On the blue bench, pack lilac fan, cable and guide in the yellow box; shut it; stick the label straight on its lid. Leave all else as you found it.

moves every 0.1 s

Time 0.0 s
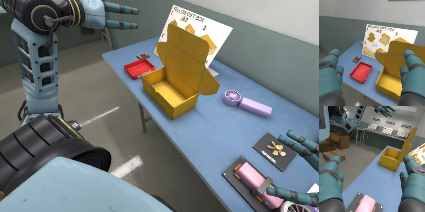C550 R569579277415507553550477584112t519434631i519566631m481566631r481434631e571617202 L466535372543529585588505453112t519566631i519434631m481434631r481566631e411587310 E537550

R500500499 L500499498
R500498499 L500498498
R500495499e500495500 L500494499e500495500
R500490498e500490500 L500489499e500490500
R500484498e499483500 L500483499e500484499
R500478498e500478500 L500478498e500479499
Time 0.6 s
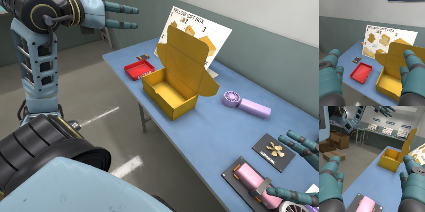C550 R569579277415507553550478584112t519434631i519566631m481566631r481434631e571617202 L466534372543529585588505453112t519566631i519434631m481434631r481566631e411587311 E537550

R500472499e501474501 L500472498e500473501
R500467499e503472502 L500467498e499468503
R500467499e503471502 L500466498e498467503
R500467499e502471501 L500467499e498467502
R500469499e501471501 L500469499e499470501
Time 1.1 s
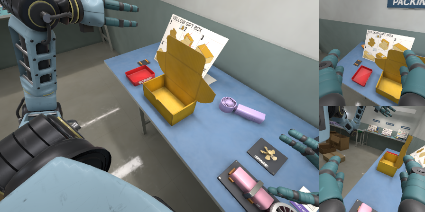C550 R569577277415507553550477584112t519434631i519566631m481566631r481434631e572616203 L466533372543529585588505453112t519566631i519434631m481434631r481566631e411585311 E537550

R500470498e500471500 L500470498e500471500
R500471498e500471500 L500470498e500471500
R500472498e499471500 L500471498e500472499
R500472499e499471500 L500471498e500472500
R500471499e500471500 L500470498e500471500
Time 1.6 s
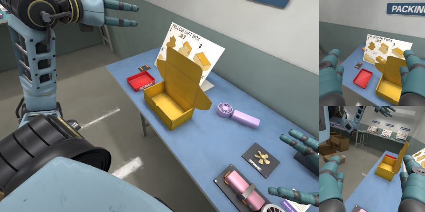C550 R569577277415507553550477584112t519434631i519566631m481566631r481434631e572616203 L466533372543529585588505453112t519566631i519434631m481434631r481566631e411585311 E537550

R500471499e500471500 L500471499e500472500
R500470498e500471500 L500470499e500471500
R500470498e500471500 L500470499e500471500
R500471498e500471500 L500471498e500472500
R500471499e500472500 L500471498e500472500
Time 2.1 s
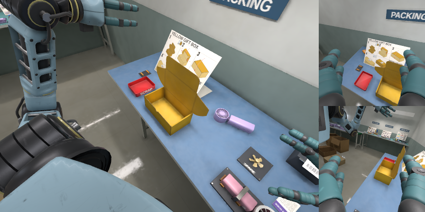C550 R569577277415507553550477584112t519434631i519566631m481566631r481434631e572616203 L466533372543529585588505453112t519566631i519434631m481434631r481566631e411585311 E537550

R500472499e500472500 L500471498e500472500
R500471499e500472500 L500471498e500471500
R500472498e500472500 L500471498e500472500
R500471498e500472500 L500471498e500472500
R500472498e500472500 L500471498e500472500
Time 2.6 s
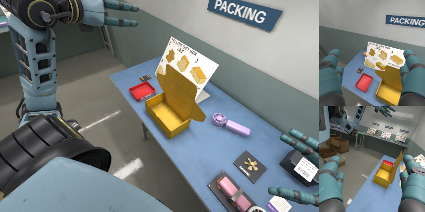C550 R569577277415507553550478584112t519434631i519566631m481566631r481434631e572616203 L466533372543529585588505453112t519566631i519434631m481434631r481566631e411585311 E537550

R500473499e499472500 L500472498e500473499
R500472499e500472500 L500471498e500472500
R500472499e500472500 L500471498e500472500
R500474498e499472499 L500474499e501474498
R500478498e497473498 L500478499e502479496
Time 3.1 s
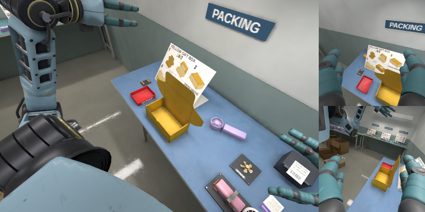C550 R569577277415507553550477584112t519434631i519566631m481566631r481434631e572616202 L466533372543529585588505453112t519566631i519434631m481434631r481566631e411585311 E537550

R500485498e497480498 L500484498e502485496
R500491498
hold
hold
hold
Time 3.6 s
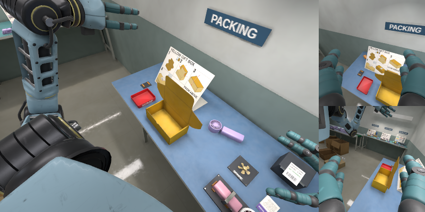C550 R569579277415507553550478584112t519434631i519566631m481566631r481434631e571617202 L466535372543529585588505453112t519566631i519434631m481434631r481566631e412587310 E537550

hold
hold
E493501
E471506
E439512
E408519
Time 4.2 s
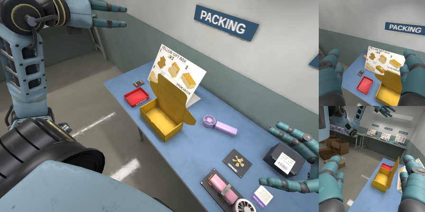C551 R564578284410507544541477588112t519434631i519566631m481566631r481434631e574616209 L452534368535529589593505463112t519566631i519434631m481434631r481566631e404587301 E531551

E390522
E390522
E411517
E445511
hold
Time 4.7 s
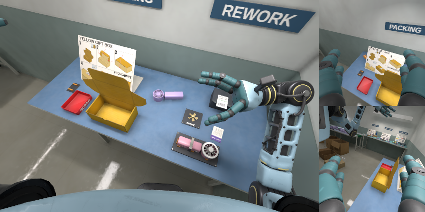C557 R531577310400507495493477597112t519434631i519566631m481566631r481434631e575615250 L392533329487529595599505512112t519566631i519434631m481434631r481566631e383585248 E502557

hold
hold
hold
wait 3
R499498500498500502500
R497494502493501505500e500500501
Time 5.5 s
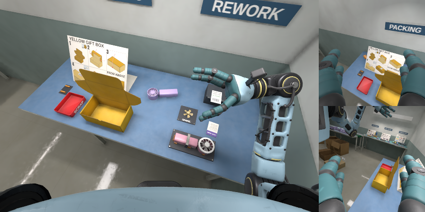C557 R528576312401506491490478597112t519434631i519566631m481566631r481434631e575615253 L389532325484529594599505516112t519566631i519434631m481434631r481566631e382585244 E500557

R494489506486501509500e500500501
R492483511476501514500e501499501
R491477518466501520500e500499501
R491473525455500526500e500500501
R493471534444497531500e499500501
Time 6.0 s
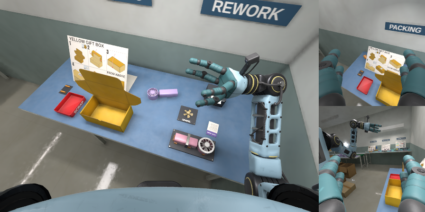C557 R524568318402480495491517598112t519434631i519566631m481566631r481434631e575614253 L389532325484529594599505516112t519566631i519434631m481434631r481566631e382585244 E500557

R496473544433494536500e499500500
R501480555422490540500e499500500
R505494568413485545500e499501499
R509514579405481550500e498501499
R511541587398478556500e498501498
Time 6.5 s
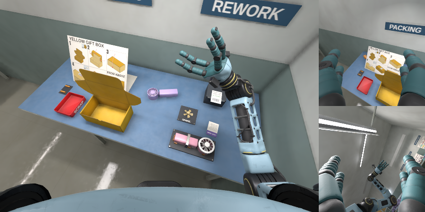C557 R525563344425440528446580528112t519434631i519566631m481566631r481434631e575614255 L389532325484529594599505516112t519566631i519434631m481434631r481566631e382585244 E500557

R510572590394477562500e498501498
R505602586391479567500
R494620576392484567500
R482626560396491561500
R475624541403499550500
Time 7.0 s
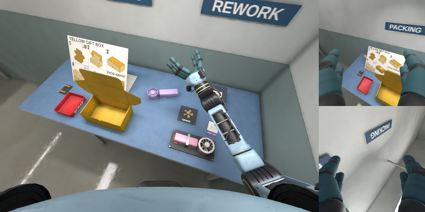C557 R523602377453476585418477448112t519434631i519566631m481566631r481434631e575613257 L389532325484529594599505516112t519566631i519434631m481434631r481566631e382585244 E500557

R476618521410506537500
R486608503418513523500e522475541
R501596488426517510500e524470544
R520581476434521499500e525465544
R539567468442523491500e525462542
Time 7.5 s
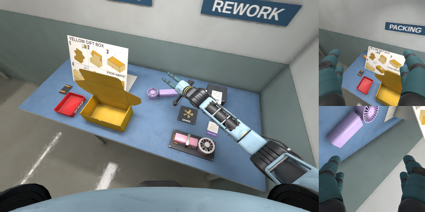C557 R521644377467555577428433518112t519434631i519566631m481566631r481434631e583605272 L389532325484529594599505516112t519566631i519434631m481434631r481566631e383585244 E500557

R555553464450525485500e523461537
R564539462457526482500e519463531
R567527463464526481500e516467525
R563516465471524482500e512472520
R555508470477520484500e510477515
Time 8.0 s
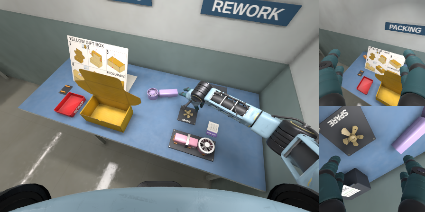C557 R545659363505591542433472568112t519434631i519566631m481566631r481434631e591592283 L389533325484529594599505516112t519566631i519434631m481434631r481566631e383585244 E500557

R543503477483516487500e506483511
R528500484489511491500e503489508
R516499491
hold
hold
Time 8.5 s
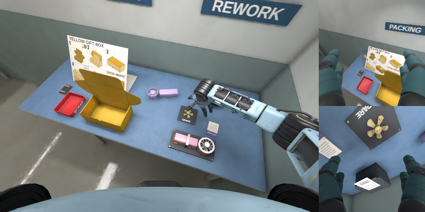C557 R555659358519594529440488579112t519434631i519566631m481566631r481434631e593587285 L389532325484529594599505516112t519566631i519434631m481434631r481566631e382585244 E500557

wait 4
R501499499
hold
hold
L501499499
L504500502500502499500
L508502508498505496500
L515504515497510493500e495491501
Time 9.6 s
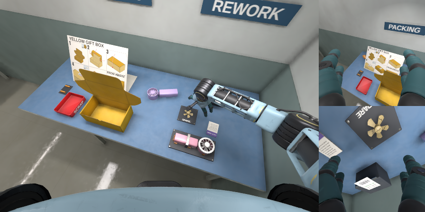C557 R555659358519594529440488579112t519434631i519566631m481566631r481434631e593587286 L390533326486530594599504514112t519566631i519434631m481434631r481566631e382584244 E500557

L521506522495514489500e493486502
L527509528493518484500e491482502
L531511532491520479500e489477503
L532512535489521472500e488473504
L531512536487520466500e487469503
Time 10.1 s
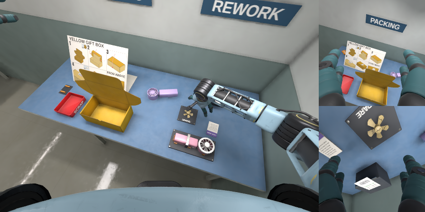C557 R555659358519594529440488579112t519434631i519566631m481566631r481434631e593587286 L400537338515539591598481492112t519566631i519434631m481434631r481566631e378577245 E500557

L524511537485516459500e488465504
L512508538483510452500e488461502
L494503541481501446500e489456502
L469499545481490442500e491454501
L443501548484480442500e493454498
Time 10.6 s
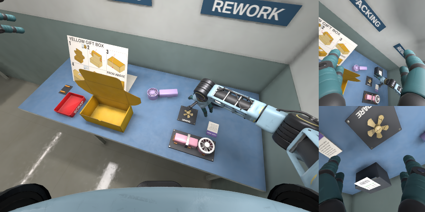C557 R555659357519594529440488579112t519434631i519566631m481566631r481434631e593587285 L405540354551536578565424493112t519566631i519434631m481434631r481566631e374561246 E500557

L435520546490476453500e495462497
L450555540497480474500e497478498
L477591529501487495500e499495500
L501620517501492511500e500506502
L514639503499495519500e501513502
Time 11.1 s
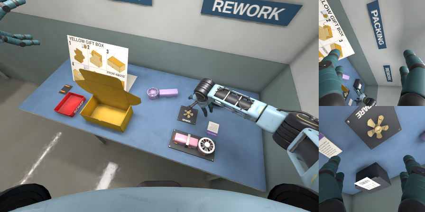C557 R555659357519594529440488579112t519434631i519566631m481566631r481434631e593587285 L390562370545524586534406508112t519566631i519434631m481434631r481566631e373552246 E500557

L514641493497491520500e502518503
L497610500497477508500e504524506
L473562516498460490500e506527512
L454523527497447473500e508528519
L450511526491443462500e509524522
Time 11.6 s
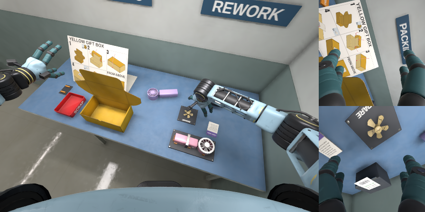C557 R555660357519594529440488579112t519434631i519566631m481566631r481434631e593587285 L384599375513527595530407522112t519566631i519434631m481434631r481566631e374562249 E500557

L458519516483446457500e511523526
L470534502475452456500e512521526
L476551486468458458500e511515525
L474563468463462460500e509509521
L466567453462465464500e506502518
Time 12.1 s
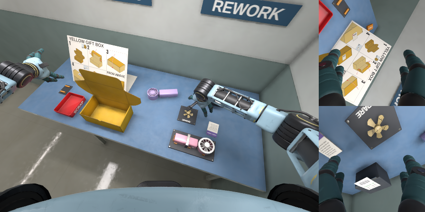C557 R555659357519594529440488579112t519434631i519566631m481566631r481434631e593587285 L367613375476560576455424546112t519566631i519434631m481434631r481566631e378568257 E500557

L461563442463467467500e504498514
L463554438466470469500e504499511
L470542439470474471500e503498510
L480530446475478473500e503498509
L488519454480481476500e503497507
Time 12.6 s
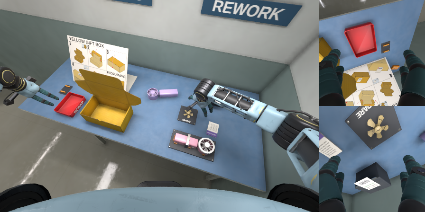C557 R555659357519594529440488579112t519434631i519566631m481566631r481434631e593587285 L354635352488593534413473542112t519566631i519434631m481434631r481566631e379567260 E500557

L493511463485485480500e502498507
L497505472489488484500e502498506
L499502481493492489500
L500500488496495493500
hold
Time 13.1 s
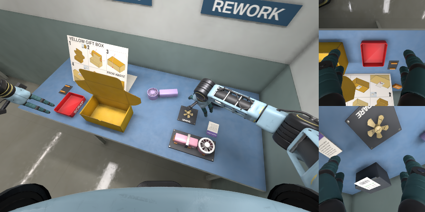C557 R555659357519594529440488579112t519434631i519566631m481566631r481434631e593587285 L352639341504598519404498530112t519566631i519434631m481434631r481566631e379566261 E500557

hold
hold
hold
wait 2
L502498497
hold
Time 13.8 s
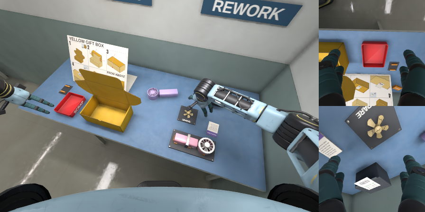C557 R555659357519594529440488579112t519434631i519566631m481566631r481434631e593587285 L352639340505598519404500529112t519566631i519434631m481434631r481566631e379566261 E500557

L502498497
hold
hold
hold
B501502499
B502507496
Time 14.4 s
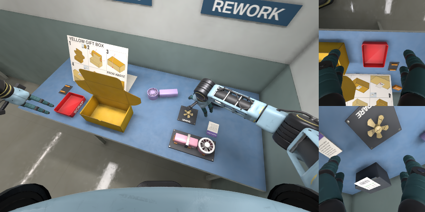C557 R555659357519594529440488579112t519434631i519566631m481566631r481434631e593587285 L352638340505598519404500529112t519566631i519434631m481434631r481566631e378566261 E500557

B504513492
R499499499 B507519489
B510526485
B512532482
B513537478
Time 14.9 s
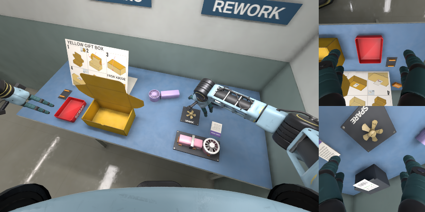C557 R554659358519594529440488579112t519434631i519566631m481566631r481434631e592587286 L352638340505598519404500529112t519566631i519434631m481434631r481566631e378566261 E500557

B515541476
B517546473
B519550470
B521554468
B522557467
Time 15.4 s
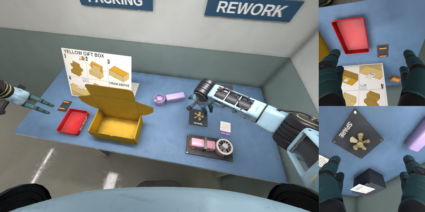C557 R555659358519594529440488579112t519434631i519566631m481566631r481434631e593587286 L352638341505598519404500529112t519566631i519434631m481434631r481566631e378566262 E500557

B522559465
B523561464
B524562463
B524563463
B524563463
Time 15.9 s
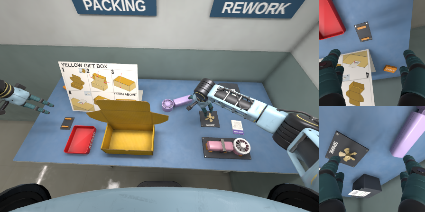C557 R555659357519594529440488579112t519434631i519566631m481566631r481434631e593587286 L353638340505598519404500529112t519566631i519434631m481434631r481566631e378566261 E500557

B524562463
B524561464
B523559465
B522557466
L502498498500500500500 B520554468
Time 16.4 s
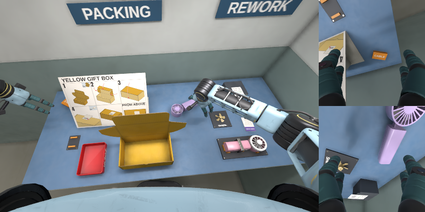C557 R555659357519594529440488579112t519434631i519566631m481566631r481434631e594587285 L353639340505598518404500529112t519566631i519434631m481434631r481566631e379566261 E500557

B518550471
L502498498 B517545473
B516541476
B514536479
B511531482
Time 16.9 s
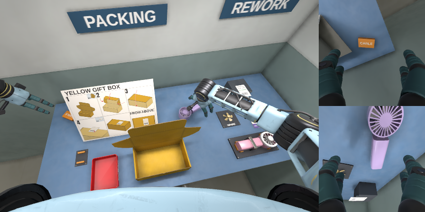C557 R555659357519594529440488579112t519434631i519566631m481566631r481434631e594587285 L353638340506598518404500529112t519566631i519434631m481434631r481566631e379566261 E500557

B509525485
B507519489
B504513493
B502507496
hold
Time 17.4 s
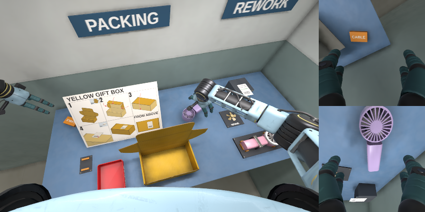C557 R556659357519594529440488579112t519434631i519566631m481566631r481434631e594587285 L353638340506598518404500529112t519566631i519434631m481434631r481566631e379565260 E500557

hold
hold
hold
hold
R500505501499500499500t500507500i500493500m500493500r500507500 L509517499502500499500t500493500i500507500m500507500r500493500
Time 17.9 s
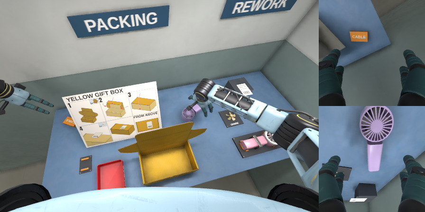C557 R555659357519594529440488579112t519434631i519566631m481566631r481434631e593587285 L352638340506598518404500529112t519566631i519434631m481434631r481566631e378566261 E500557

R501511503498500499500t500512500i500488500m500488500r500512500 L519534499503501499500t500488500i500512500m500512500r500488500
R501516505497500498500t500511500i500488500m500488500r500511500 L527549499505501499500t500489500i500511500m500512500r500488500
R501517506497501498500t500511500i500489500m500489500r500511500 L529554499505501499500t500493501i500511502m500511502r500489502
R500517506497501498500t500511500i500489500m500489500r500511500 L529556499506501498500t500498500i500503500m500503500r500497500
R500517506497500498500t500511500i500489500m500489500r500511500 L528556500505501498500t500492501i500512501m500512501r500488501
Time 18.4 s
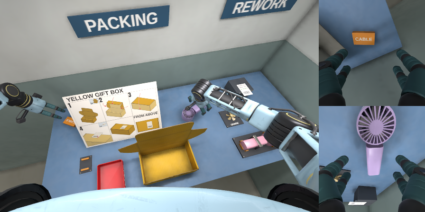C557 R555665359521594525440492579083t519451631i519550631m481550631r481450632e588588287 L361656341507597523405500530089t519553632i519448632m481448632r481552632e380572261 E500557

R500518506497500497500t500511500i500489500m500489500r500511500 L525557502505501498500t500481500i500527499m500527499r500473499
R501518506497500497500t500504500i500490500m500490500r500510500 L520556505t500497500i500504500m500504500r500496500
R501518506t500504500i500496500m500496500r500504500 L514549507t500508498i500489498m500489498r500511498
R501518506498500498500t500503500i500496500m500496500r500504500 L509540508t500512499
R502518505498500498500t500507499i500490499m500490499r500510499 L506530507
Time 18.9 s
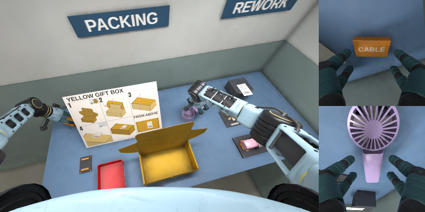C557 R555672362525595521440497580061t519461631i519539632m481539632r481461632e579590290 L368677343510596528405501531083t519551631i519451632m481451632r481549632e391585268 E500557

R503518504t500502500i500498500m500498500r500503500 L505521505
R504518504499500499500t500510499i500485498m500485498r500515498 L504513502
R505518503t500499500i500503500m500503500r500497500
R504513502t500497500
hold
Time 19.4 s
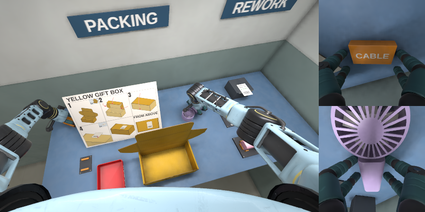C557 R556680364526595520440500580051t519466631i519533631m481533631r481467631e570592292 L369683345509596528405500531090t519553631i519447631m481447631r481553631e398588275 E500557

hold
hold
hold
hold
Rt500512500i500488500m500488500r500512500 Lt500488500i500513500m500513500r500487500
Rt500503500i500495500m500495500r500505500
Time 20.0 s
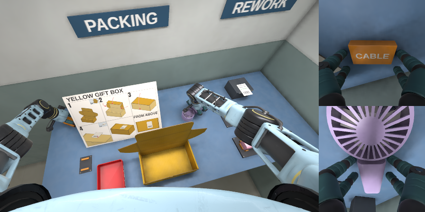C557 R556680365526595520440500580052t519466631i519535631m481535631r481465631e569592292 L369683345509596528405500531087t519552631i519448631m481449631r481551631e398588276 E500557

Rt500503500 Lt500488500i500512500
Rt500505500i500494500m500494500r500506500 Lt500496500i500506500m500505500r500495500
Rt500505500i500495500m500495500r500505500 Lt500493500i500511500m500509500r500491500
Rt500505500i500495500m500495500r500505500 Lt500490500i500516500m500513499r500487499
Rt500503499i500496499m500496499r500504499
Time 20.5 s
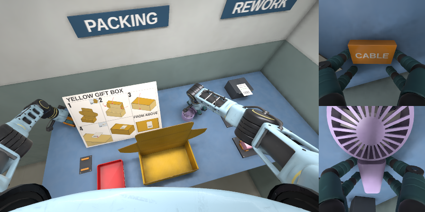C557 R556680365526594520440500580041t519471632i519529632m481529632r481471632e569592292 L369683345509596527405500531071t518544631i519457631m481465631r481535631e398588276 E500557

Rt500506498i500490497m500490497r500509497 Lt500487500i500518499m500511499r500489499
Rt500509497i500485496m500485496r500514496 Lt500488500i500515500m500504500r500496500
Rt500509498 Lt500490500i500512500m500499501r500501501
R500492498 L501494498t500492500i500510500m500494501r500506501
R501480498 L501484498t500493500i500509500m500493501r500507501
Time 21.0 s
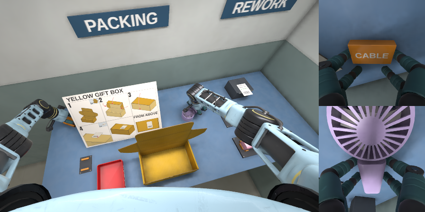C557 R556680364526594520440500580039t519472631i519528631m481528631r481472631e570592292 L369683345509596527405500531070t518543631i519457631m481471631r481529631e398588275 E500557

R510470496499496500500 L499470497501499500500t500494500i500508500m500494500r500506500
R525466492497488501500 L497458494t500495500i500507500m500495500r500504500e462474471
R541468486494479502500 L495450488500498500500r500503500
R552472480493471502500e563480480 L491447482500497499500
R557475474493467502500 L486448476500496499500t500493500i500511500m500503500r500498500
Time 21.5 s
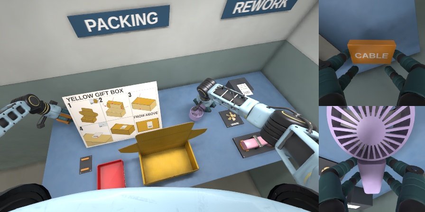C557 R566669361522596520426502567039t519472631i519528631m481528631r481472631e589587288 L367668343508596528404499529070t518543631i519456631m481465631r481535631e384578263 E500557

R557475469493465502500 L481451472500495499500t500491499i500514499m500506499r500494499
R553475462493465502500 L482460475t500490500i500516499m500507499r500493499
R547474457494464502500 L488474483t500492500i500514500m500504500r500496500
R537474451495464502500 Lt500494500i500511499m500499500r500501500
R524473446496464502500 L499494496i500510500m500496501r500504501
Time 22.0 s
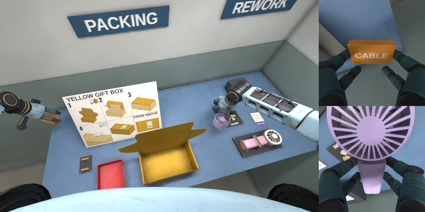C557 R585659348510597520403504525039t519472631i519528631m481528631r481472631e612576273 L361654336507596529403500524070t518542631i519456631m481470631r481529631e376567254 E500557

R504476446497464502500 Lt500495500i500508500m500495500r500505500
R480481451497464502500 Lt500496500m500496500r500505500
R470487463498470502500 Li500507500m500496500
R475493477498480501500 Lr500503500
R487497489499490501500 Lt500495500i500508500m500499500r500500501
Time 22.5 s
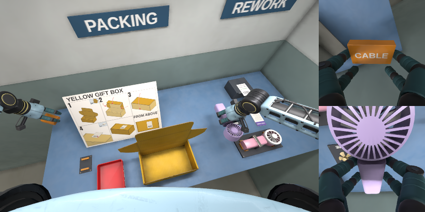C557 R580652331499598520402503482039t519472631i519528631m481528631r481472631e621568262 L361654335507596528403500524070t518543631i519456631m481465631r481535631e376567254 E500557

Lt500493500i500513500m500504500r500496500
Lt500491500i500515499m500507499r500493499
L501499499r500493499
Lt500492500i500513500m500502500r500498500
R500499498 Lt500494500i500509500m500497501r500503501 B499498502
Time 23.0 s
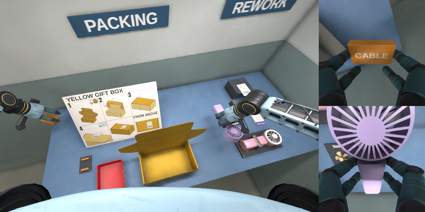C557 R579652330498598519402502479039t519472631i519528631m481528631r481472631e621568261 L361654335507596528403500524070t518543631i519457631m481470630r481529630e376567253 E500557

Lt500495500i500508500m500495501r500505501 B495491509
Li500508500r500505500 B490481518
Lt500496500i500507500m500496500r500504500 B485471528
B480463536
Lm500499500r500501500 B476455543
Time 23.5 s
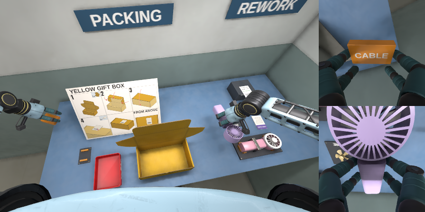C557 R580652329498598519402503479039t519472631i519528631m481528631r481472631e623567260 L362654335508596528403500524070t518543631i519456631m481465631r481535631e377566252 E500557

Lt500493500i500512500m500504500r500496500 B474449549
Lt500491500i500515499m500507499r500493499 B472444554
B471441557
Lt500492500i500513500m500502500r500498500 B470439558
Lt500493500i500510499m500498500r500502500 B470440557
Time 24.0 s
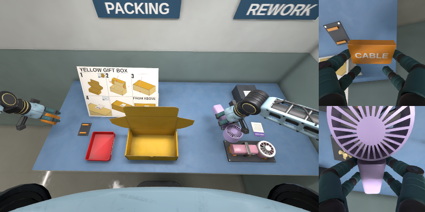C557 R580652330498598519402502479039t519472631i519528631m481528631r481472631e622568261 L361654335508596528403500524070t518543631i519457631m481470630r481530630e377567254 E500557

Lt500494500i500509500m500496501r500504501 B471443555
Lt500495500i500508500m500495500r500505500 B474448551
Lt500496500i500507500 B477453545
Lm500497500r500503500 B480461538
B484469530
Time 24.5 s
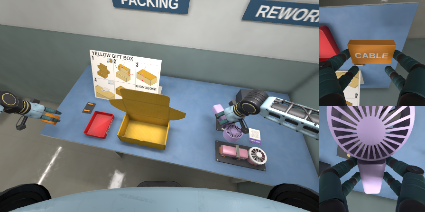C557 R579652331498598519402502479039t519472631i519528631m481528631r481472631e620568262 L361654336507596529403500524070t518543631i519456631m481465631r481535631e375567255 E500557

Lt500494500i500510500m500502500r500498500 B488479521
Lt500492500i500513500m500505500r500495500 B493488512
Lt500491500i500514500m500506500r500494500
Lt500492500i500513500m500503500r500497500
Lt500494500i500510500m500499500r500501500
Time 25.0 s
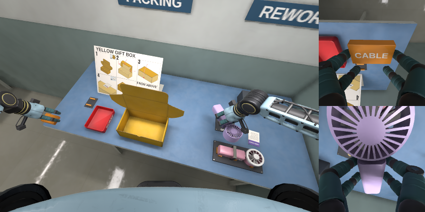C557 R579652330498598519402502479039t519472631i519528631m481528631r481472631e621568262 L361654336507596528403500524070t518542631i519456631m481469631r481531631e376567254 E500557

Lt500495500i500509500m500497500r500503500
Li500508500m500496500r500504500
Lt500496500i500507500m500496500r500504500
hold
hold
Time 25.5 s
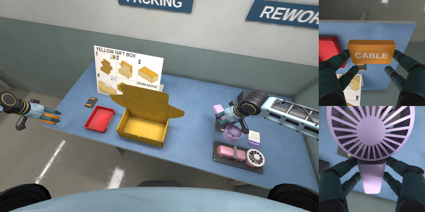C557 R579652330498598519402502479039t519472631i519528631m481528631r481472631e621568262 L361654335507596528403500524070t518543631i519456631m481465631r481535631e376567254 E500557

Lt500494500i500511500m500502500r500498500
Lt500491500i500514499m500506500r500494500
Li500515499m500507499r500493499
Li500514500m500504500r500496500
Lt500493500i500511500m500499500r500501500
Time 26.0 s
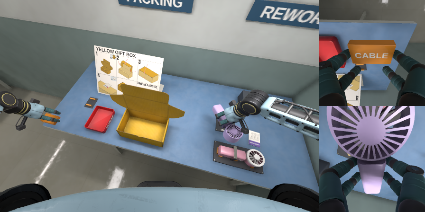C557 R579652330498598519402502479039t519472631i519528631m481528631r481472631e621568261 L361654335507596528403500524070t518542631i519457631m481470630r481530630e376567253 E500557

R498498496500499500500 Lt500494500i500509499m500496500r500504500
R488491483499493499500 Lt500495500i500508499m500495500r500505500
R474484467498487498500 Lt500496500i500508500r500504500
R461479457497482497500 Li500507500m500497500r500503500
R451478456496480497500 Lm500497500r500503500
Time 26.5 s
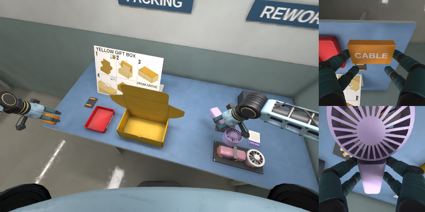C557 R573648322498598518405504468039t519472631i519528631m481528631r481472631e622566259 L361654335507596528403500524070t518543631i519456631m481466631r481534631e376567253 E500557

R444479460496479498500 Lm500499500r500501500
R439482466496479498500 Lt500494500i500510500m500502500r500498500
R435485472497479498500 Lt500492500i500514500m500506500r500494500
R432487477497479499500 Li500515500m500506500r500494500
R430489482498480500500 Li500513500m500503500r500497500
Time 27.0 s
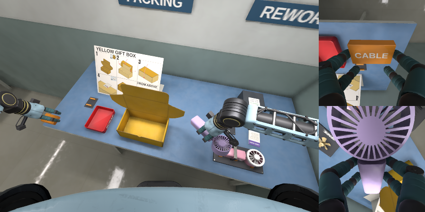C557 R549641309497599513418505443039t519472631i519528631m481528631r481472631e617573267 L361654335507596528403500524070t518542631i519456631m481469631r481531631e376567254 E500557

R430490487499480500500e460528543 Lt500494500i500510500m500499500r500501500
R429493491499480500500e453526545 Li500509500m500497500r500503500
R429496495500480501500 Lt500495500i500508500m500496500r500504500
R428499500501481502500 Lt500496500i500507500m500496500r500504500
R429501505502481503500
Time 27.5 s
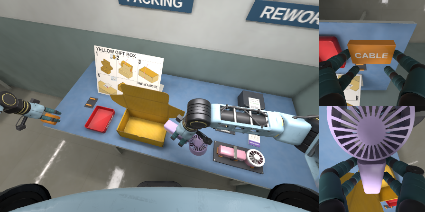C557 R521639306494599510437504423039t519472631i519528631m481528631r481472631e599583283 L361654335507596528403500524070t518543631i519456631m481466631r481534631e376567254 E500557

R430504510503482503500
R431506515504482504500 Lt500494500i500510500m500501500r500499500
R434510521505483505500 Lt500492500i500513500m500505500r500495500
R437514526506483507500 Lt500491500i500515499m500506500r500494500
R442518533507483509500 Lt500492500i500513500m500504500r500496500
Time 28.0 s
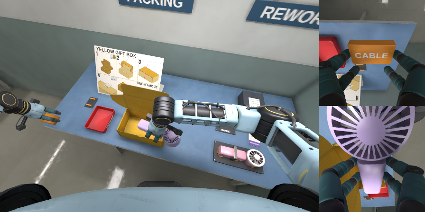C557 R493643312487598512457505410039t519472631i519528631m481528631r481472631e577588293 L361654335507596528403500524070t518542631i519456631m481468631r481532631e377567253 E500557

R449523538508484510500 Lt500493500i500511500m500500501r500501500
R460530540508486510500 Lt500494500i500509500m500497500r500503500
R472536538507488509500 Lt500495500i500508500m500496500r500504500
R485543529506492507500 Lt500496500m500496500r500504500
R495548519 Li500507500m500497500
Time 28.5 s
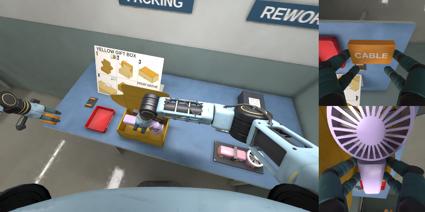C557 R476655327473595516474509404039t519472631i519528631m481528631r481472631e563590294 L362654335507596528403500524070t518543631i519456631m481466631r481534631e377567253 E500557

R501551511
R504551507 Lt500494500i500510500m500501500r500499500
R505545505 Lt500492500i500514500m500505500r500495500
R505536504 Lt500491500i500515499m500506499r500494500
R504528502 Li500514500
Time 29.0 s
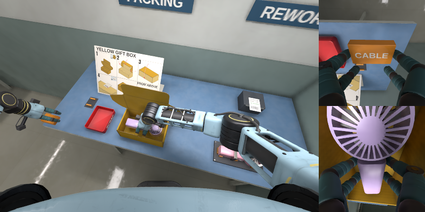C557 R476674330471594517476510404039t519472631i519528631m481528631r481472631e557595290 L362654335507596528403500524070t518543631i519457631m481468631r481532631e377567253 E500557

R504521502 Lt500493500i500511500m500501500r500499500
R503514500 Lt500494500i500509500m500497501r500503500
Lt500495500i500508500m500496501r500504500
Lt500496500m500496500r500505500
Li500507500m500496500
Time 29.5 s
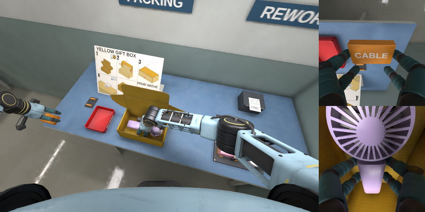C557 R476679331471594518475511404039t519472631i519528631m481528631r481472631e555597288 L362654335507596528403500524070t518543631i519456631m481467631r481533631e377567253 E500557

Lr500503500
Lt500494500i500510500m500501500r500499500
Rt500506499i500489497m500489497r500510498 L505499499t500491500i500515499m500506500r500494500
Rt500502499i500496499m500496499r500503499 L523503500499499503500t500490500i500517499m500509499r500491499
Rt500499500i500501500m500501500r500499500 L544507500498498507500i500516499m500506499r500494499
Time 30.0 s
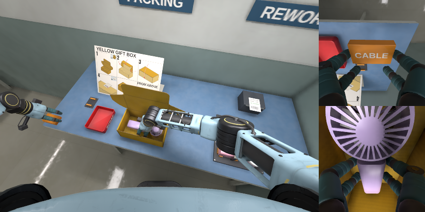C557 R476680331471594518475511404040t519471631i519528631m481528631r481471631e555597288 L365655335506596528403499524069t518542631i519457631m481471631r481529630e377567253 E500557

Rt500497500i500503500m500503500r500497500 L562507500498497508500t500492500i500512499m500501500r500499500
Rt500495500i500505500m500505500r500496500 L571503500498497508500t500494500i500510500m500496501r500504501
Rt500495500i500506500m500506500r500495500 L574498500499497506500t500495500i500509500m500494501r500505501
R501497499t500497500i500504500m500504500 L574496499499498505500i500508500r500505500
R500487498r500498500 L574494498t500496500i500507500m500496500r500504500
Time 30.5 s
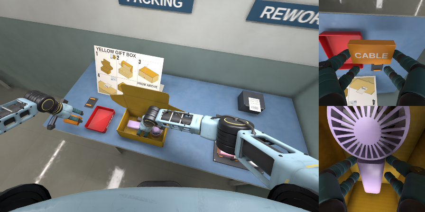C557 R476679331471594518475511404052t519466631i519534631m481534631r481466631e555597288 L392656336495597525403490521070t518543631i519456631m481467631r481533631e377568254 E500557

R500474496 L573492498m500497500r500504500
R500460495 L573491498500500499500
R499449493 L573491498500501498500t500494500i500510500m500501500r500499500
R500442491 L573491497500501496500t500491499i500515499m500506499r500494499
R502440488499501500500 L573491497500502495500t500490500i500517499m500508499r500491499
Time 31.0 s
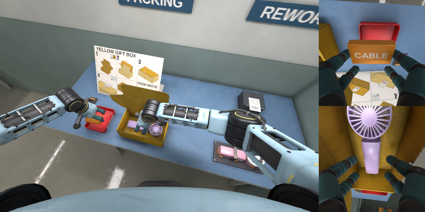C557 R476662329471594518475511404052t519466631i519534631m481534631r481466631e561593292 L420653336497597525403492521070t518542631i519456631m481468631r481532630e381575260 E500557

R515453478496508499500e525488507 L572492497501502494500t500491500i500515499m500506499r500494500
R530469467494515498500 L572493497501502494500t500493500i500513499m500501500r500499500
R547485463492522497500 L573494498502502495500t500494500i500510500m500496501r500504501e525521524
R558495463492525497500 L574496498502502495500t500495500i500509500m500495501r500505501
R566500468492527497500 L574500498502502496500t500496500i500508500m500495500r500505500
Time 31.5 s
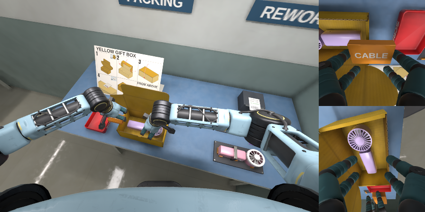C557 R490652318477596517453505412052t519466631i519534631m481534631r481466631e575591291 L449651335505596527403498523070t518542631i519456631m481468631r481532631e390584268 E500557

R569503472493527497500 L570506498502501497500i500507500m500496500r500504500
R571504477494527497500 L555520500m500497500r500503500
R572505480495526496500 L538534502t500496500
R572505483496526496500 L521543503501500499500t500494500i500510500m500501500r500499500
R572505485497525497500 L510544503t500493500i500513500m500504500r500496500
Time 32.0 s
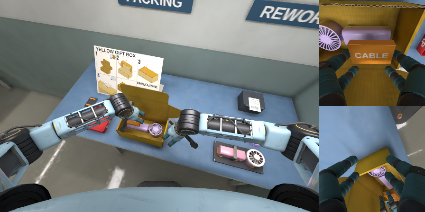C557 R518654310487598518425502434052t519466631i519534631m481534631r481466631e596590280 L466662337506596528403500524070t518543631i519456631m481465631r481535631e403593275 E500557

R573505487498525497500 L503537502t500492499i500514499m500506499r500494499
R574506489499525497500 L500528502t500492500i500513500m500504500r500496500
R574506491499524497500 L500517500t500493500i500511500m500500499r500500499
R573506492499523497500 Lt500495500i500509500m500497500r500503500
R573505494499522497500 L499503499i500508500m500496500r500504500
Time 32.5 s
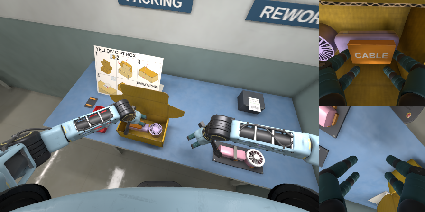C557 R547656307496598519408503462052t519466631i519534631m481534631r481466631e614580265 L467671338507596528403500524070t518543631i519456631m481468630r481532630e407596275 E500557

R573505495499522498500 Lm500496501r500504501
R573505497499521498500 Lt500496501i500507500
R573505499499520499500 Lt500496500m500497500r500503500
R573504501498519499500 Lt500495500i500508500m500500499r500499500
R574504503497519500500 Lt500491499i500514499m500506499r500494499
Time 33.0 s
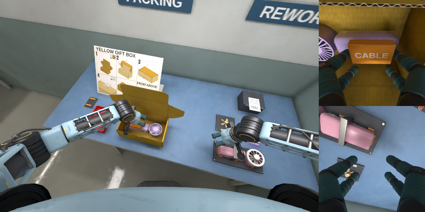C557 R576658307502599517401504489052t519466631i519534631m481534631r481466631e623567254 L467671338507596528403500524070t518543631i519456631m481465631r481535631e407597275 E500557

R573504504496518501500 Lt500488499i500519498m500511498r500489498
R573504506496517502500 Li500518499r500491499
R573504508496517502500 Lt500491500i500514499m500502500r500498500
R573504511495517503500 Lt500493500i500512500m500496501r500504501
R572504513495516503500 Lt500494500i500510500m500494501r500506501
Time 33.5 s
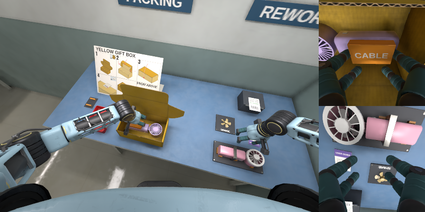C557 R606661310502600509401501513052t519466631i519534631m481534631r481466631e626559249 L467671338507596529403500524070t518542631i519456631m481471630r481529630e407597275 E500557

R571503517494516503500 Lt500495500i500509500m500494501r500506501
R570503521493516502500 Li500508500m500495501r500505501
R564502523493515502500 Lt500496500i500507500m500496501r500504500
R545501518495511501500 Lm500497500r500503500
R524500510 Li500507500
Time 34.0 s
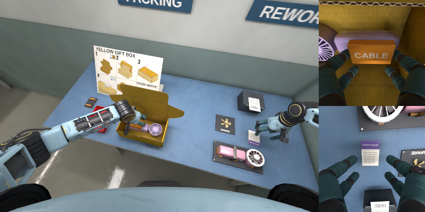C557 R630662318499600500405499531052t519466631i519534631m481534631r481466631e623564253 L467671338507596528403500524070t518543631i519456631m481465631r481535631e406597274 E500557

Lt500495500i500509500m500501500r500499500
Lt500493500i500513499m500504499r500496499
Lt500492500i500515499m500506499r500494499
Li500513500
Lt500493500i500511500m500501500r500499500
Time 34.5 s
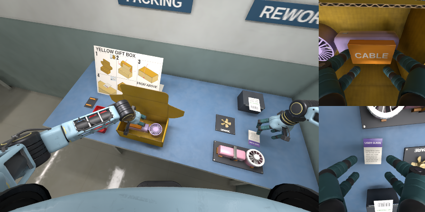C557 R632662319500600500405500532052t519466631i519534631m481534631r481466631e623565255 L467671338507596529403500524070t518543631i519456631m481469630r481530630e407597275 E500557

Lt500494500i500509500m500497501r500503501
R498499499 L498500500t500495500i500508500m500496501r500504501
L497500500t500496500i500507500m500496500r500505500
Lm500497500
Li500506500m500497500r500503500
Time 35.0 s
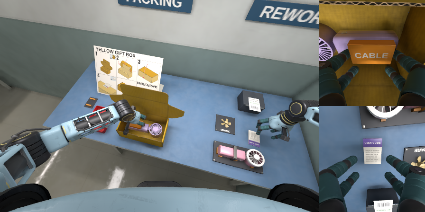C557 R632662319500600500405500532052t519466631i519534631m481534631r481466631e623565255 L466671338507596529403500524070t518543631i519456631m481465631r481536631e406596275 E500557

Lt500495500i500509500m500500501r500499500
Lt500493500i500513500m500504500r500495500
Lt500491500i500515499m500507499r500493499
Li500514499
R498505499t500490500i500510500m500510500r500491500 Lt500495500i500507500m500501500r500499500
R498518499e495509509 Lt500499500i500501500m500496501r500503501
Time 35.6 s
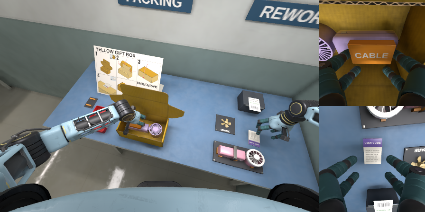C557 R632662319500600500405500532056t519464631i519536631m481536631r481464631e623565255 L466671338507596529403500524070t518543631i519456631m481470630r481530630e406596275 E500557

R498532499i500508500m500508500r500492500e491517514 Lt500502500i500498500m500494501r500506501
R498539500 Lt500504500i500496500m500492500r500508500
R498540500 Lt500509500i500491500m500484500r500516500
R498537499 Lt500509500i500491500m500485500r500516500
R498531499 Lt500504500i500497500
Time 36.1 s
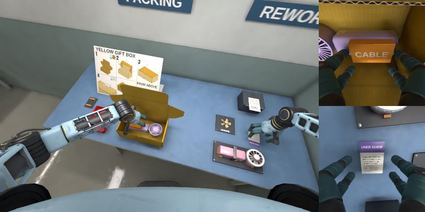C557 R631677319499600500405500532071t519456631i519543631m481543631r481457631e619574260 L466671338507596528403500524086t518551631i519448631m481455631r481545631e406596274 E500557

R498526498 Li500501500
R498520499 L499493498t500498500r500502500
L499479497
R499505499 L498464495
L497451494
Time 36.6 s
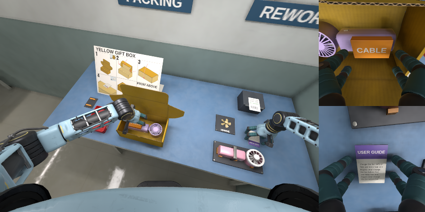C557 R631684319500600500405500533071t519456631i519543631m481543631r481457631e615579263 L466666337507596529403500524085t518551631i519449631m481450631r481550631e405595275 E500557

L498453493
L499467496
L499483497
hold
hold
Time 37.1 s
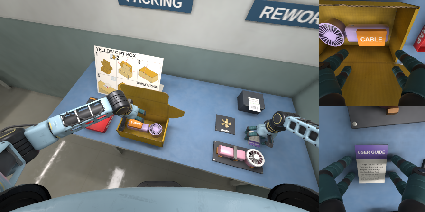C557 R631684319500600500405500533071t519456631i519543631m481543631r481457631e616579263 L466654336507596529403500524085t518551631i519449631m481450631r481550631e401592275 E500557

hold
hold
Rt500506500i500495500m500495500r500505500 Lt500489500i500511500m500510500r500489500
Lt500487500i500512500m500512500r500488500
Rt500506500 Lt500488500i500512500m500511500r500488500
Rt500505500i500495500m500495500r500505500 Lt500488500i500512500m500511500r500488500
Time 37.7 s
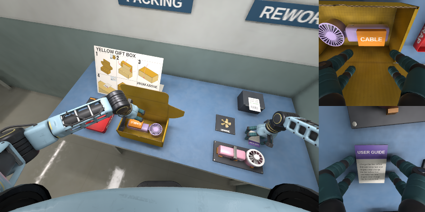C557 R631684319500600500405500533064t519462631i519542631m481541631r481458631e616579263 L466654336507596529403500524063t518539631i519459631m481460631r481540631e401592275 E500557

Rt500505500i500495500m500495500r500505500 Lt500489500i500512500m500512500r500488500
Rt500505500i500495500m500495500r500506500 Lt500495500i500506500m500506500r500495500
Rt500505500i500495500m500495500 Lt500497500i500505500m500505500r500495500
Rt500505500i500495500m500495500r500505500 Lt500497499i500504499m500504499r500496499
Ri500495500m500495500r500505500 Lt500494499i500509498m500509498r500491498
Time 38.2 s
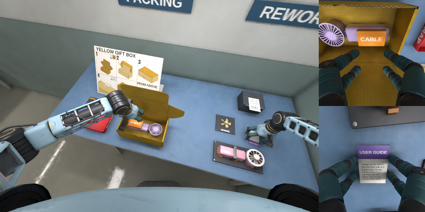C557 R631684319500600500405500532054t519468631i519538631m481538631r481463631e616579263 L466654336507596529403500524042t518529631i519470631m481470631r481530631e401592275 E500557

Rt500505500i500500501m500500501r500505500 Lt500499500i500502500m500502500r500498500
Rt500500501i500501500m500501500r500505500
Rr500505500
Rt500499500r500505500
Rr500505500 Lt500501500r500501500
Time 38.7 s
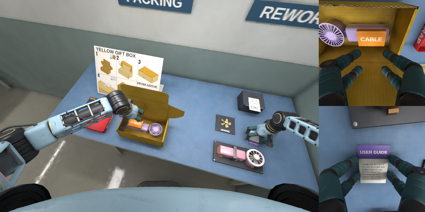C557 R631684319500600500405500532054t519469631i519538631m481538631r481469631e616579263 L466654336507596528403500524039t518527631i519472631m481473631r481527631e401592275 E500557

Rt500502500i500497500m500497500r500502500
Rt500506499i500491500m500492500r500507499
R499501499i500490500m500490500r500508499
R499500499t500506499i500490499r500509498
hold
R500499499r500507499
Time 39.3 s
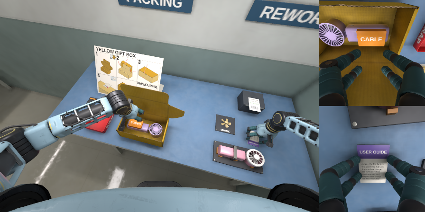C557 R631684319500600500405500532045t519473630i519534631m481534631r481473630e616579263 L466654336507596528403500524039t518528631i519472631m481473631r481528631e401592275 E500557

Rt500506499i500492499m500491498r500507499 L494495494500503501500
R500499499t500506499i500492499m500490498r500508499 L481486482498507502500
Rt500505499i500492499m500490498r500509498 L465477476498512503500
R499498499t500506499i500491499m500491499r500510498 L452469481497515503500
R499495499i500490499m500490499 L445465493497516503500
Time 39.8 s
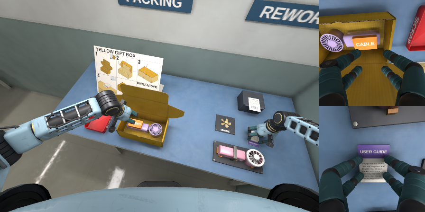C557 R631684319500600500405500533038t519476630i519530630m481530630r481476630e616578263 L457648330507596526406498534039t518528631i519472631m481472631r481528631e392586271 E500557

R499490499 L443463507498517502500
R497481500500499500500i500490498m500490498 L444462518499518502500
R492470502500497500500 L446462527501518502500
R482463508501491500500 L449462533503518502500
R466463516501484500500 L453463538504518502500
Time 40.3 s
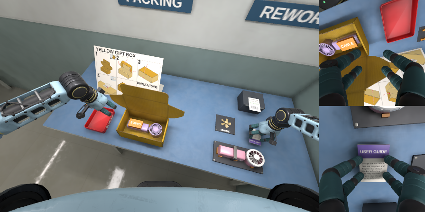C557 R629676320500600500404500529038t519476630i519530631m481530631r481476630e619573260 L436634337510597524417495555039t518528631i519472631m481472631r481528631e382573265 E500557

R452467522501477500500 L458463543506518503500
R442471527501473500500 L462464548507518504500
R438475529501472500500 L471470544507516504500
R436477530501471500500 L481480530
R436479530502471500500e488505524
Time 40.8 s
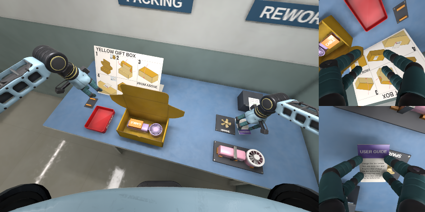C557 R608664330500600502400500495038t519476630i519530631m481530631r481476630e619571263 L422621354513595528432488572039t518528631i519472631m481472631r481528631e383569269 E500557

R436480529502471500500
R435481529502472500500 L499498499
R435481530502471500500
R435483531502471500500
R435485531502471499500
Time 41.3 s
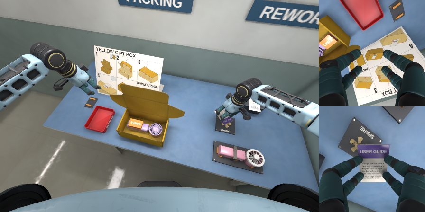C557 R582657342499600504410501457038t519476630i519530631m481530631r481476630e612574275 L422620355512595529433487573039t518528631i519472631m481472631r481528631e383569270 E500557

R443488526502476499500
R462492517501484499500
R481495508501492500500
R494498501
hold
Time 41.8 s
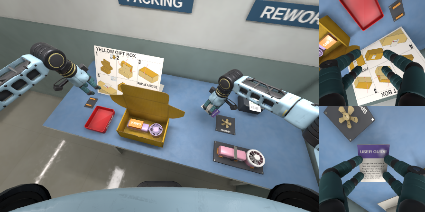C557 R567654349500600505422503438038t519476630i519530631m481530631r481476630e605577282 L422620355512595529433487573039t518528631i519472631m481472631r481528631e383568269 E500557

hold
hold
hold
hold
R501500499
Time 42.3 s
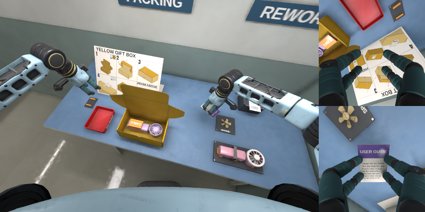C557 R567654349499600505422503438038t519476630i519530631m481530631r481476630e605577282 L422620355512595529433487573039t518528631i519472631m481472631r481528631e383569269 E500557

hold
hold
hold
hold
hold
B497506494
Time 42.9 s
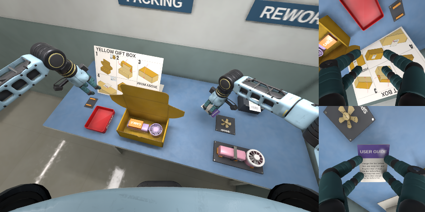C557 R567654349499600505422503438038t519476630i519530631m481530631r481476630e604577282 L422620355512595529433487573039t518528631i519472631m481472631r481528631e383569269 E500557

B491517482
B485530468
B480541457
B476549449
B474554444
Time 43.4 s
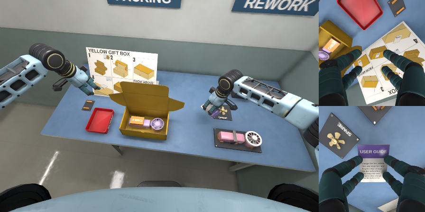C557 R567654349499600506422503438038t519476630i519530631m481530631r481476630e606577286 L421620355512595529433486573039t518528631i519472631m481472631r481528631e384568268 E500557

B474555443
B476552446
B479546452
B483537461
B487525473
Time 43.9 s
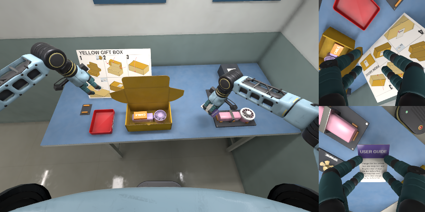C557 R568654350499600506422503438038t519476630i519530631m481530631r481476630e606577285 L422620356512595529432487573039t518528631i519472631m481472631r481528631e385569270 E500557

B494511488
hold
hold
hold
hold
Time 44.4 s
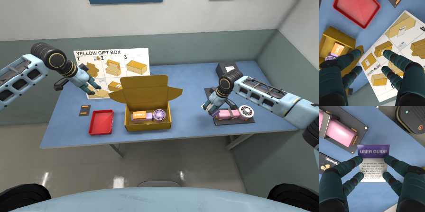C557 R567655349499600505422502438038t519476630i519530631m481530631r481476630e603577281 L421620355512595529433487573039t518528631i519472631m481472631r481528631e382569269 E500557

hold
hold
hold
hold
hold
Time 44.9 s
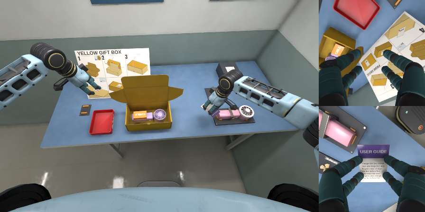C557 R568654349499600505422503438038t519476630i519530631m481530631r481476630e605577282 L422620355512595529433487573039t518528631i519472631m481472631r481528631e383569269 E500557

hold
hold
hold
R480491491501489499500 L511497497502511503500
R461485485502478498500 L523494496504521507500
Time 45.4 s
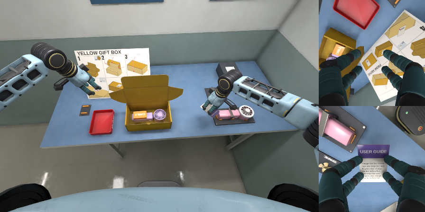C557 R565653348499600506425503434038t519476630i519530631m481530631r481476630e605577282 L423620355512595529437485576039t518528631i519472631m481472631r481528631e383569269 E500557

R443483484503470498500 L533493495505530509500
R435486486502467498500 L537494494506533509500
R430490490502467499500 L536499496506535507500
R428493493501468499500 L534504498505534505500
R427496497501470499500 L524506499503525503500
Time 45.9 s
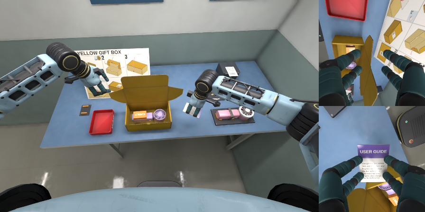C557 R539649344499600509460507409038t519476630i519530631m481530631r481476630e597578288 L437619354516594530478474594039t518528631i519472631m481472631r481528631e385570273 E500557

R427499499501471499500
R427502501501473498500 L505501499501506500500
R427504503502474498500
R428509506502476498500
R432514509502479498500
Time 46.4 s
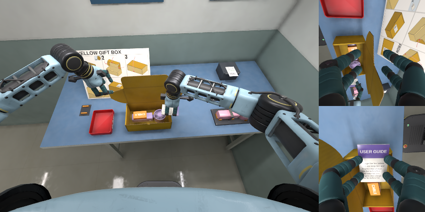C557 R510651345498600509496509400038t519476630i519530631m481530631r481476630e576581297 L439620354518594529486473595039t518528631i519472631m481472631r481528631e387571274 E500557

R446526510502484498500
R463536510502489499500
R481543508
R493544506
R499538504
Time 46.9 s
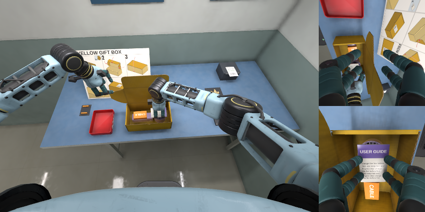C557 R497665349499600509509509401038t519476630i519530631m481530631r481476630e555585297 L439620354518594529486473595039t518528631i519472631m481472631r481528631e387571274 E500557

R501529502
R502518501501500500500
hold
hold
hold
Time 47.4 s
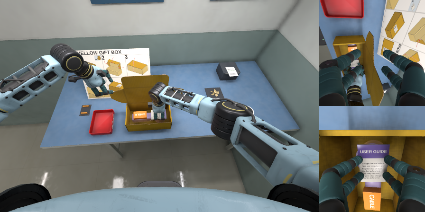C557 R497672350499599510509510401038t519476630i519530631m481530631r481476630e550587295 L439620354518594529486473595039t518528631i519472631m481472631r481528631e387571274 E500557

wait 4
L502499498
R502498498 L503499498
hold
hold
hold
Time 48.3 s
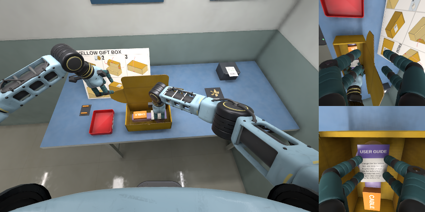C557 R498671350499599510509510401038t519476630i519530631m481530631r481476630e550587295 L440620354518594529486473595039t518528631i519472631m481472631r481528631e387571274 E500557

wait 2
Rt500502500i500494499m500494499r500505499
Rt500493501i500502500m500502500r500495501
Rt500488501i500507501m500507501r500488501
Rt500488500i500508500m500508500r500487500
Rt500493500i500506500r500491500
Rm500503500
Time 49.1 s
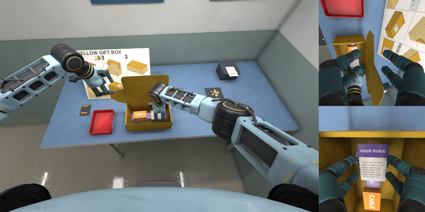C557 R498671350499599510509510401056t519464631i519536631m481536631r481464631e550587295 L440620354518594529486473595039t518528631i519472631m481472631r481528631e387571274 E500557

hold
R502497498
R502486497e509493505
R502472495
R502457493501500500500
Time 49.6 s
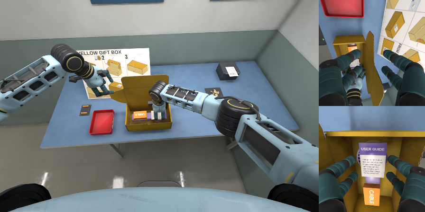C557 R498666349499599511509511401058t519463631i519537631m481537631r481463631e553586297 L440620354518594529486473595039t518528631i519472631m481472631r481528631e387571274 E500557

R506449490502500502500
R519449484509500506500
R534454478515500511500
R547458475519500513500
R555461474520500512500
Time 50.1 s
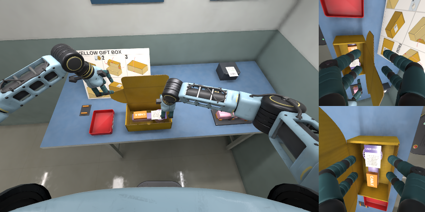C557 R508648343489596527507528404058t519463631i519537631m481537631r481463631e579581296 L440620354518594529486473595039t518528631i519472631m481472631r481528631e387571274 E500557

R558463480517501509500
R558464488513501506500
R554463502
R549462517
R534461533497500501500
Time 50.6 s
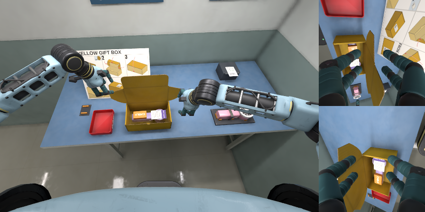C557 R529633343483590540504542409058t519463631i519537631m481537631r481463631e604573285 L439620354518594530486473595039t518528631i519472631m481472631r481528631e386571275 E500557

R517461545493500502500
R497462551488500504500
R483465550487499505500
R481474535489499504500
R487484518
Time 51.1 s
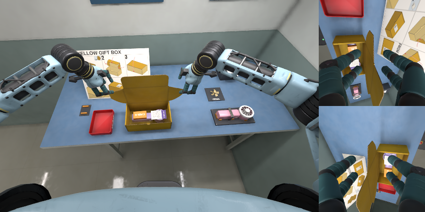C557 R527621360478594526503527404058t519463631i519537631m481537631r481463631e597567293 L440620354518594529486473595039t518528631i519472631m481472631r481528631e387571274 E500557

hold
hold
hold
hold
R500500500
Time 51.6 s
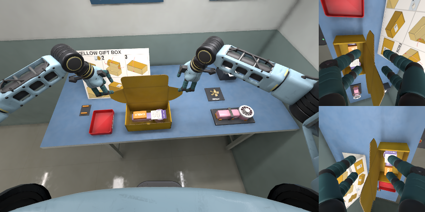C557 R526620362478594525503527404058t519463631i519537631m481537631r481463631e594567295 L439620354518594530486473595039t518528631i519472631m481472631r481528631e386571274 E500557

hold
R498506501t500512500i500488500m500488500r500512500 L501506501t500489500i500511500m500511500r500489500
R496518503 L503517504t500497500i500505499m500505499r500495499
R493529506t500512500i500488500m500488500r500512500 L506528507t500497500i500504500m500504500r500496500
R492535508t500511500i500488500m500487500r500512500 L507535510t500495500i500505500m500505500r500495500
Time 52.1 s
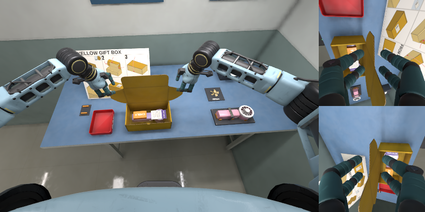C557 R524626363478594525503526404033t519476631i519525631m481525631r481475631e592569296 L440626356518594529486473595028t518523631i519478631m481478631r481522631e388573275 E500557

R492534509t500503499i500496499m500495499r500504499 L507535511500500500500t500495500i500504500r500496500
R493531508t500507498i500490497m500490497r500510497 L506532509t500495500i500504500r500496500
R494527506t500501500i500499500m500498500r500502500 L505527507t500498499i500504499m500505499r500495499
R494524504t500504499i500495499m500494499r500506499 L505524505t501500500i500499500m500501500r500500501
R496519503t500501501i500499501m500500501r500501501 L504518504t500497499i500505499m500505498r500496499
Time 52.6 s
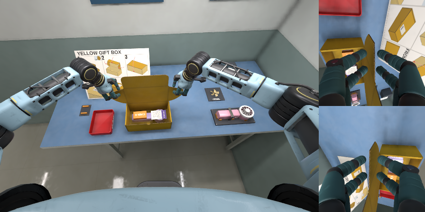C557 R521638366478594525503526404019t519483630i519517630m481516630r481483630e586574297 L443638359518594529486473595018t519517631i519483630m481484631r481517631e393578278 E500557

Rt500502500i500498500m500498500r500502500e492502503 L503511502t500501500i500499500m500499500r500501500
Rt500500501i500500501m500501501r500499501 Lt500498500i500504499m500504499r500495499
Rt500502499i500497499m500496499r500503499 Lt500501501i500499501m500497501r500501501
Rt500499501i500500501m500501501r500499501 Li500499501
Ri500501501 Lm500497501
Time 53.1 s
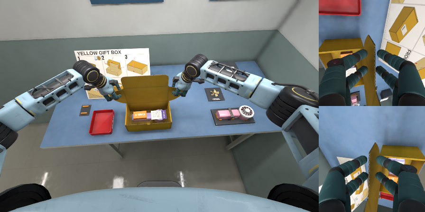C557 R521640367478594525503527404016t519483631i519516630m481515631r481484631e585574297 L443640360518594529486473595017t519517631i519484631m481484631r481516631e394579278 E500557

Rt500499501
Rt500506500i500496500m500495500r500504500 Lt500495500i500505500m500505500r500494500
Ri500495500r500505500 Lm500505500r500494500
Rt500506500i500495500m500494500r500505500 Lt500495500i500505500m500505500r500494500
Rt500506500i500495500m500495500r500505500 Lt500495500i500505500m500505500r500494500
Rt500506500i500495500m500495500r500505500 Lt500495500i500505500m500505500r500494500
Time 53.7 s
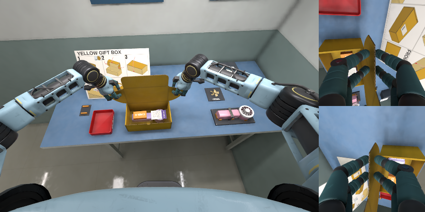C557 R521640367478594525503527404005t519490632i519512631m481510631r481488631e585574297 L443640360518594529486473595006t519511631i519489631m481489631r481510632e394579278 E500557

Rt500506500i500495500m500495500r500505500 Lt500495500i500505500m500505500r500494500
Rt500502500i500495500m500499500r500505500 Lt500495500i500505500m500505500r500499499
Rt500503499i500497499m500496499r500502499 Lt500498499i500504499m500503499r500495498
Rt500507496i500491496m500490495r500508496 Lt500494497i500510495m500509495r500488494
Rt500511494i500486492m500484492r500513493 Lt500491495i500515492m500515492r500482491
R500500498500505500500t500512494i500484491m500483491r500515492 L501500497500496500500t500490495i500516492m500515492r500482491
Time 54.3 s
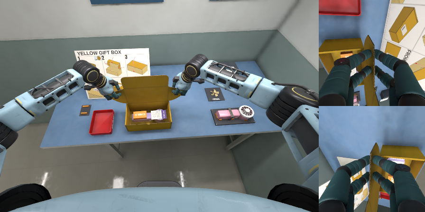C557 R521640367478594525503527404000t519494631i519508631m481507631r481493631e585574297 L443640360518594529486473595000t519507631i519493631m481493631r481506631e394579278 E500557

R500499494500512500500 L502499494500488500500i500515492
R499499491500519500500r500514493 L502499491500481500500
R499499489500523500500 L503499489499477500500
R498499489499525501500 L504499489499475500500
R497499489498526501500 L505499490498474499500
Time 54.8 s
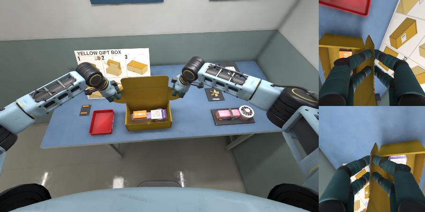C557 R521640364484594529480526405000t519495631i519508631m481507631r481494630e585575297 L443640357511594532464474590000t519507631i519493631m481493631r481506631e394580277 E500557

R497499490498526501500 L506499491498474499500
R496499490498526501500 L506499491497474499500
R496499490497526501500 L506499492497474498500
R495499491497526502500 L507499492497475498500
R495499491496526502500 L508499492497475497500
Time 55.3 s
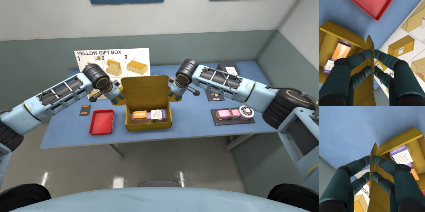C557 R519640361493595530448522418000t519495631i519508630m481507631r481494630e583576297 L445640354502595531434478572000t519507631i519493631m481493631r481506631e396582278 E500557

R494499491496525502500 L508500492497475497500
R494499491497525503500 L508500492497475496500
R493499492497525504500 L508500493498475496500
R493500492498525505500 L509499493498475495500
R493500492499525505500 L509500493499475495500
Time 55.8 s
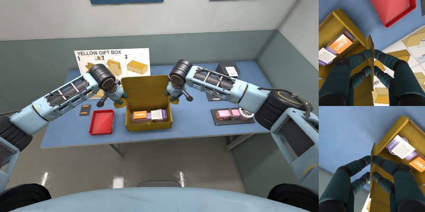C557 R517640358499596527422516440000t519495631i519508630m481507631r481494630e579579297 L448640352497596527413484546000t519507631i519493631m481493631r481506631e399585279 E500557

R493500491500525506500e495504500 L510500492500475494500
R493501490501525507500 L510501492502475493500e505506500
R493501490502525508500 L510501492504475493500
R493502490504524508500 L510502491505476492500
R493502489506523509500 L510503490507477492500
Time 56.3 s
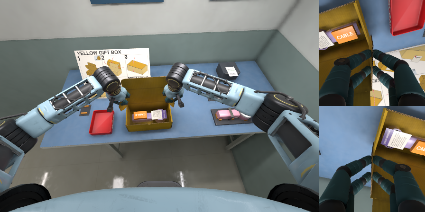C557 R514640355499596528405508470000t519495631i519508630m481507631r481494630e578581296 L452640349496596528401492513000t519506630i519493631m481493631r481505631e401588278 E500557

R493503489507523509500 L509504490508477492500
R493505487510521509500 L509505488511479493500
R494507485514519508500 L509507486515481494500r500485492
R496510483518515507500 L507510484519485496500
R498513481521510505500 L505514482522490498500
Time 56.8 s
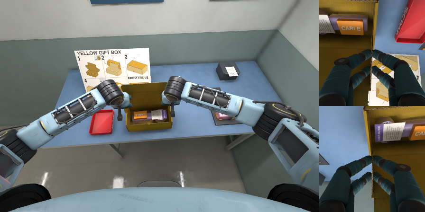C557 R511643351498590543400499498000t519495631i519508631m481507631r481494630e580587292 L455643345495590543401502485000t519506630i519493631m481492631r481505631e400592272 E500557

R500516480524506504500 L504516481524494500500
R500518480525502503500 L503519481525498501500
R501519481526501503500 L502520482526499502500
R501520483526500503500 L502521483526500502500m500516492r500487493
R501521484526500503500 L502522484526500502500
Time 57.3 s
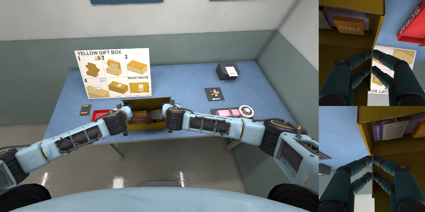C557 R511650345497571570400494502000t519495631i519508631m481507631r481494630e585594284 L456649340491571570402506480000t519506630i519493631m481492631r481505631e397597261 E500557

R501522485526500502500 L501523485526501502500
R500519487522499502500 L501520487522501502500
R500512491515499501500 L501514491515501501500
hold
L501503497m500517491
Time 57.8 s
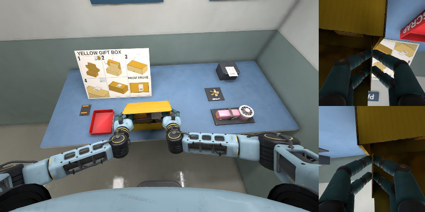C557 R512656341495551586400491500000t519495631i519508631m481507631r481494630e584600278 L456656336490550586402509483000t519506630i519493631m481492631r481505631e399602254 E500557

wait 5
R500499499t500510495i500484492r500512494
hold
hold
R500499498t500505498i500492496m500491496r500506497 L501499498t500496498i500508496m500508496r500493497
R500498497t500500501i500500499m500501500r500501500 L501498497t500501500i500500501m500499500r500499500
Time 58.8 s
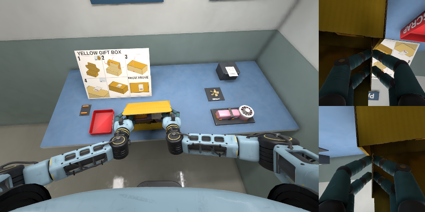C557 R512656341495550586400491500000t519495631i519508631m481507631r481494630e584600277 L457656336490550586402509483000t519506630i519493631m481492631r481505631e399602254 E500557

R500497495t500498500i500502500m500502500r500498500 L501497495t500502500i500498500m500498500r500502500
R500495492t500496500i500504500m500504500r500496500 L501496492t500504500i500496500m500496500r500504500
R501492486t500488499i500510500m500510500r500490500e505498500 L501492485t500510500i500489499m500490500r500512499
R502489478500500501500t500483499i500512500m500512500r500485500 L501488478500500499500t500524500i500478500m500478500r500524500
R509487470501502505500i500509500r500489500 L494484472502498494500t500529499i500473500m500475500r500529499
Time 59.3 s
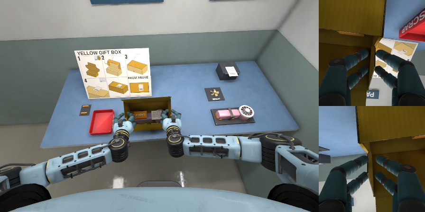C557 R512653337495550586400491500018t519483631i519517631m481516631r481484631e585600277 L457654332490550586402510483021t519519631i519482631m481481631r481517631e398601252 E500557

R517487463502505510500t500495500i500504500r500493500 L483481470504495487500t500520500i500480500r500521500
R531490459504509518500r500498500 L468481473506492479500t500508500
R542490457506512526500 L455482477508489471500
R544481459506514531500r500501500e544485464 L444482481509487467500m500498500e459450479
R537468463505515534500e541481468 L437482485510486466500e461443484
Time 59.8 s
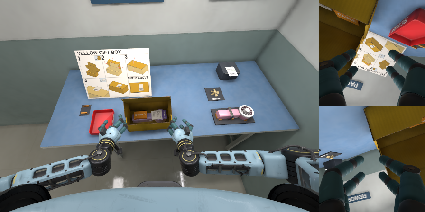C557 R523648322493545589406466509027t519478631i519521631m481521631r481478631e599598266 L444647322494546589411538475059t519538631i519463631m481463631r481538631e385589243 E500557

R516455477503515535500e526486480 L433480492510486468500
R494447492501515535500e508496493 L432479499509486470500
R473446506498515535500e489508505 L433478509508486473500
R460449515495515534500e473517514 L435477519507485474500
R452454521493515533500e459523520 L442477533506486474500
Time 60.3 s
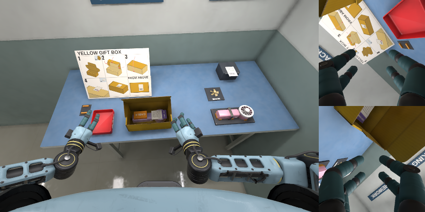C557 R521630319491542590436428527027t519478631i519521631m481521631r481479631e602597264 L418638323494537593440573467059t519538631i519463631m481463631r481538631e374567241 E500557

R447457524490515531500 L451478544505486474500
R445462525488516530500 L466481555505487472500
R443465526486516528500 L480485563504488470500
R441469526484518526500e419516524 L498490567503490467500
R443473525484518523500 L513495567500491465500
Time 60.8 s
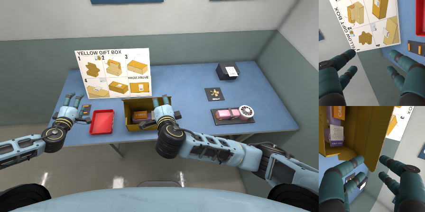C557 R499615329492554584477417551027t519478631i519521631m481521631r481479631e577607272 L404632344491534594479591465059t519538631i519463631m481462631r481538631e375566244 E500557

R458481518488513516500 L529500563497492463500
R476489509493507509500 L540504558494493462500
R492495502 L551507551490494462500
L558509544487494463500e527527544
L563511537482493465500e528518548
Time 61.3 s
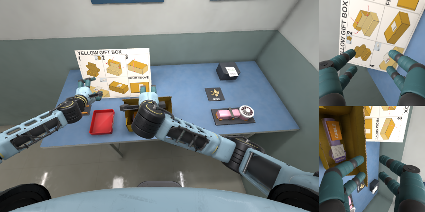C557 R489610334494562578495421562027t519478631i519521631m481521631r481479631e561607276 L418635367500544590530586458059t519538631i519462631m481462631r481538631e384582255 E500557

L564513531479492467500
L566516524475491469500
L567517519472490472500
L568517514469489476500
L568518509468488479500
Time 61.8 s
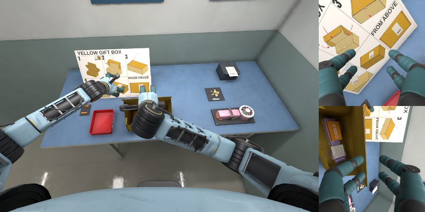C557 R488611333493562578495421561027t519478631i519521631m481521631r481479631e561607276 L442642378512568572567548443059t519538631i519462631m481462631r481538631e397588274 E500557

L569518505466487483500e558502548
L569520501465486487500e567498547
L569520498464485491500
L566519495465485495500
L549513493474489498500
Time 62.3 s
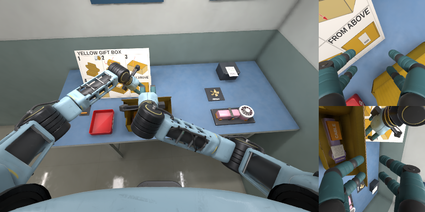C557 R488611333493562578495421561027t519478631i519521631m481521631r481479631e561607275 L468651379516592537584507446059t519538631i519462631m481462631r481538631e424587292 E500557

L529506493
hold
hold
hold
hold
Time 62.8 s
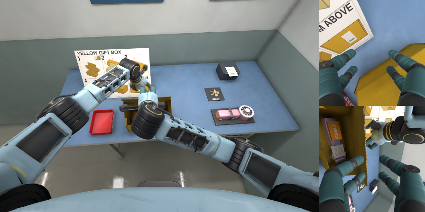C557 R488611333493562579495421561027t519478631i519521631m481521631r481479631e561607276 L475653377515596525586500450059t519538631i519462631m481462631r481538631e434585296 E500557

hold
hold
R501500499
R501500500
hold
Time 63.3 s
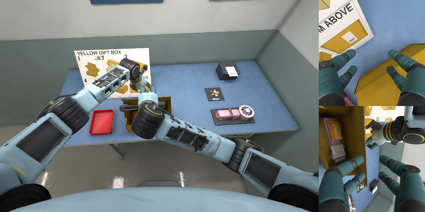C557 R488611333493562578495421561027t519478631i519521631m481521631r481479631e561607275 L475653377515596526586500450059t519538631i519462631m481462631r481538631e434585296 E500557

hold
hold
hold
R501508503t500504500i500496500m500496500r500504500
R501516507
R502523511t500501500i500498499m500497499r500502499
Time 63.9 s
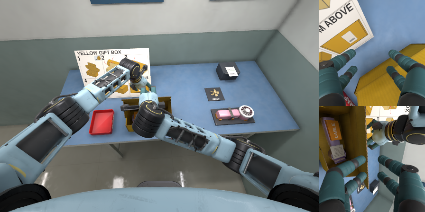C557 R488614335493562578495421561021t519481631i519518631m481518631r481482631e561607275 L475653378515596526586500450059t519538631i519462631m481462631r481538631e434585296 E500557

R502524511t500504499i500492498m500492498r500508498
R502518508t500501500i500497499m500496499r500503499
R501510504t500505499i500492498m500492498r500508498
Rt500499501i500503501m500503501r500497501
R500501499t500499501
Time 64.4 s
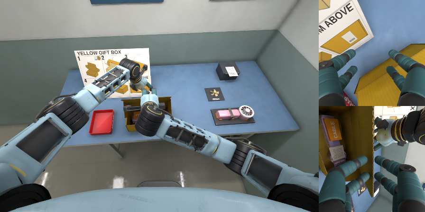C557 R489619338493562578495421561014t519484631i519514630m481513630r481486630e562608274 L475653377515596526586500450059t519538631i519462631m481462631r481538631e434585296 E500557

Ri500505502r500495502
Rm500503501
hold
hold
R500499498
R499499498
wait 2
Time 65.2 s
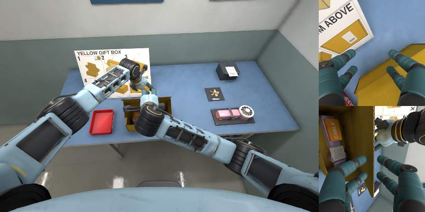C557 R488619338493562578495421561019t519483631i519518631m481517631r481482631e562608274 L475653377515596526586500450059t519538631i519462631m481462631r481538631e434585296 E500557

hold
hold
Rt500505500i500495500m500495500r500505500
hold
Rt500505500i500495500m500495500r500505500
Rt500505500i500495500m500495500r500505500
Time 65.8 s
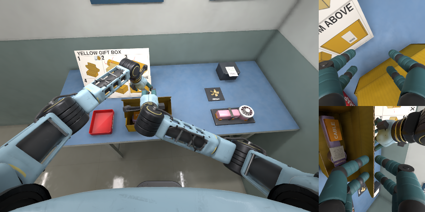C557 R488619338493562578495421561009t519488631i519513631m481513631r481487631e562608274 L475653377515596526586500450059t519538631i519462631m481462631r481538631e434585296 E500557

Rt500505500i500495500m500495500r500505500
Rt500505500i500495500m500495500r500505500
Rt500505500i500495500m500495500r500505500
Rt500501499i500498499m500498499r500501499
Rt500504498i500494497m500494497r500505497
Ri500493496m500492496r500506497
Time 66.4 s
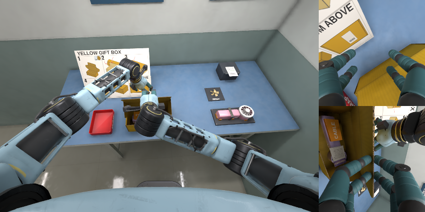C557 R488619338493562578495421561000t519492631i519508631m481508631r481492631e562608274 L475653378515596526586500450059t519538631i519462631m481462631r481538631e434585296 E500557

R501502494502500500500t500505498m500493497
R502508486506500501500
R503513478510500501500 L500503498502500499500
R503517474513500501500i500494498e516507485 L501510497504500498500
R503519473514500501500 L501517497507500496500
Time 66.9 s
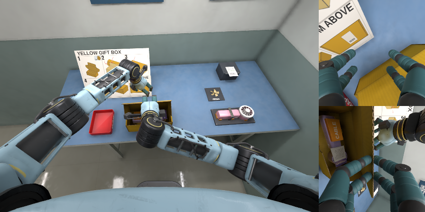C557 R489623333493555583495416555000t519493631i519508631m481508631r481493631e566610270 L475654377516595527586500450059t519538631i519462631m481462631r481538631e433586295 E500557

R502522474514500501500 L501522497508500495500
R502523475514500501500 L499523498509500495500
R502525476515500501500 L499521497508500495500
R502526478517500502500 L500516495506500497500
R502528480520500502500 L501511493504500498500
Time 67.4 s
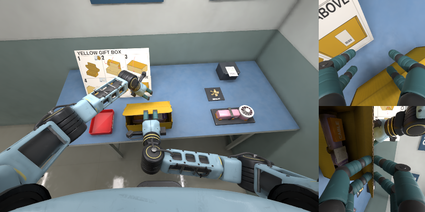C557 R490631324492537593497407537000t519493631i519508631m481508631r481493631e570612264 L475663377521591537586500450059t519538631i519462631m481462631r481538631e430591291 E500557

R502530482523500502500 L501507493
R502531485524500502500
R501531488524499502500
R501532491523499502500e480503497
R500532495521499501500
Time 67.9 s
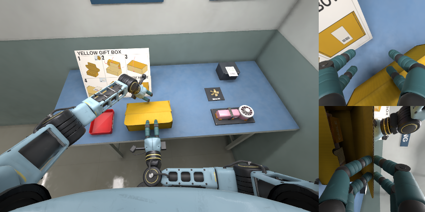C557 R490643318492506599500400506000t519493631i519508631m481508631r481493630e567614260 L476664376522590538587500450059t519538631i519462631m481462631r481537631e429593290 E500557

R500533500518500501500
R500531507514500501500 L500500498500500500500
R499526515509500501500t500502499r500503499 Lr500503500
R499521523 Lr500504500
R498515528498500500500 Lr500505500
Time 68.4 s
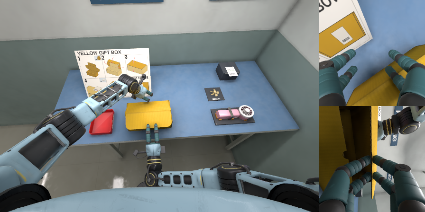C557 R490654321491486599501401486000t519493631i519508631m481508631r481493631e555615259 L476664376522590538587500450059t519538631i519462631m481462631r481536631e429593290 E500557

R498511529492500499500
R498507527485500499500 Lr500505500
R499504522480500498500
R499501517477500498500t500507497i500495498m500495498r500509496 Lr500505500
R500501513475500498500
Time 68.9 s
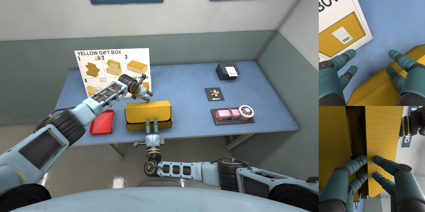C557 R489657330491503600499400503007t519487633i519510631m481509631r481486633e557614263 L476664376522590538587500450059t519538631i519462631m481462631r481536631e429593290 E500557

R500501508474500498500 Lr500506500
R500499503474500498500i500494498m500495498e518498504 Lr500506500
R500499499475500498500
R500498499479500499500
R500499499
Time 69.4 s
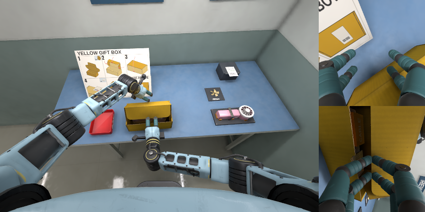C557 R489658332492537593497407537000t519494630i519507630m481506630r481493630e564613263 L476664376522590538587500450059t519538631i519462631m481462631r481539631e429593290 E500557

hold
hold
Lr500503500
Rt500502500i500497499m500498499r500503499
hold
Rt500502499m500497499 L501495496
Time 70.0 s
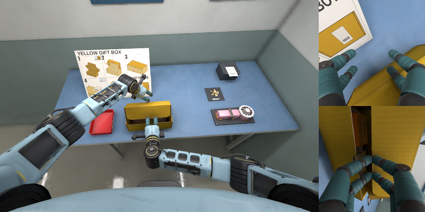C557 R489658332492542590497409542000t519494631i519507630m481506630r481493631e564613263 L476664376522590538587500450059t519538631i519462631m481462631r481539631e429593290 E500557

L501487491
Ri500496499 L502477484
L502469475e470499491
L503464468r500502500e467498490
L503463465r500499500
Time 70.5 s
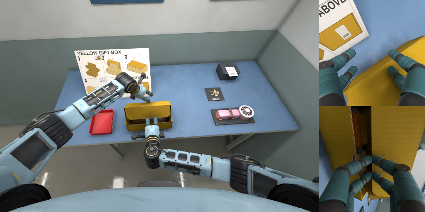C557 R489658332492542590497409542000t519494630i519507630m481506630r481493631e564613264 L476654368522590539587500450059t519538631i519462631m481462631r481541631e420593287 E500557

L503464464r500498500
Ri500497498 L503467465499500500500r500498500
L503473467
Ri500497499 L503482470
L503492474
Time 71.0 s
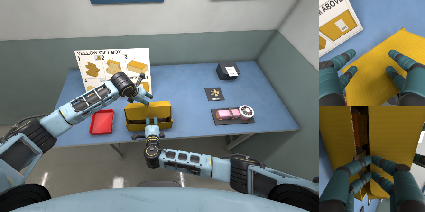C557 R489658332492542590497409542000t519493630i519506630m481506630r481493631e564613263 L478643356522590539587500450059t519538631i519462631m481462631r481537631e411592282 E500557

Rt500502499i500498499 L502503479
R501499497 L502510484
R501498493 L501513489r500502500
R502498490 L502515492
R502497488r500504498 L501515493
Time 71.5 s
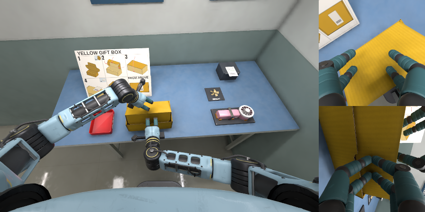C557 R489658330492542590497409542000t519493630i519506630m481506630r481493631e565613263 L478647351522590538587500450059t519538631i519462631m481462631r481537631e409594279 E500557

R503495482 L501517494r500503500
R506492472499500499500 L501518494
R517487472497500498500e522499491 L501519495e502503498
R534481485494501496500e534494497 L501519497
R548478504491501494500e543488504 L501518498r500501501
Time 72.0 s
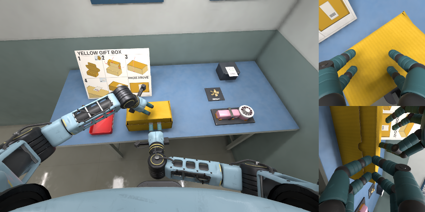C557 R496653322493546589494411546000t519493630i519507630m481506630r481493630e572613260 L478654349522590538587500450059t519538631i519462631m481462631r481539631e410596278 E500557

R557478520490502494500e546483509 L501518500
R559479529490502495500 L501516501
R560481533491503497500 L500513501r500499500
R559482534494503499500 L500508500
R559485534496503501500 Lr500498500
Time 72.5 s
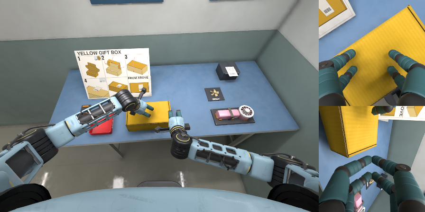C557 R519646334498557582491418557000t519493630i519507630m481506630r481493630e589606263 L478660349522590538587500450059t519538631i519462631m481462631r481540631e411597277 E500557

R559488534500503502500e540472502 L500496499
R560492535503503503500i500497499e538472499 L500485499r500498500
R561496534506503504500e535473495 L497473506500499500500
R561501532509503504500e530477491 L490463516499497501500
R561509527512502503500 L483461528497495501500
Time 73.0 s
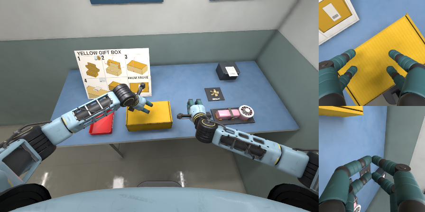C557 R542644348499552585498415552000t519493630i519507630m481506630r481493630e604595262 L476652352521590538588500452059t519538631i519462631m481462631r481538631e409595278 E500557

R560519523514502502500 L478463538496494501500
R549522515512502501500 L475468545496494501500
R531517508 L473474549496493502500
R515509502504500500500 L476481541497494502500
Rt500503499i500496499 L483488526498496501500
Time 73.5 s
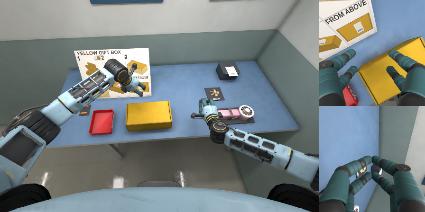C557 R557650353499541591500409541000t519493630i519507630m481506630r481493630e608593257 L466641369516593534591499459059t519538631i519462631m481462631r481538631e413589287 E500557

R501501498
L497497503
Rt500502500i500497499r500503499
hold
Rt500502499
hold
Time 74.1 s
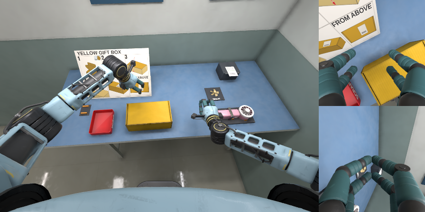C557 R557651353499541591500409541000t519494631i519507631m481506630r481493631e608593257 L465640371516593534592499460059t519538631i519462631m481462631r481538631e414587289 E500557

hold
R498499499 L498500499
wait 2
Rt500503499i500496498r500504498
hold
Rt500502499
Ri500497499
R500499499
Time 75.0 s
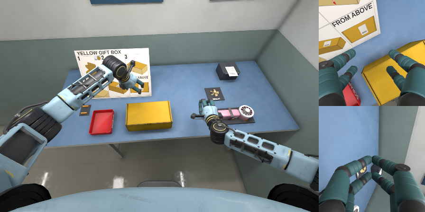C557 R557651353499541591500409541000t519494630i519507630m481506630r481493630e608593257 L465641371516593534592499460059t519538631i519462631m481462631r481538631e414587288 E500557

B503495501
B507487502
B513478503
B518470504
B523462505
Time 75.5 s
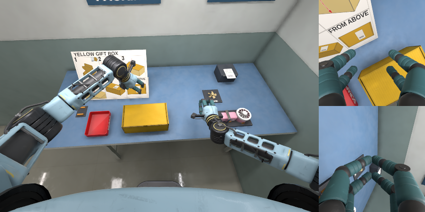C557 R558650354499541591499409541000t519494630i519507630m481506630r481493630e609593258 L466641372516593534592499460059t519538631i519462631m481462631r481538631e416588290 E500557

B526455506
B529450506
B532446507
B534443508
B535441508
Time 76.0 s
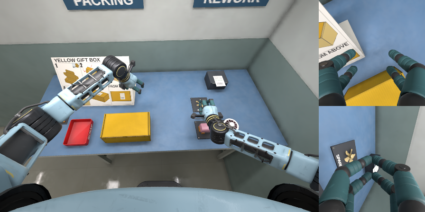C557 R557650354499541591500409541000t519494630i519507630m481506630r481493630e608593257 L465641372516593534592499460059t519538631i519462631m481462631r481538631e414587289 E500557

B535441508
B534443508
B532446507
B530450506
B526456506
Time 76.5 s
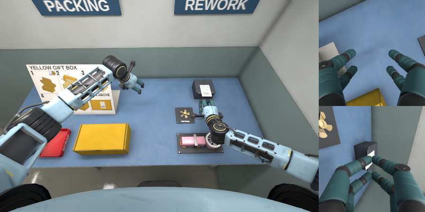C557 R557651353499541591500409541000t519494630i519507630m481506630r481493630e607593256 L465641371515593534592499460059t519538631i519462631m481462631r481538631e413587288 E500557

B522463505
B518470504
B513478503
B507488502
hold
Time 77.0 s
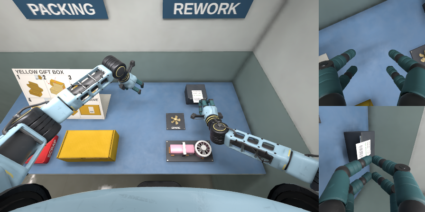C557 R556651353499541591500409541000t519494630i519507630m481506630r481493630e606593256 L464641371515593534592499460059t519538631i519462631m481462631r481538631e412587287 E500557

hold
hold
Rm500498499
Rr500503498
hold
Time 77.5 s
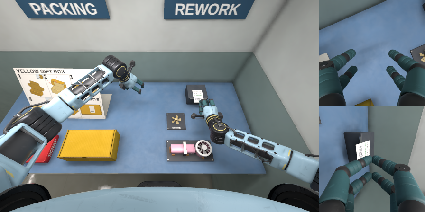C557 R557650354499541591500409541000t519494630i519507630m481506630r481493630e608593257 L465641371516593534592499460059t519538631i519462631m481462631r481538631e414588289 E500557

Rr500503499
hold
Rm500497499
hold
hold
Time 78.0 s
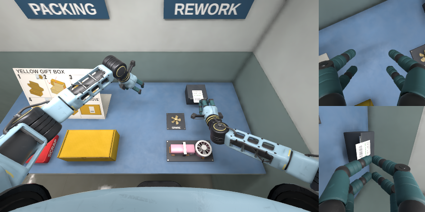C557 R557650353499541591500409541000t519494630i519507630m481506630r481493630e608593257 L465641371516593534592499460059t519538631i519462631m481462631r481538631e414587289 E500557

hold
R500519499i500497499m500498500r500503499
R499535499t500497500i500502500m500503500r500498500
R499535498t500490501i500509501m500510501r500491501
R499522498t500488501i500512501m500512501r500488501
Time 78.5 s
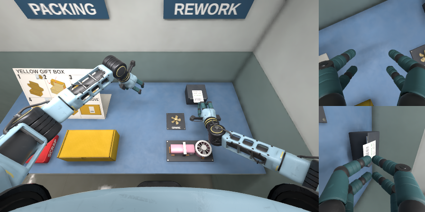C557 R557658354499541591500409541003t519490631i519509631m481509630r481491631e604597257 L465641371516593534592499460059t519538631i519462631m481462631r481538631e414587288 E500557

hold
hold
hold
hold
R500506506504500500500t500501499i500498499m500498499r500502499 Lt500494500i500506500m500506500r500494500
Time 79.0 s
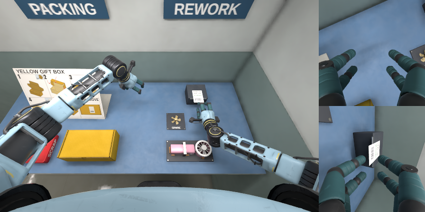C557 R557661353499541591500409541022t519481631i519519632m481519631r481481632e603598257 L465641371516593534592499460059t519538631i519463631m481462631r481538631e414587288 E500557

R499513513508500500500t500505499i500492498m500493498r500508498 Lt500488500i500512500m500512500r500488500
R499518518510500500500t500501500i500499500m500499500r500501500 Lt500488500i500512500m500512500r500488500
R498519519510500500500t500503500i500495499m500495499r500505499 Lt500488500i500512500m500512500r500488500
R498516519509500500500t500500501i500501501m500501501r500499501 Lt500488500i500512500m500512500r500487500
R498512518507500500500 Lt500498499i500504499m500504499r500495499
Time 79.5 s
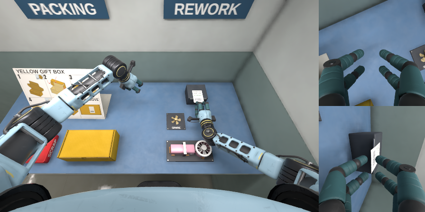C557 R557667361499529596500404529014t519484631i519515631m481515631r481485631e595604259 L465641371516593534592499460024t519520631i519479631m481479631r481521632e414587288 E500557

R499507517506500500500 Lt500496499i500508498m500508498r500492498
R499503516i500501500m500501500r500499500 Lt500499500i500502500m500501500r500498500
R499501511503500500500 Lt500495500i500506499m500506499r500493499
Lt500496499i500505499r500495499
Lt500499500i500501500m500500501r500499500
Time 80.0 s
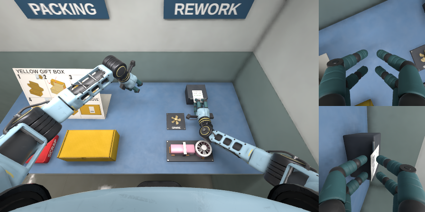C557 R556668366499524597500403524016t519484632i519516631m481516631r481484631e589606263 L465641371516593534592499460014t519516630i519486630m481485630r481514630e414587288 E500557

Lt500497499i500505499m500504499r500495499
Lt500500501i500500501m500500501r500499500
Lt500498500i500504499m500505499r500496499
Lt500501501i500497501m500498501r500504501
hold
R501500499
Li500498501
hold
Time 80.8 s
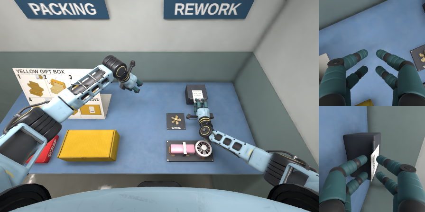C557 R557669366499524597500403524016t519484632i519516631m481516631r481484631e589606263 L465641371516593534592499460014t519515631i519485631m481484631r481515631e414587288 E500557

hold
Rt500506499i500495500m500495500r500505500
hold
R500499499t500506500i500495500m500495500r500505500
Rt500505500i500495500m500495500r500505500
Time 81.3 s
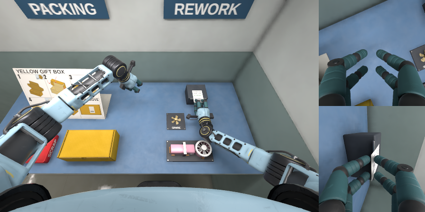C557 R557669366499524597500403524005t519490631i519511631m481511631r481489631e589606263 L465641371516593534592499460015t519515631i519484631m481484631r481516631e414587288 E500557

Rt500505500i500495500m500495500r500505500
Rt500505500i500495500m500495500r500505500
R500498499i500495500m500495500r500505500
R500494498499500500500t500503499i500495498m500496498r500504498
R500488497498500500500t500506497i500490495m500491495r500508496
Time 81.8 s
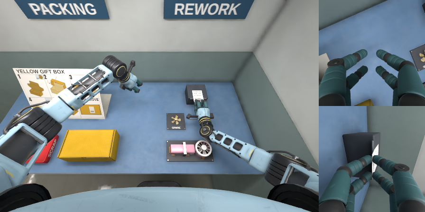C557 R557668366499524597500403524000t519494632i519508632m481508632r481493631e589606263 L465641371516593534592499460015t519515631i519484631m481484631r481516631e414587288 E500557

R500483496497500500500t500506496i500490494m500491495r500509495
R500480494497500500500i500491495e517491496
R500475493497500500500r500507496
R500471493497500500500
R498462495496499500500
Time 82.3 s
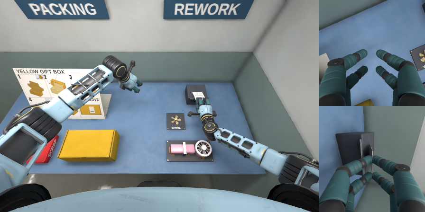C557 R557659364500529596500404529000t519495630i519507631m481507630r481494630e596602261 L465641371516593534592499460015t519515631i519484631m481484631r481516631e414588289 E500557

R497452498495498500500
R494444501494497499500
R491442504495496499500e524473509
R491456503
R494475502498498500500
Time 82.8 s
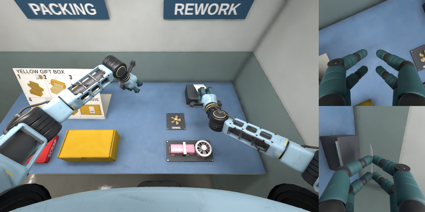C557 R554640365496535593498406535000t519495630i519507631m481506630r481494630e606593262 L465641371516593534592499460015t519515631i519484631m481484631r481516631e414588288 E500557

R497490500
hold
hold
hold
hold
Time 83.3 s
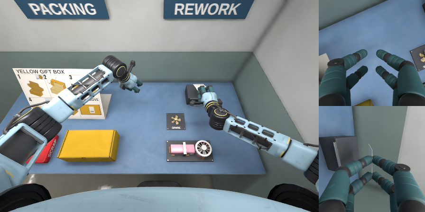C557 R554639365496536593498407536000t519495630i519507631m481506630r481494630e607592262 L465641371516593534592499460015t519515631i519484631m481484631r481516631e414587288 E500557

B497505499
B493513498
B488522497
B482530496
R495497497 B477539495
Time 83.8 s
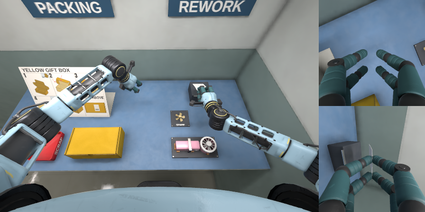C557 R553639364496536593498407536000t519495630i519507631m481506630r481494630e607592263 L464641370515593534592499460015t519515631i519484631m481484631r481516631e414587288 E500557

B474546494
B472551493
B469555492
B467558492
B466559492
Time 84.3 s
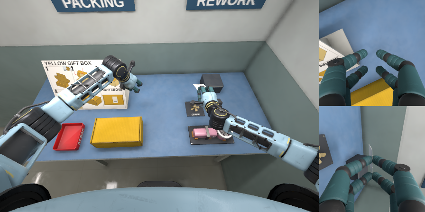C557 R554639365496536593498407536000t519495630i519507631m481506630r481494630e609592264 L465641371515593534592499460015t519515631i519484631m481484631r481516631e417587290 E500557

B466559492
B467558492
B469555492
B472550493
B475544494
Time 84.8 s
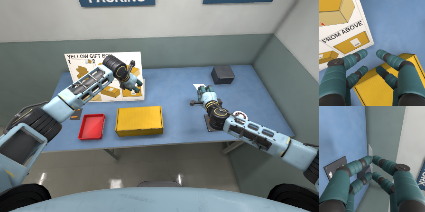C557 R554638366496536593498407536000t519495630i519507631m481506630r481494630e610592265 L465641372516593534592499460015t519515631i519484631m481484631r481516631e417588290 E500557

B479537495
B483529496
B488520497
B494511498
hold
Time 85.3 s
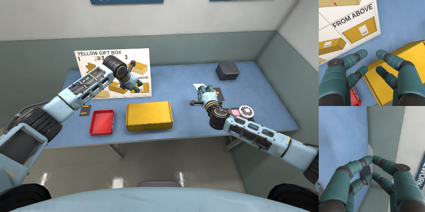C557 R555638366496536593498407536000t519495630i519507631m481506630r481494630e608592264 L466641372516593534592499460015t519515631i519484631m481484631r481516631e416588290 E500557

hold
hold
hold
hold
hold
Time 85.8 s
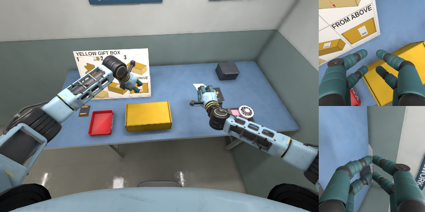C557 R554638365496536593498407536000t519495630i519507631m481506630r481494630e607592262 L465641371516593534592499460015t519515631i519484631m481484631r481516631e414587288 E500557

hold
hold
hold
hold
hold
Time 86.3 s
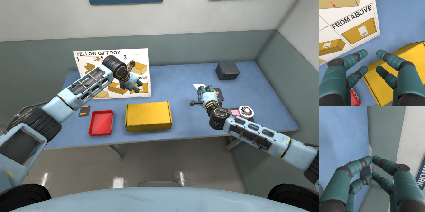C557 R554639365496536593498407536000t519495630i519507631m481506630r481494630e607592262 L465641371516593534592499460015t519515631i519484631m481484631r481516631e414587288 E500557

hold
R480501490
R461503482499499500500
R445505476
R439505473499499500500e472523505
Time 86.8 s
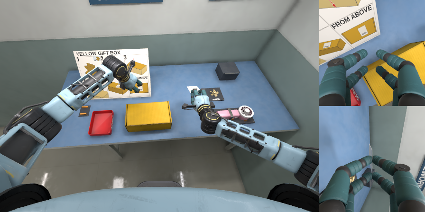C557 R543640360495537593498407537000t519495630i519507631m481506630r481494630e603596262 L465641371515593534592499460015t519515631i519484631m481484631r481516631e414587288 E500557

R436505472499499500500e469523506
R436505471499498500500
R437505472499498500500
R437505472499498500500
R437506472
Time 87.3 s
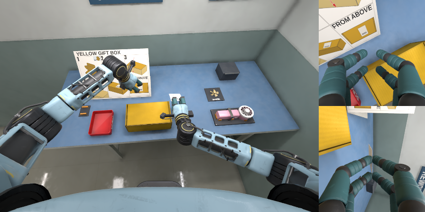C557 R518642349494538592497408538000t519495630i519507631m481506630r481494630e590605264 L465641371516593534592499460015t519515631i519484631m481484631r481516631e414587288 E500557

R436506472499499500500e454519503
R436507473498499500500
R436508474498498500500 L503500498
R437511477 L519506497498497501500
R440512480499498500500 L537513494497493502500
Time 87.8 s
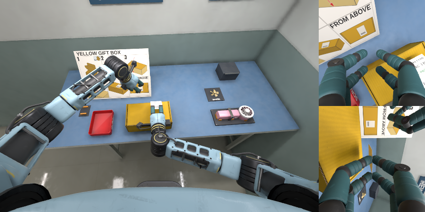C557 R493646340493540591496408540000t519495630i519507631m481506630r481494630e571612264 L468642371515593533592499462015t519515631i519484631m481484631r481516631e416588289 E500557

R456510486 L548523493495491502500
L549528492495490503500
L537523494
hold
L509505497500498501500
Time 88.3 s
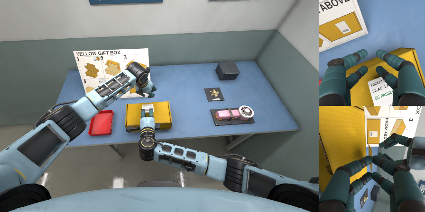C557 R484648337492540591496408540000t519495630i519507631m481506630r481494630e560613263 L482650369509595529596500471015t519516631i519484631m481484631r481516631e430590292 E500557

L502501498
hold
R500499499
R501500499 L501500498
R501505499499500500500 L501503494
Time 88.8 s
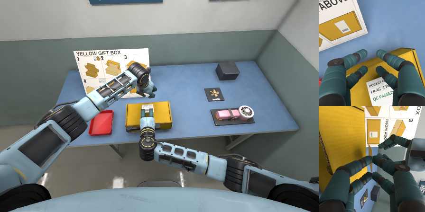C557 R484648337491540591496408540000t519495630i519507631m481506630r481494630e561613263 L483651369509595529596500471015t519516631i519484631m481484631r481516631e431590292 E500557

R501512500498500500500e498498504 L501507488
R500517500 L501510484
R500518501498500500500 L501511482
R500519501498500500500 L501512482
R501518500498500500500 L502512481
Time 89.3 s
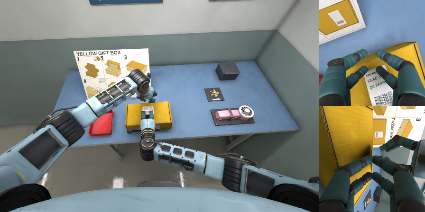C557 R484655338492543590496410542000t519495630i519507631m481506630r481494630e559613264 L483655363509595530596500471015t519516631i519484631m481484631r481516631e429593289 E500557

R501514500 L502512482
L502512482
L501512486e495504495
R500500499 L501511490
L501511495
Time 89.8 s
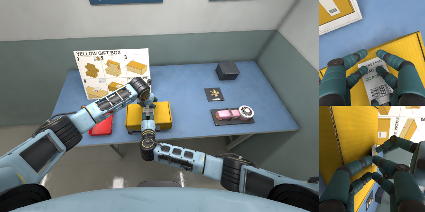C557 R484658338492543590496410543000t519495630i519507631m481506630r481494630e558613264 L483660358509595530596500471015t519516631i519484631m481484631r481516631e427596287 E500557

R500499499 L500509497
L500506498
hold
hold
L500504499m500499501
Lr500501501
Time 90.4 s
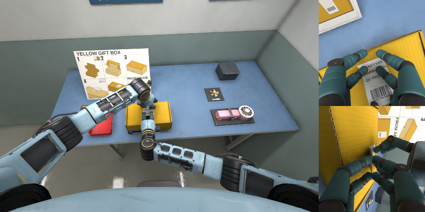C557 R484658338492544590496410543000t519494630i519507631m481506630r481494630e558613264 L483661358508595529596500471015t519516631i519484631m481485630r481516631e427596287 E500557

Lm500498502
Rt500503499i500494497m500494497r500505498
Rt500501499i500498499m500498499r500502499
Rt500499500i500501500m500501500r500499500
Rt500497500i500503500m500503500r500497500
Rt500495500i500505500m500505500r500495500 Lm500497502
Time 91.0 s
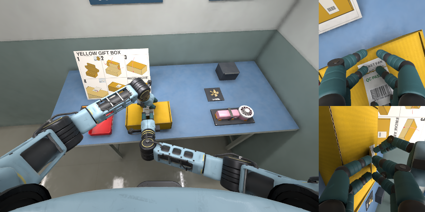C557 R484658338492543590496410543000t519493631i519508631m481508630r481492630e558613264 L483661358508595529596500471015t519516631i519484631m481485631r481516631e427596287 E500557

Rt500493500i500506500m500506500r500493500
Rt500494500r500493500
Rt500495500r500494500
Rr500496501 Lm500496502
R500500498i500499500r500498500
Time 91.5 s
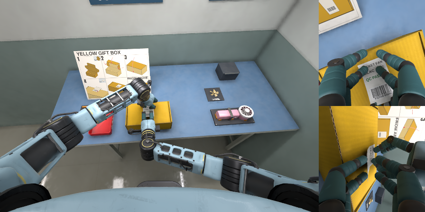C557 R484658338492543590496410543014t519484631i519514631m481513630r481484631e558613264 L483661358508595529596501471015t519516631i519484631m481485631r481516631e427596287 E500557

R501500496t500504499i500494498m500495498r500506498
R501500495t500507498i500490497m500491497r500510497
R501499495t500507498i500492497r500511497 Lm500495502r500502501
R501499494m500494498
Rt500504499r500505498
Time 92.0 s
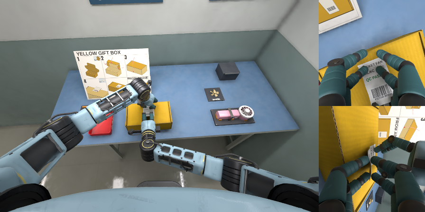C557 R484658337492543590496410543001t518488630i519505628m481506628r481490630e559613263 L484661358508595529596500471015t519516631i519484631m481485631r481516631e427596287 E500557

R500498494t500502500i500501501m500501501r500502499
R500498495t500501500i500502502m500502502r500501500 Lm500494502
Ri500503502r500501500
Rm500502501r500501500
Rt500501500
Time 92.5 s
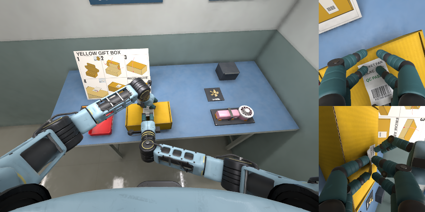C557 R484658337492543590496410543003t518488631i519507630m481507630r481489631e558614263 L483661358508595529596500471015t519516631i519484631m481485631r481516631e427596287 E500557

R501500497m500502501r500500499
R501500497i500501501r500500499 Lm500494503
Rr500501500
Ri500501501r500501500 Lm500493503
hold
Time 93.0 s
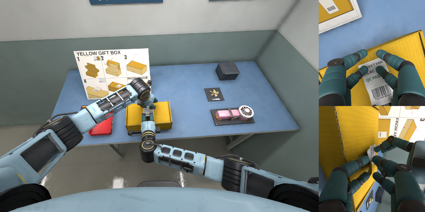C557 R484658336491543590496410543004t518488631i519509631m481509630r481488631e559614263 L483661358508595529596500471015t519516631i519484631m481485631r481516631e427596287 E500557

hold
R501500498
hold
R500500498t500497500i500505500m500505500r500498500 Lm500492502
R500500498
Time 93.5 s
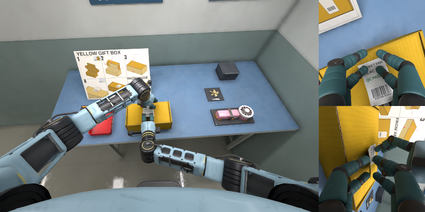C557 R484658336491543590496410543005t518488631i519510631m481510631r481488631e559614263 L483661358508595529596501471015t519516631i519484631m481485631r481516631e427596287 E500557

Rt500498500
hold
hold
Lm500492503
hold
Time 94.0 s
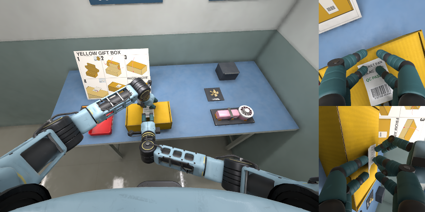C557 R484658336491543590496410543012t518486631i519514631m481514631r481486631e559614263 L483661358508595529596500471015t519516631i519484631m481484631r481515631e427596287 E500557

hold
R500500501 Lr500503501
Lr500503500
hold
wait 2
R501500495 Lm500491503
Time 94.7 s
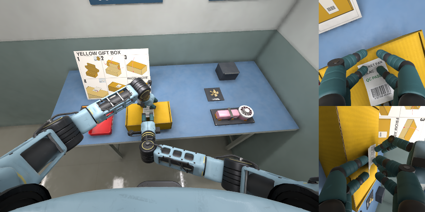C557 R484658336492543590496410543012t518486631i519514631m481514631r481486631e559614263 L483661358508595529596501472015t519516631i519484631m481484631r481518631e427596287 E500557

R501500490
R501500485
R501500482 Lr500500501
R502503473
R503507466e508504486 Lr500499501
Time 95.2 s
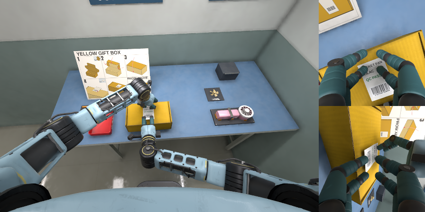C557 R485658330491543590496410543012t518486631i519514631m481514631r481486631e560615260 L483661358508595529596501471015t519516631i519484631m481484631r481517631e427596287 E500557

R503518467 Lr500499500
R503527475
R502533488 L499504500
R500532498 L499503499r500499500
R499524505 L500503494
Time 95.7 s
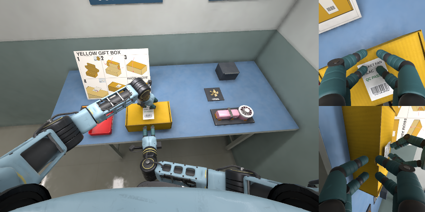C557 R486667322492543590496410543012t518486631i519514631m481514631r481486631e559616256 L483660358508595529596500472015t519516631i519484631m481484631r481517631e427596288 E500557

R499515508499500500500 L500503488
R500506507 L500503482
L501504479
R500500501 L501504478m500496501
L502504478m500498501
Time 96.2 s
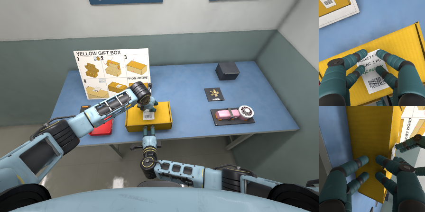C557 R485671324492544590496410544012t518486631i519514631m481514631r481486631e557616257 L484660352508595530596501471015t519516631i519484631m481478633r481515631e424598284 E500557

L501504478m500501500r500501500
L502505478m500502500
L502504479m500504499
L502504479m500504499
L502504478m500505499e491503492
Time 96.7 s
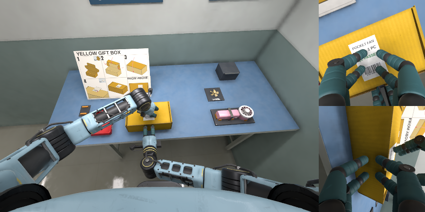C557 R485671324492544589496410544012t518486631i519514631m481514631r481486631e557616257 L485661345508595530596501471015t519516631i519484631m481480632r481516631e421600280 E500557

L502503480500500499500m500505499
L502502485
L501502491m500504500
hold
hold
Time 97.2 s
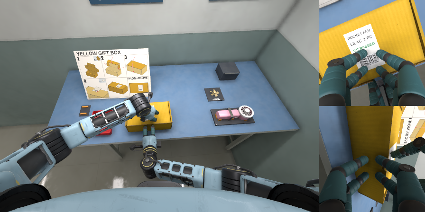C557 R486671324492544589496410544012t518486631i519514631m481514631r481486631e558616257 L485661340509595530596500471015t519516631i519484631m481485631r481516631e419600279 E500557

hold
Lm500501500
hold
hold
R501499498 Lm500500501
Lm500500501
Lm500499500
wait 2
R503496488499500500500t500487500i500512500m500512500r500487500 L500492498t500512500i500488500m500487500r500512500
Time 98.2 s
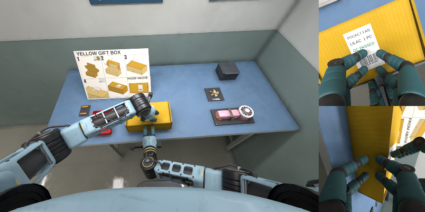C557 R486671324492544589496410544013t518486631i519514631m481514631r481486631e558616256 L485661340509595530596500471016t519516631i519484631m481484631r481516631e419600279 E500557

R508490478497500500500t500481500i500519500m500519500r500481500 L497481497t500520500i500480500m500475500r500520500
R519479477492500499500r500483500e532500491 L489469494
R531470482488500499500m500510500e544496495 L479462491m500489500
R540463490484500498500 L471460488m500498500
R544460494482500498500 L467459487
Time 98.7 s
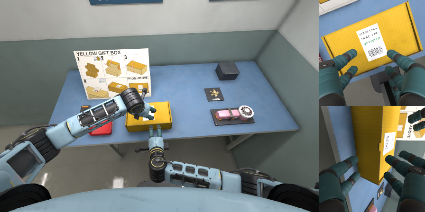C557 R495662317492556582495417556049t518467631i519533631m481532631r481468631e570615254 L479649337509595530596500471054t519535631i519465631m481463631r481535631e412598278 E500557

R546458496480500498500 L466459486
R543459497481500498500 L467461487m500501500
R531469497486500499500 L476471489
L486483493
hold
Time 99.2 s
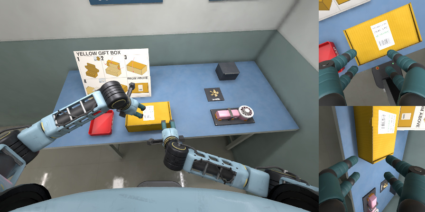C557 R508650316493572569493430572050t518467631i519533631m481532631r481467631e585611254 L469637333509595530596500471055t519535631i519464631m481464631r481536631e401593274 E500557

hold
hold
R501499499
hold
hold
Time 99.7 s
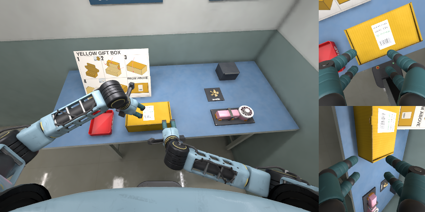C557 R509650316493572569493431572050t518467631i519533631m481532631r481467631e585611254 L468637333509595530596500471055t519535631i519464631m481464631r481536631e401592274 E500557

hold
hold
hold
hold
hold
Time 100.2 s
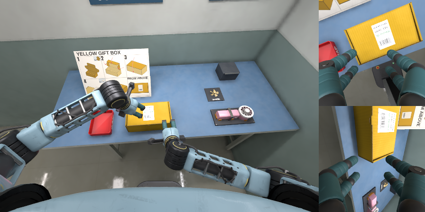C557 R509650316493572569493431572050t518467631i519533631m481532631r481467631e585611254 L469637333509595530596500471055t519535631i519464631m481464631r481536631e401592274 E500557

done
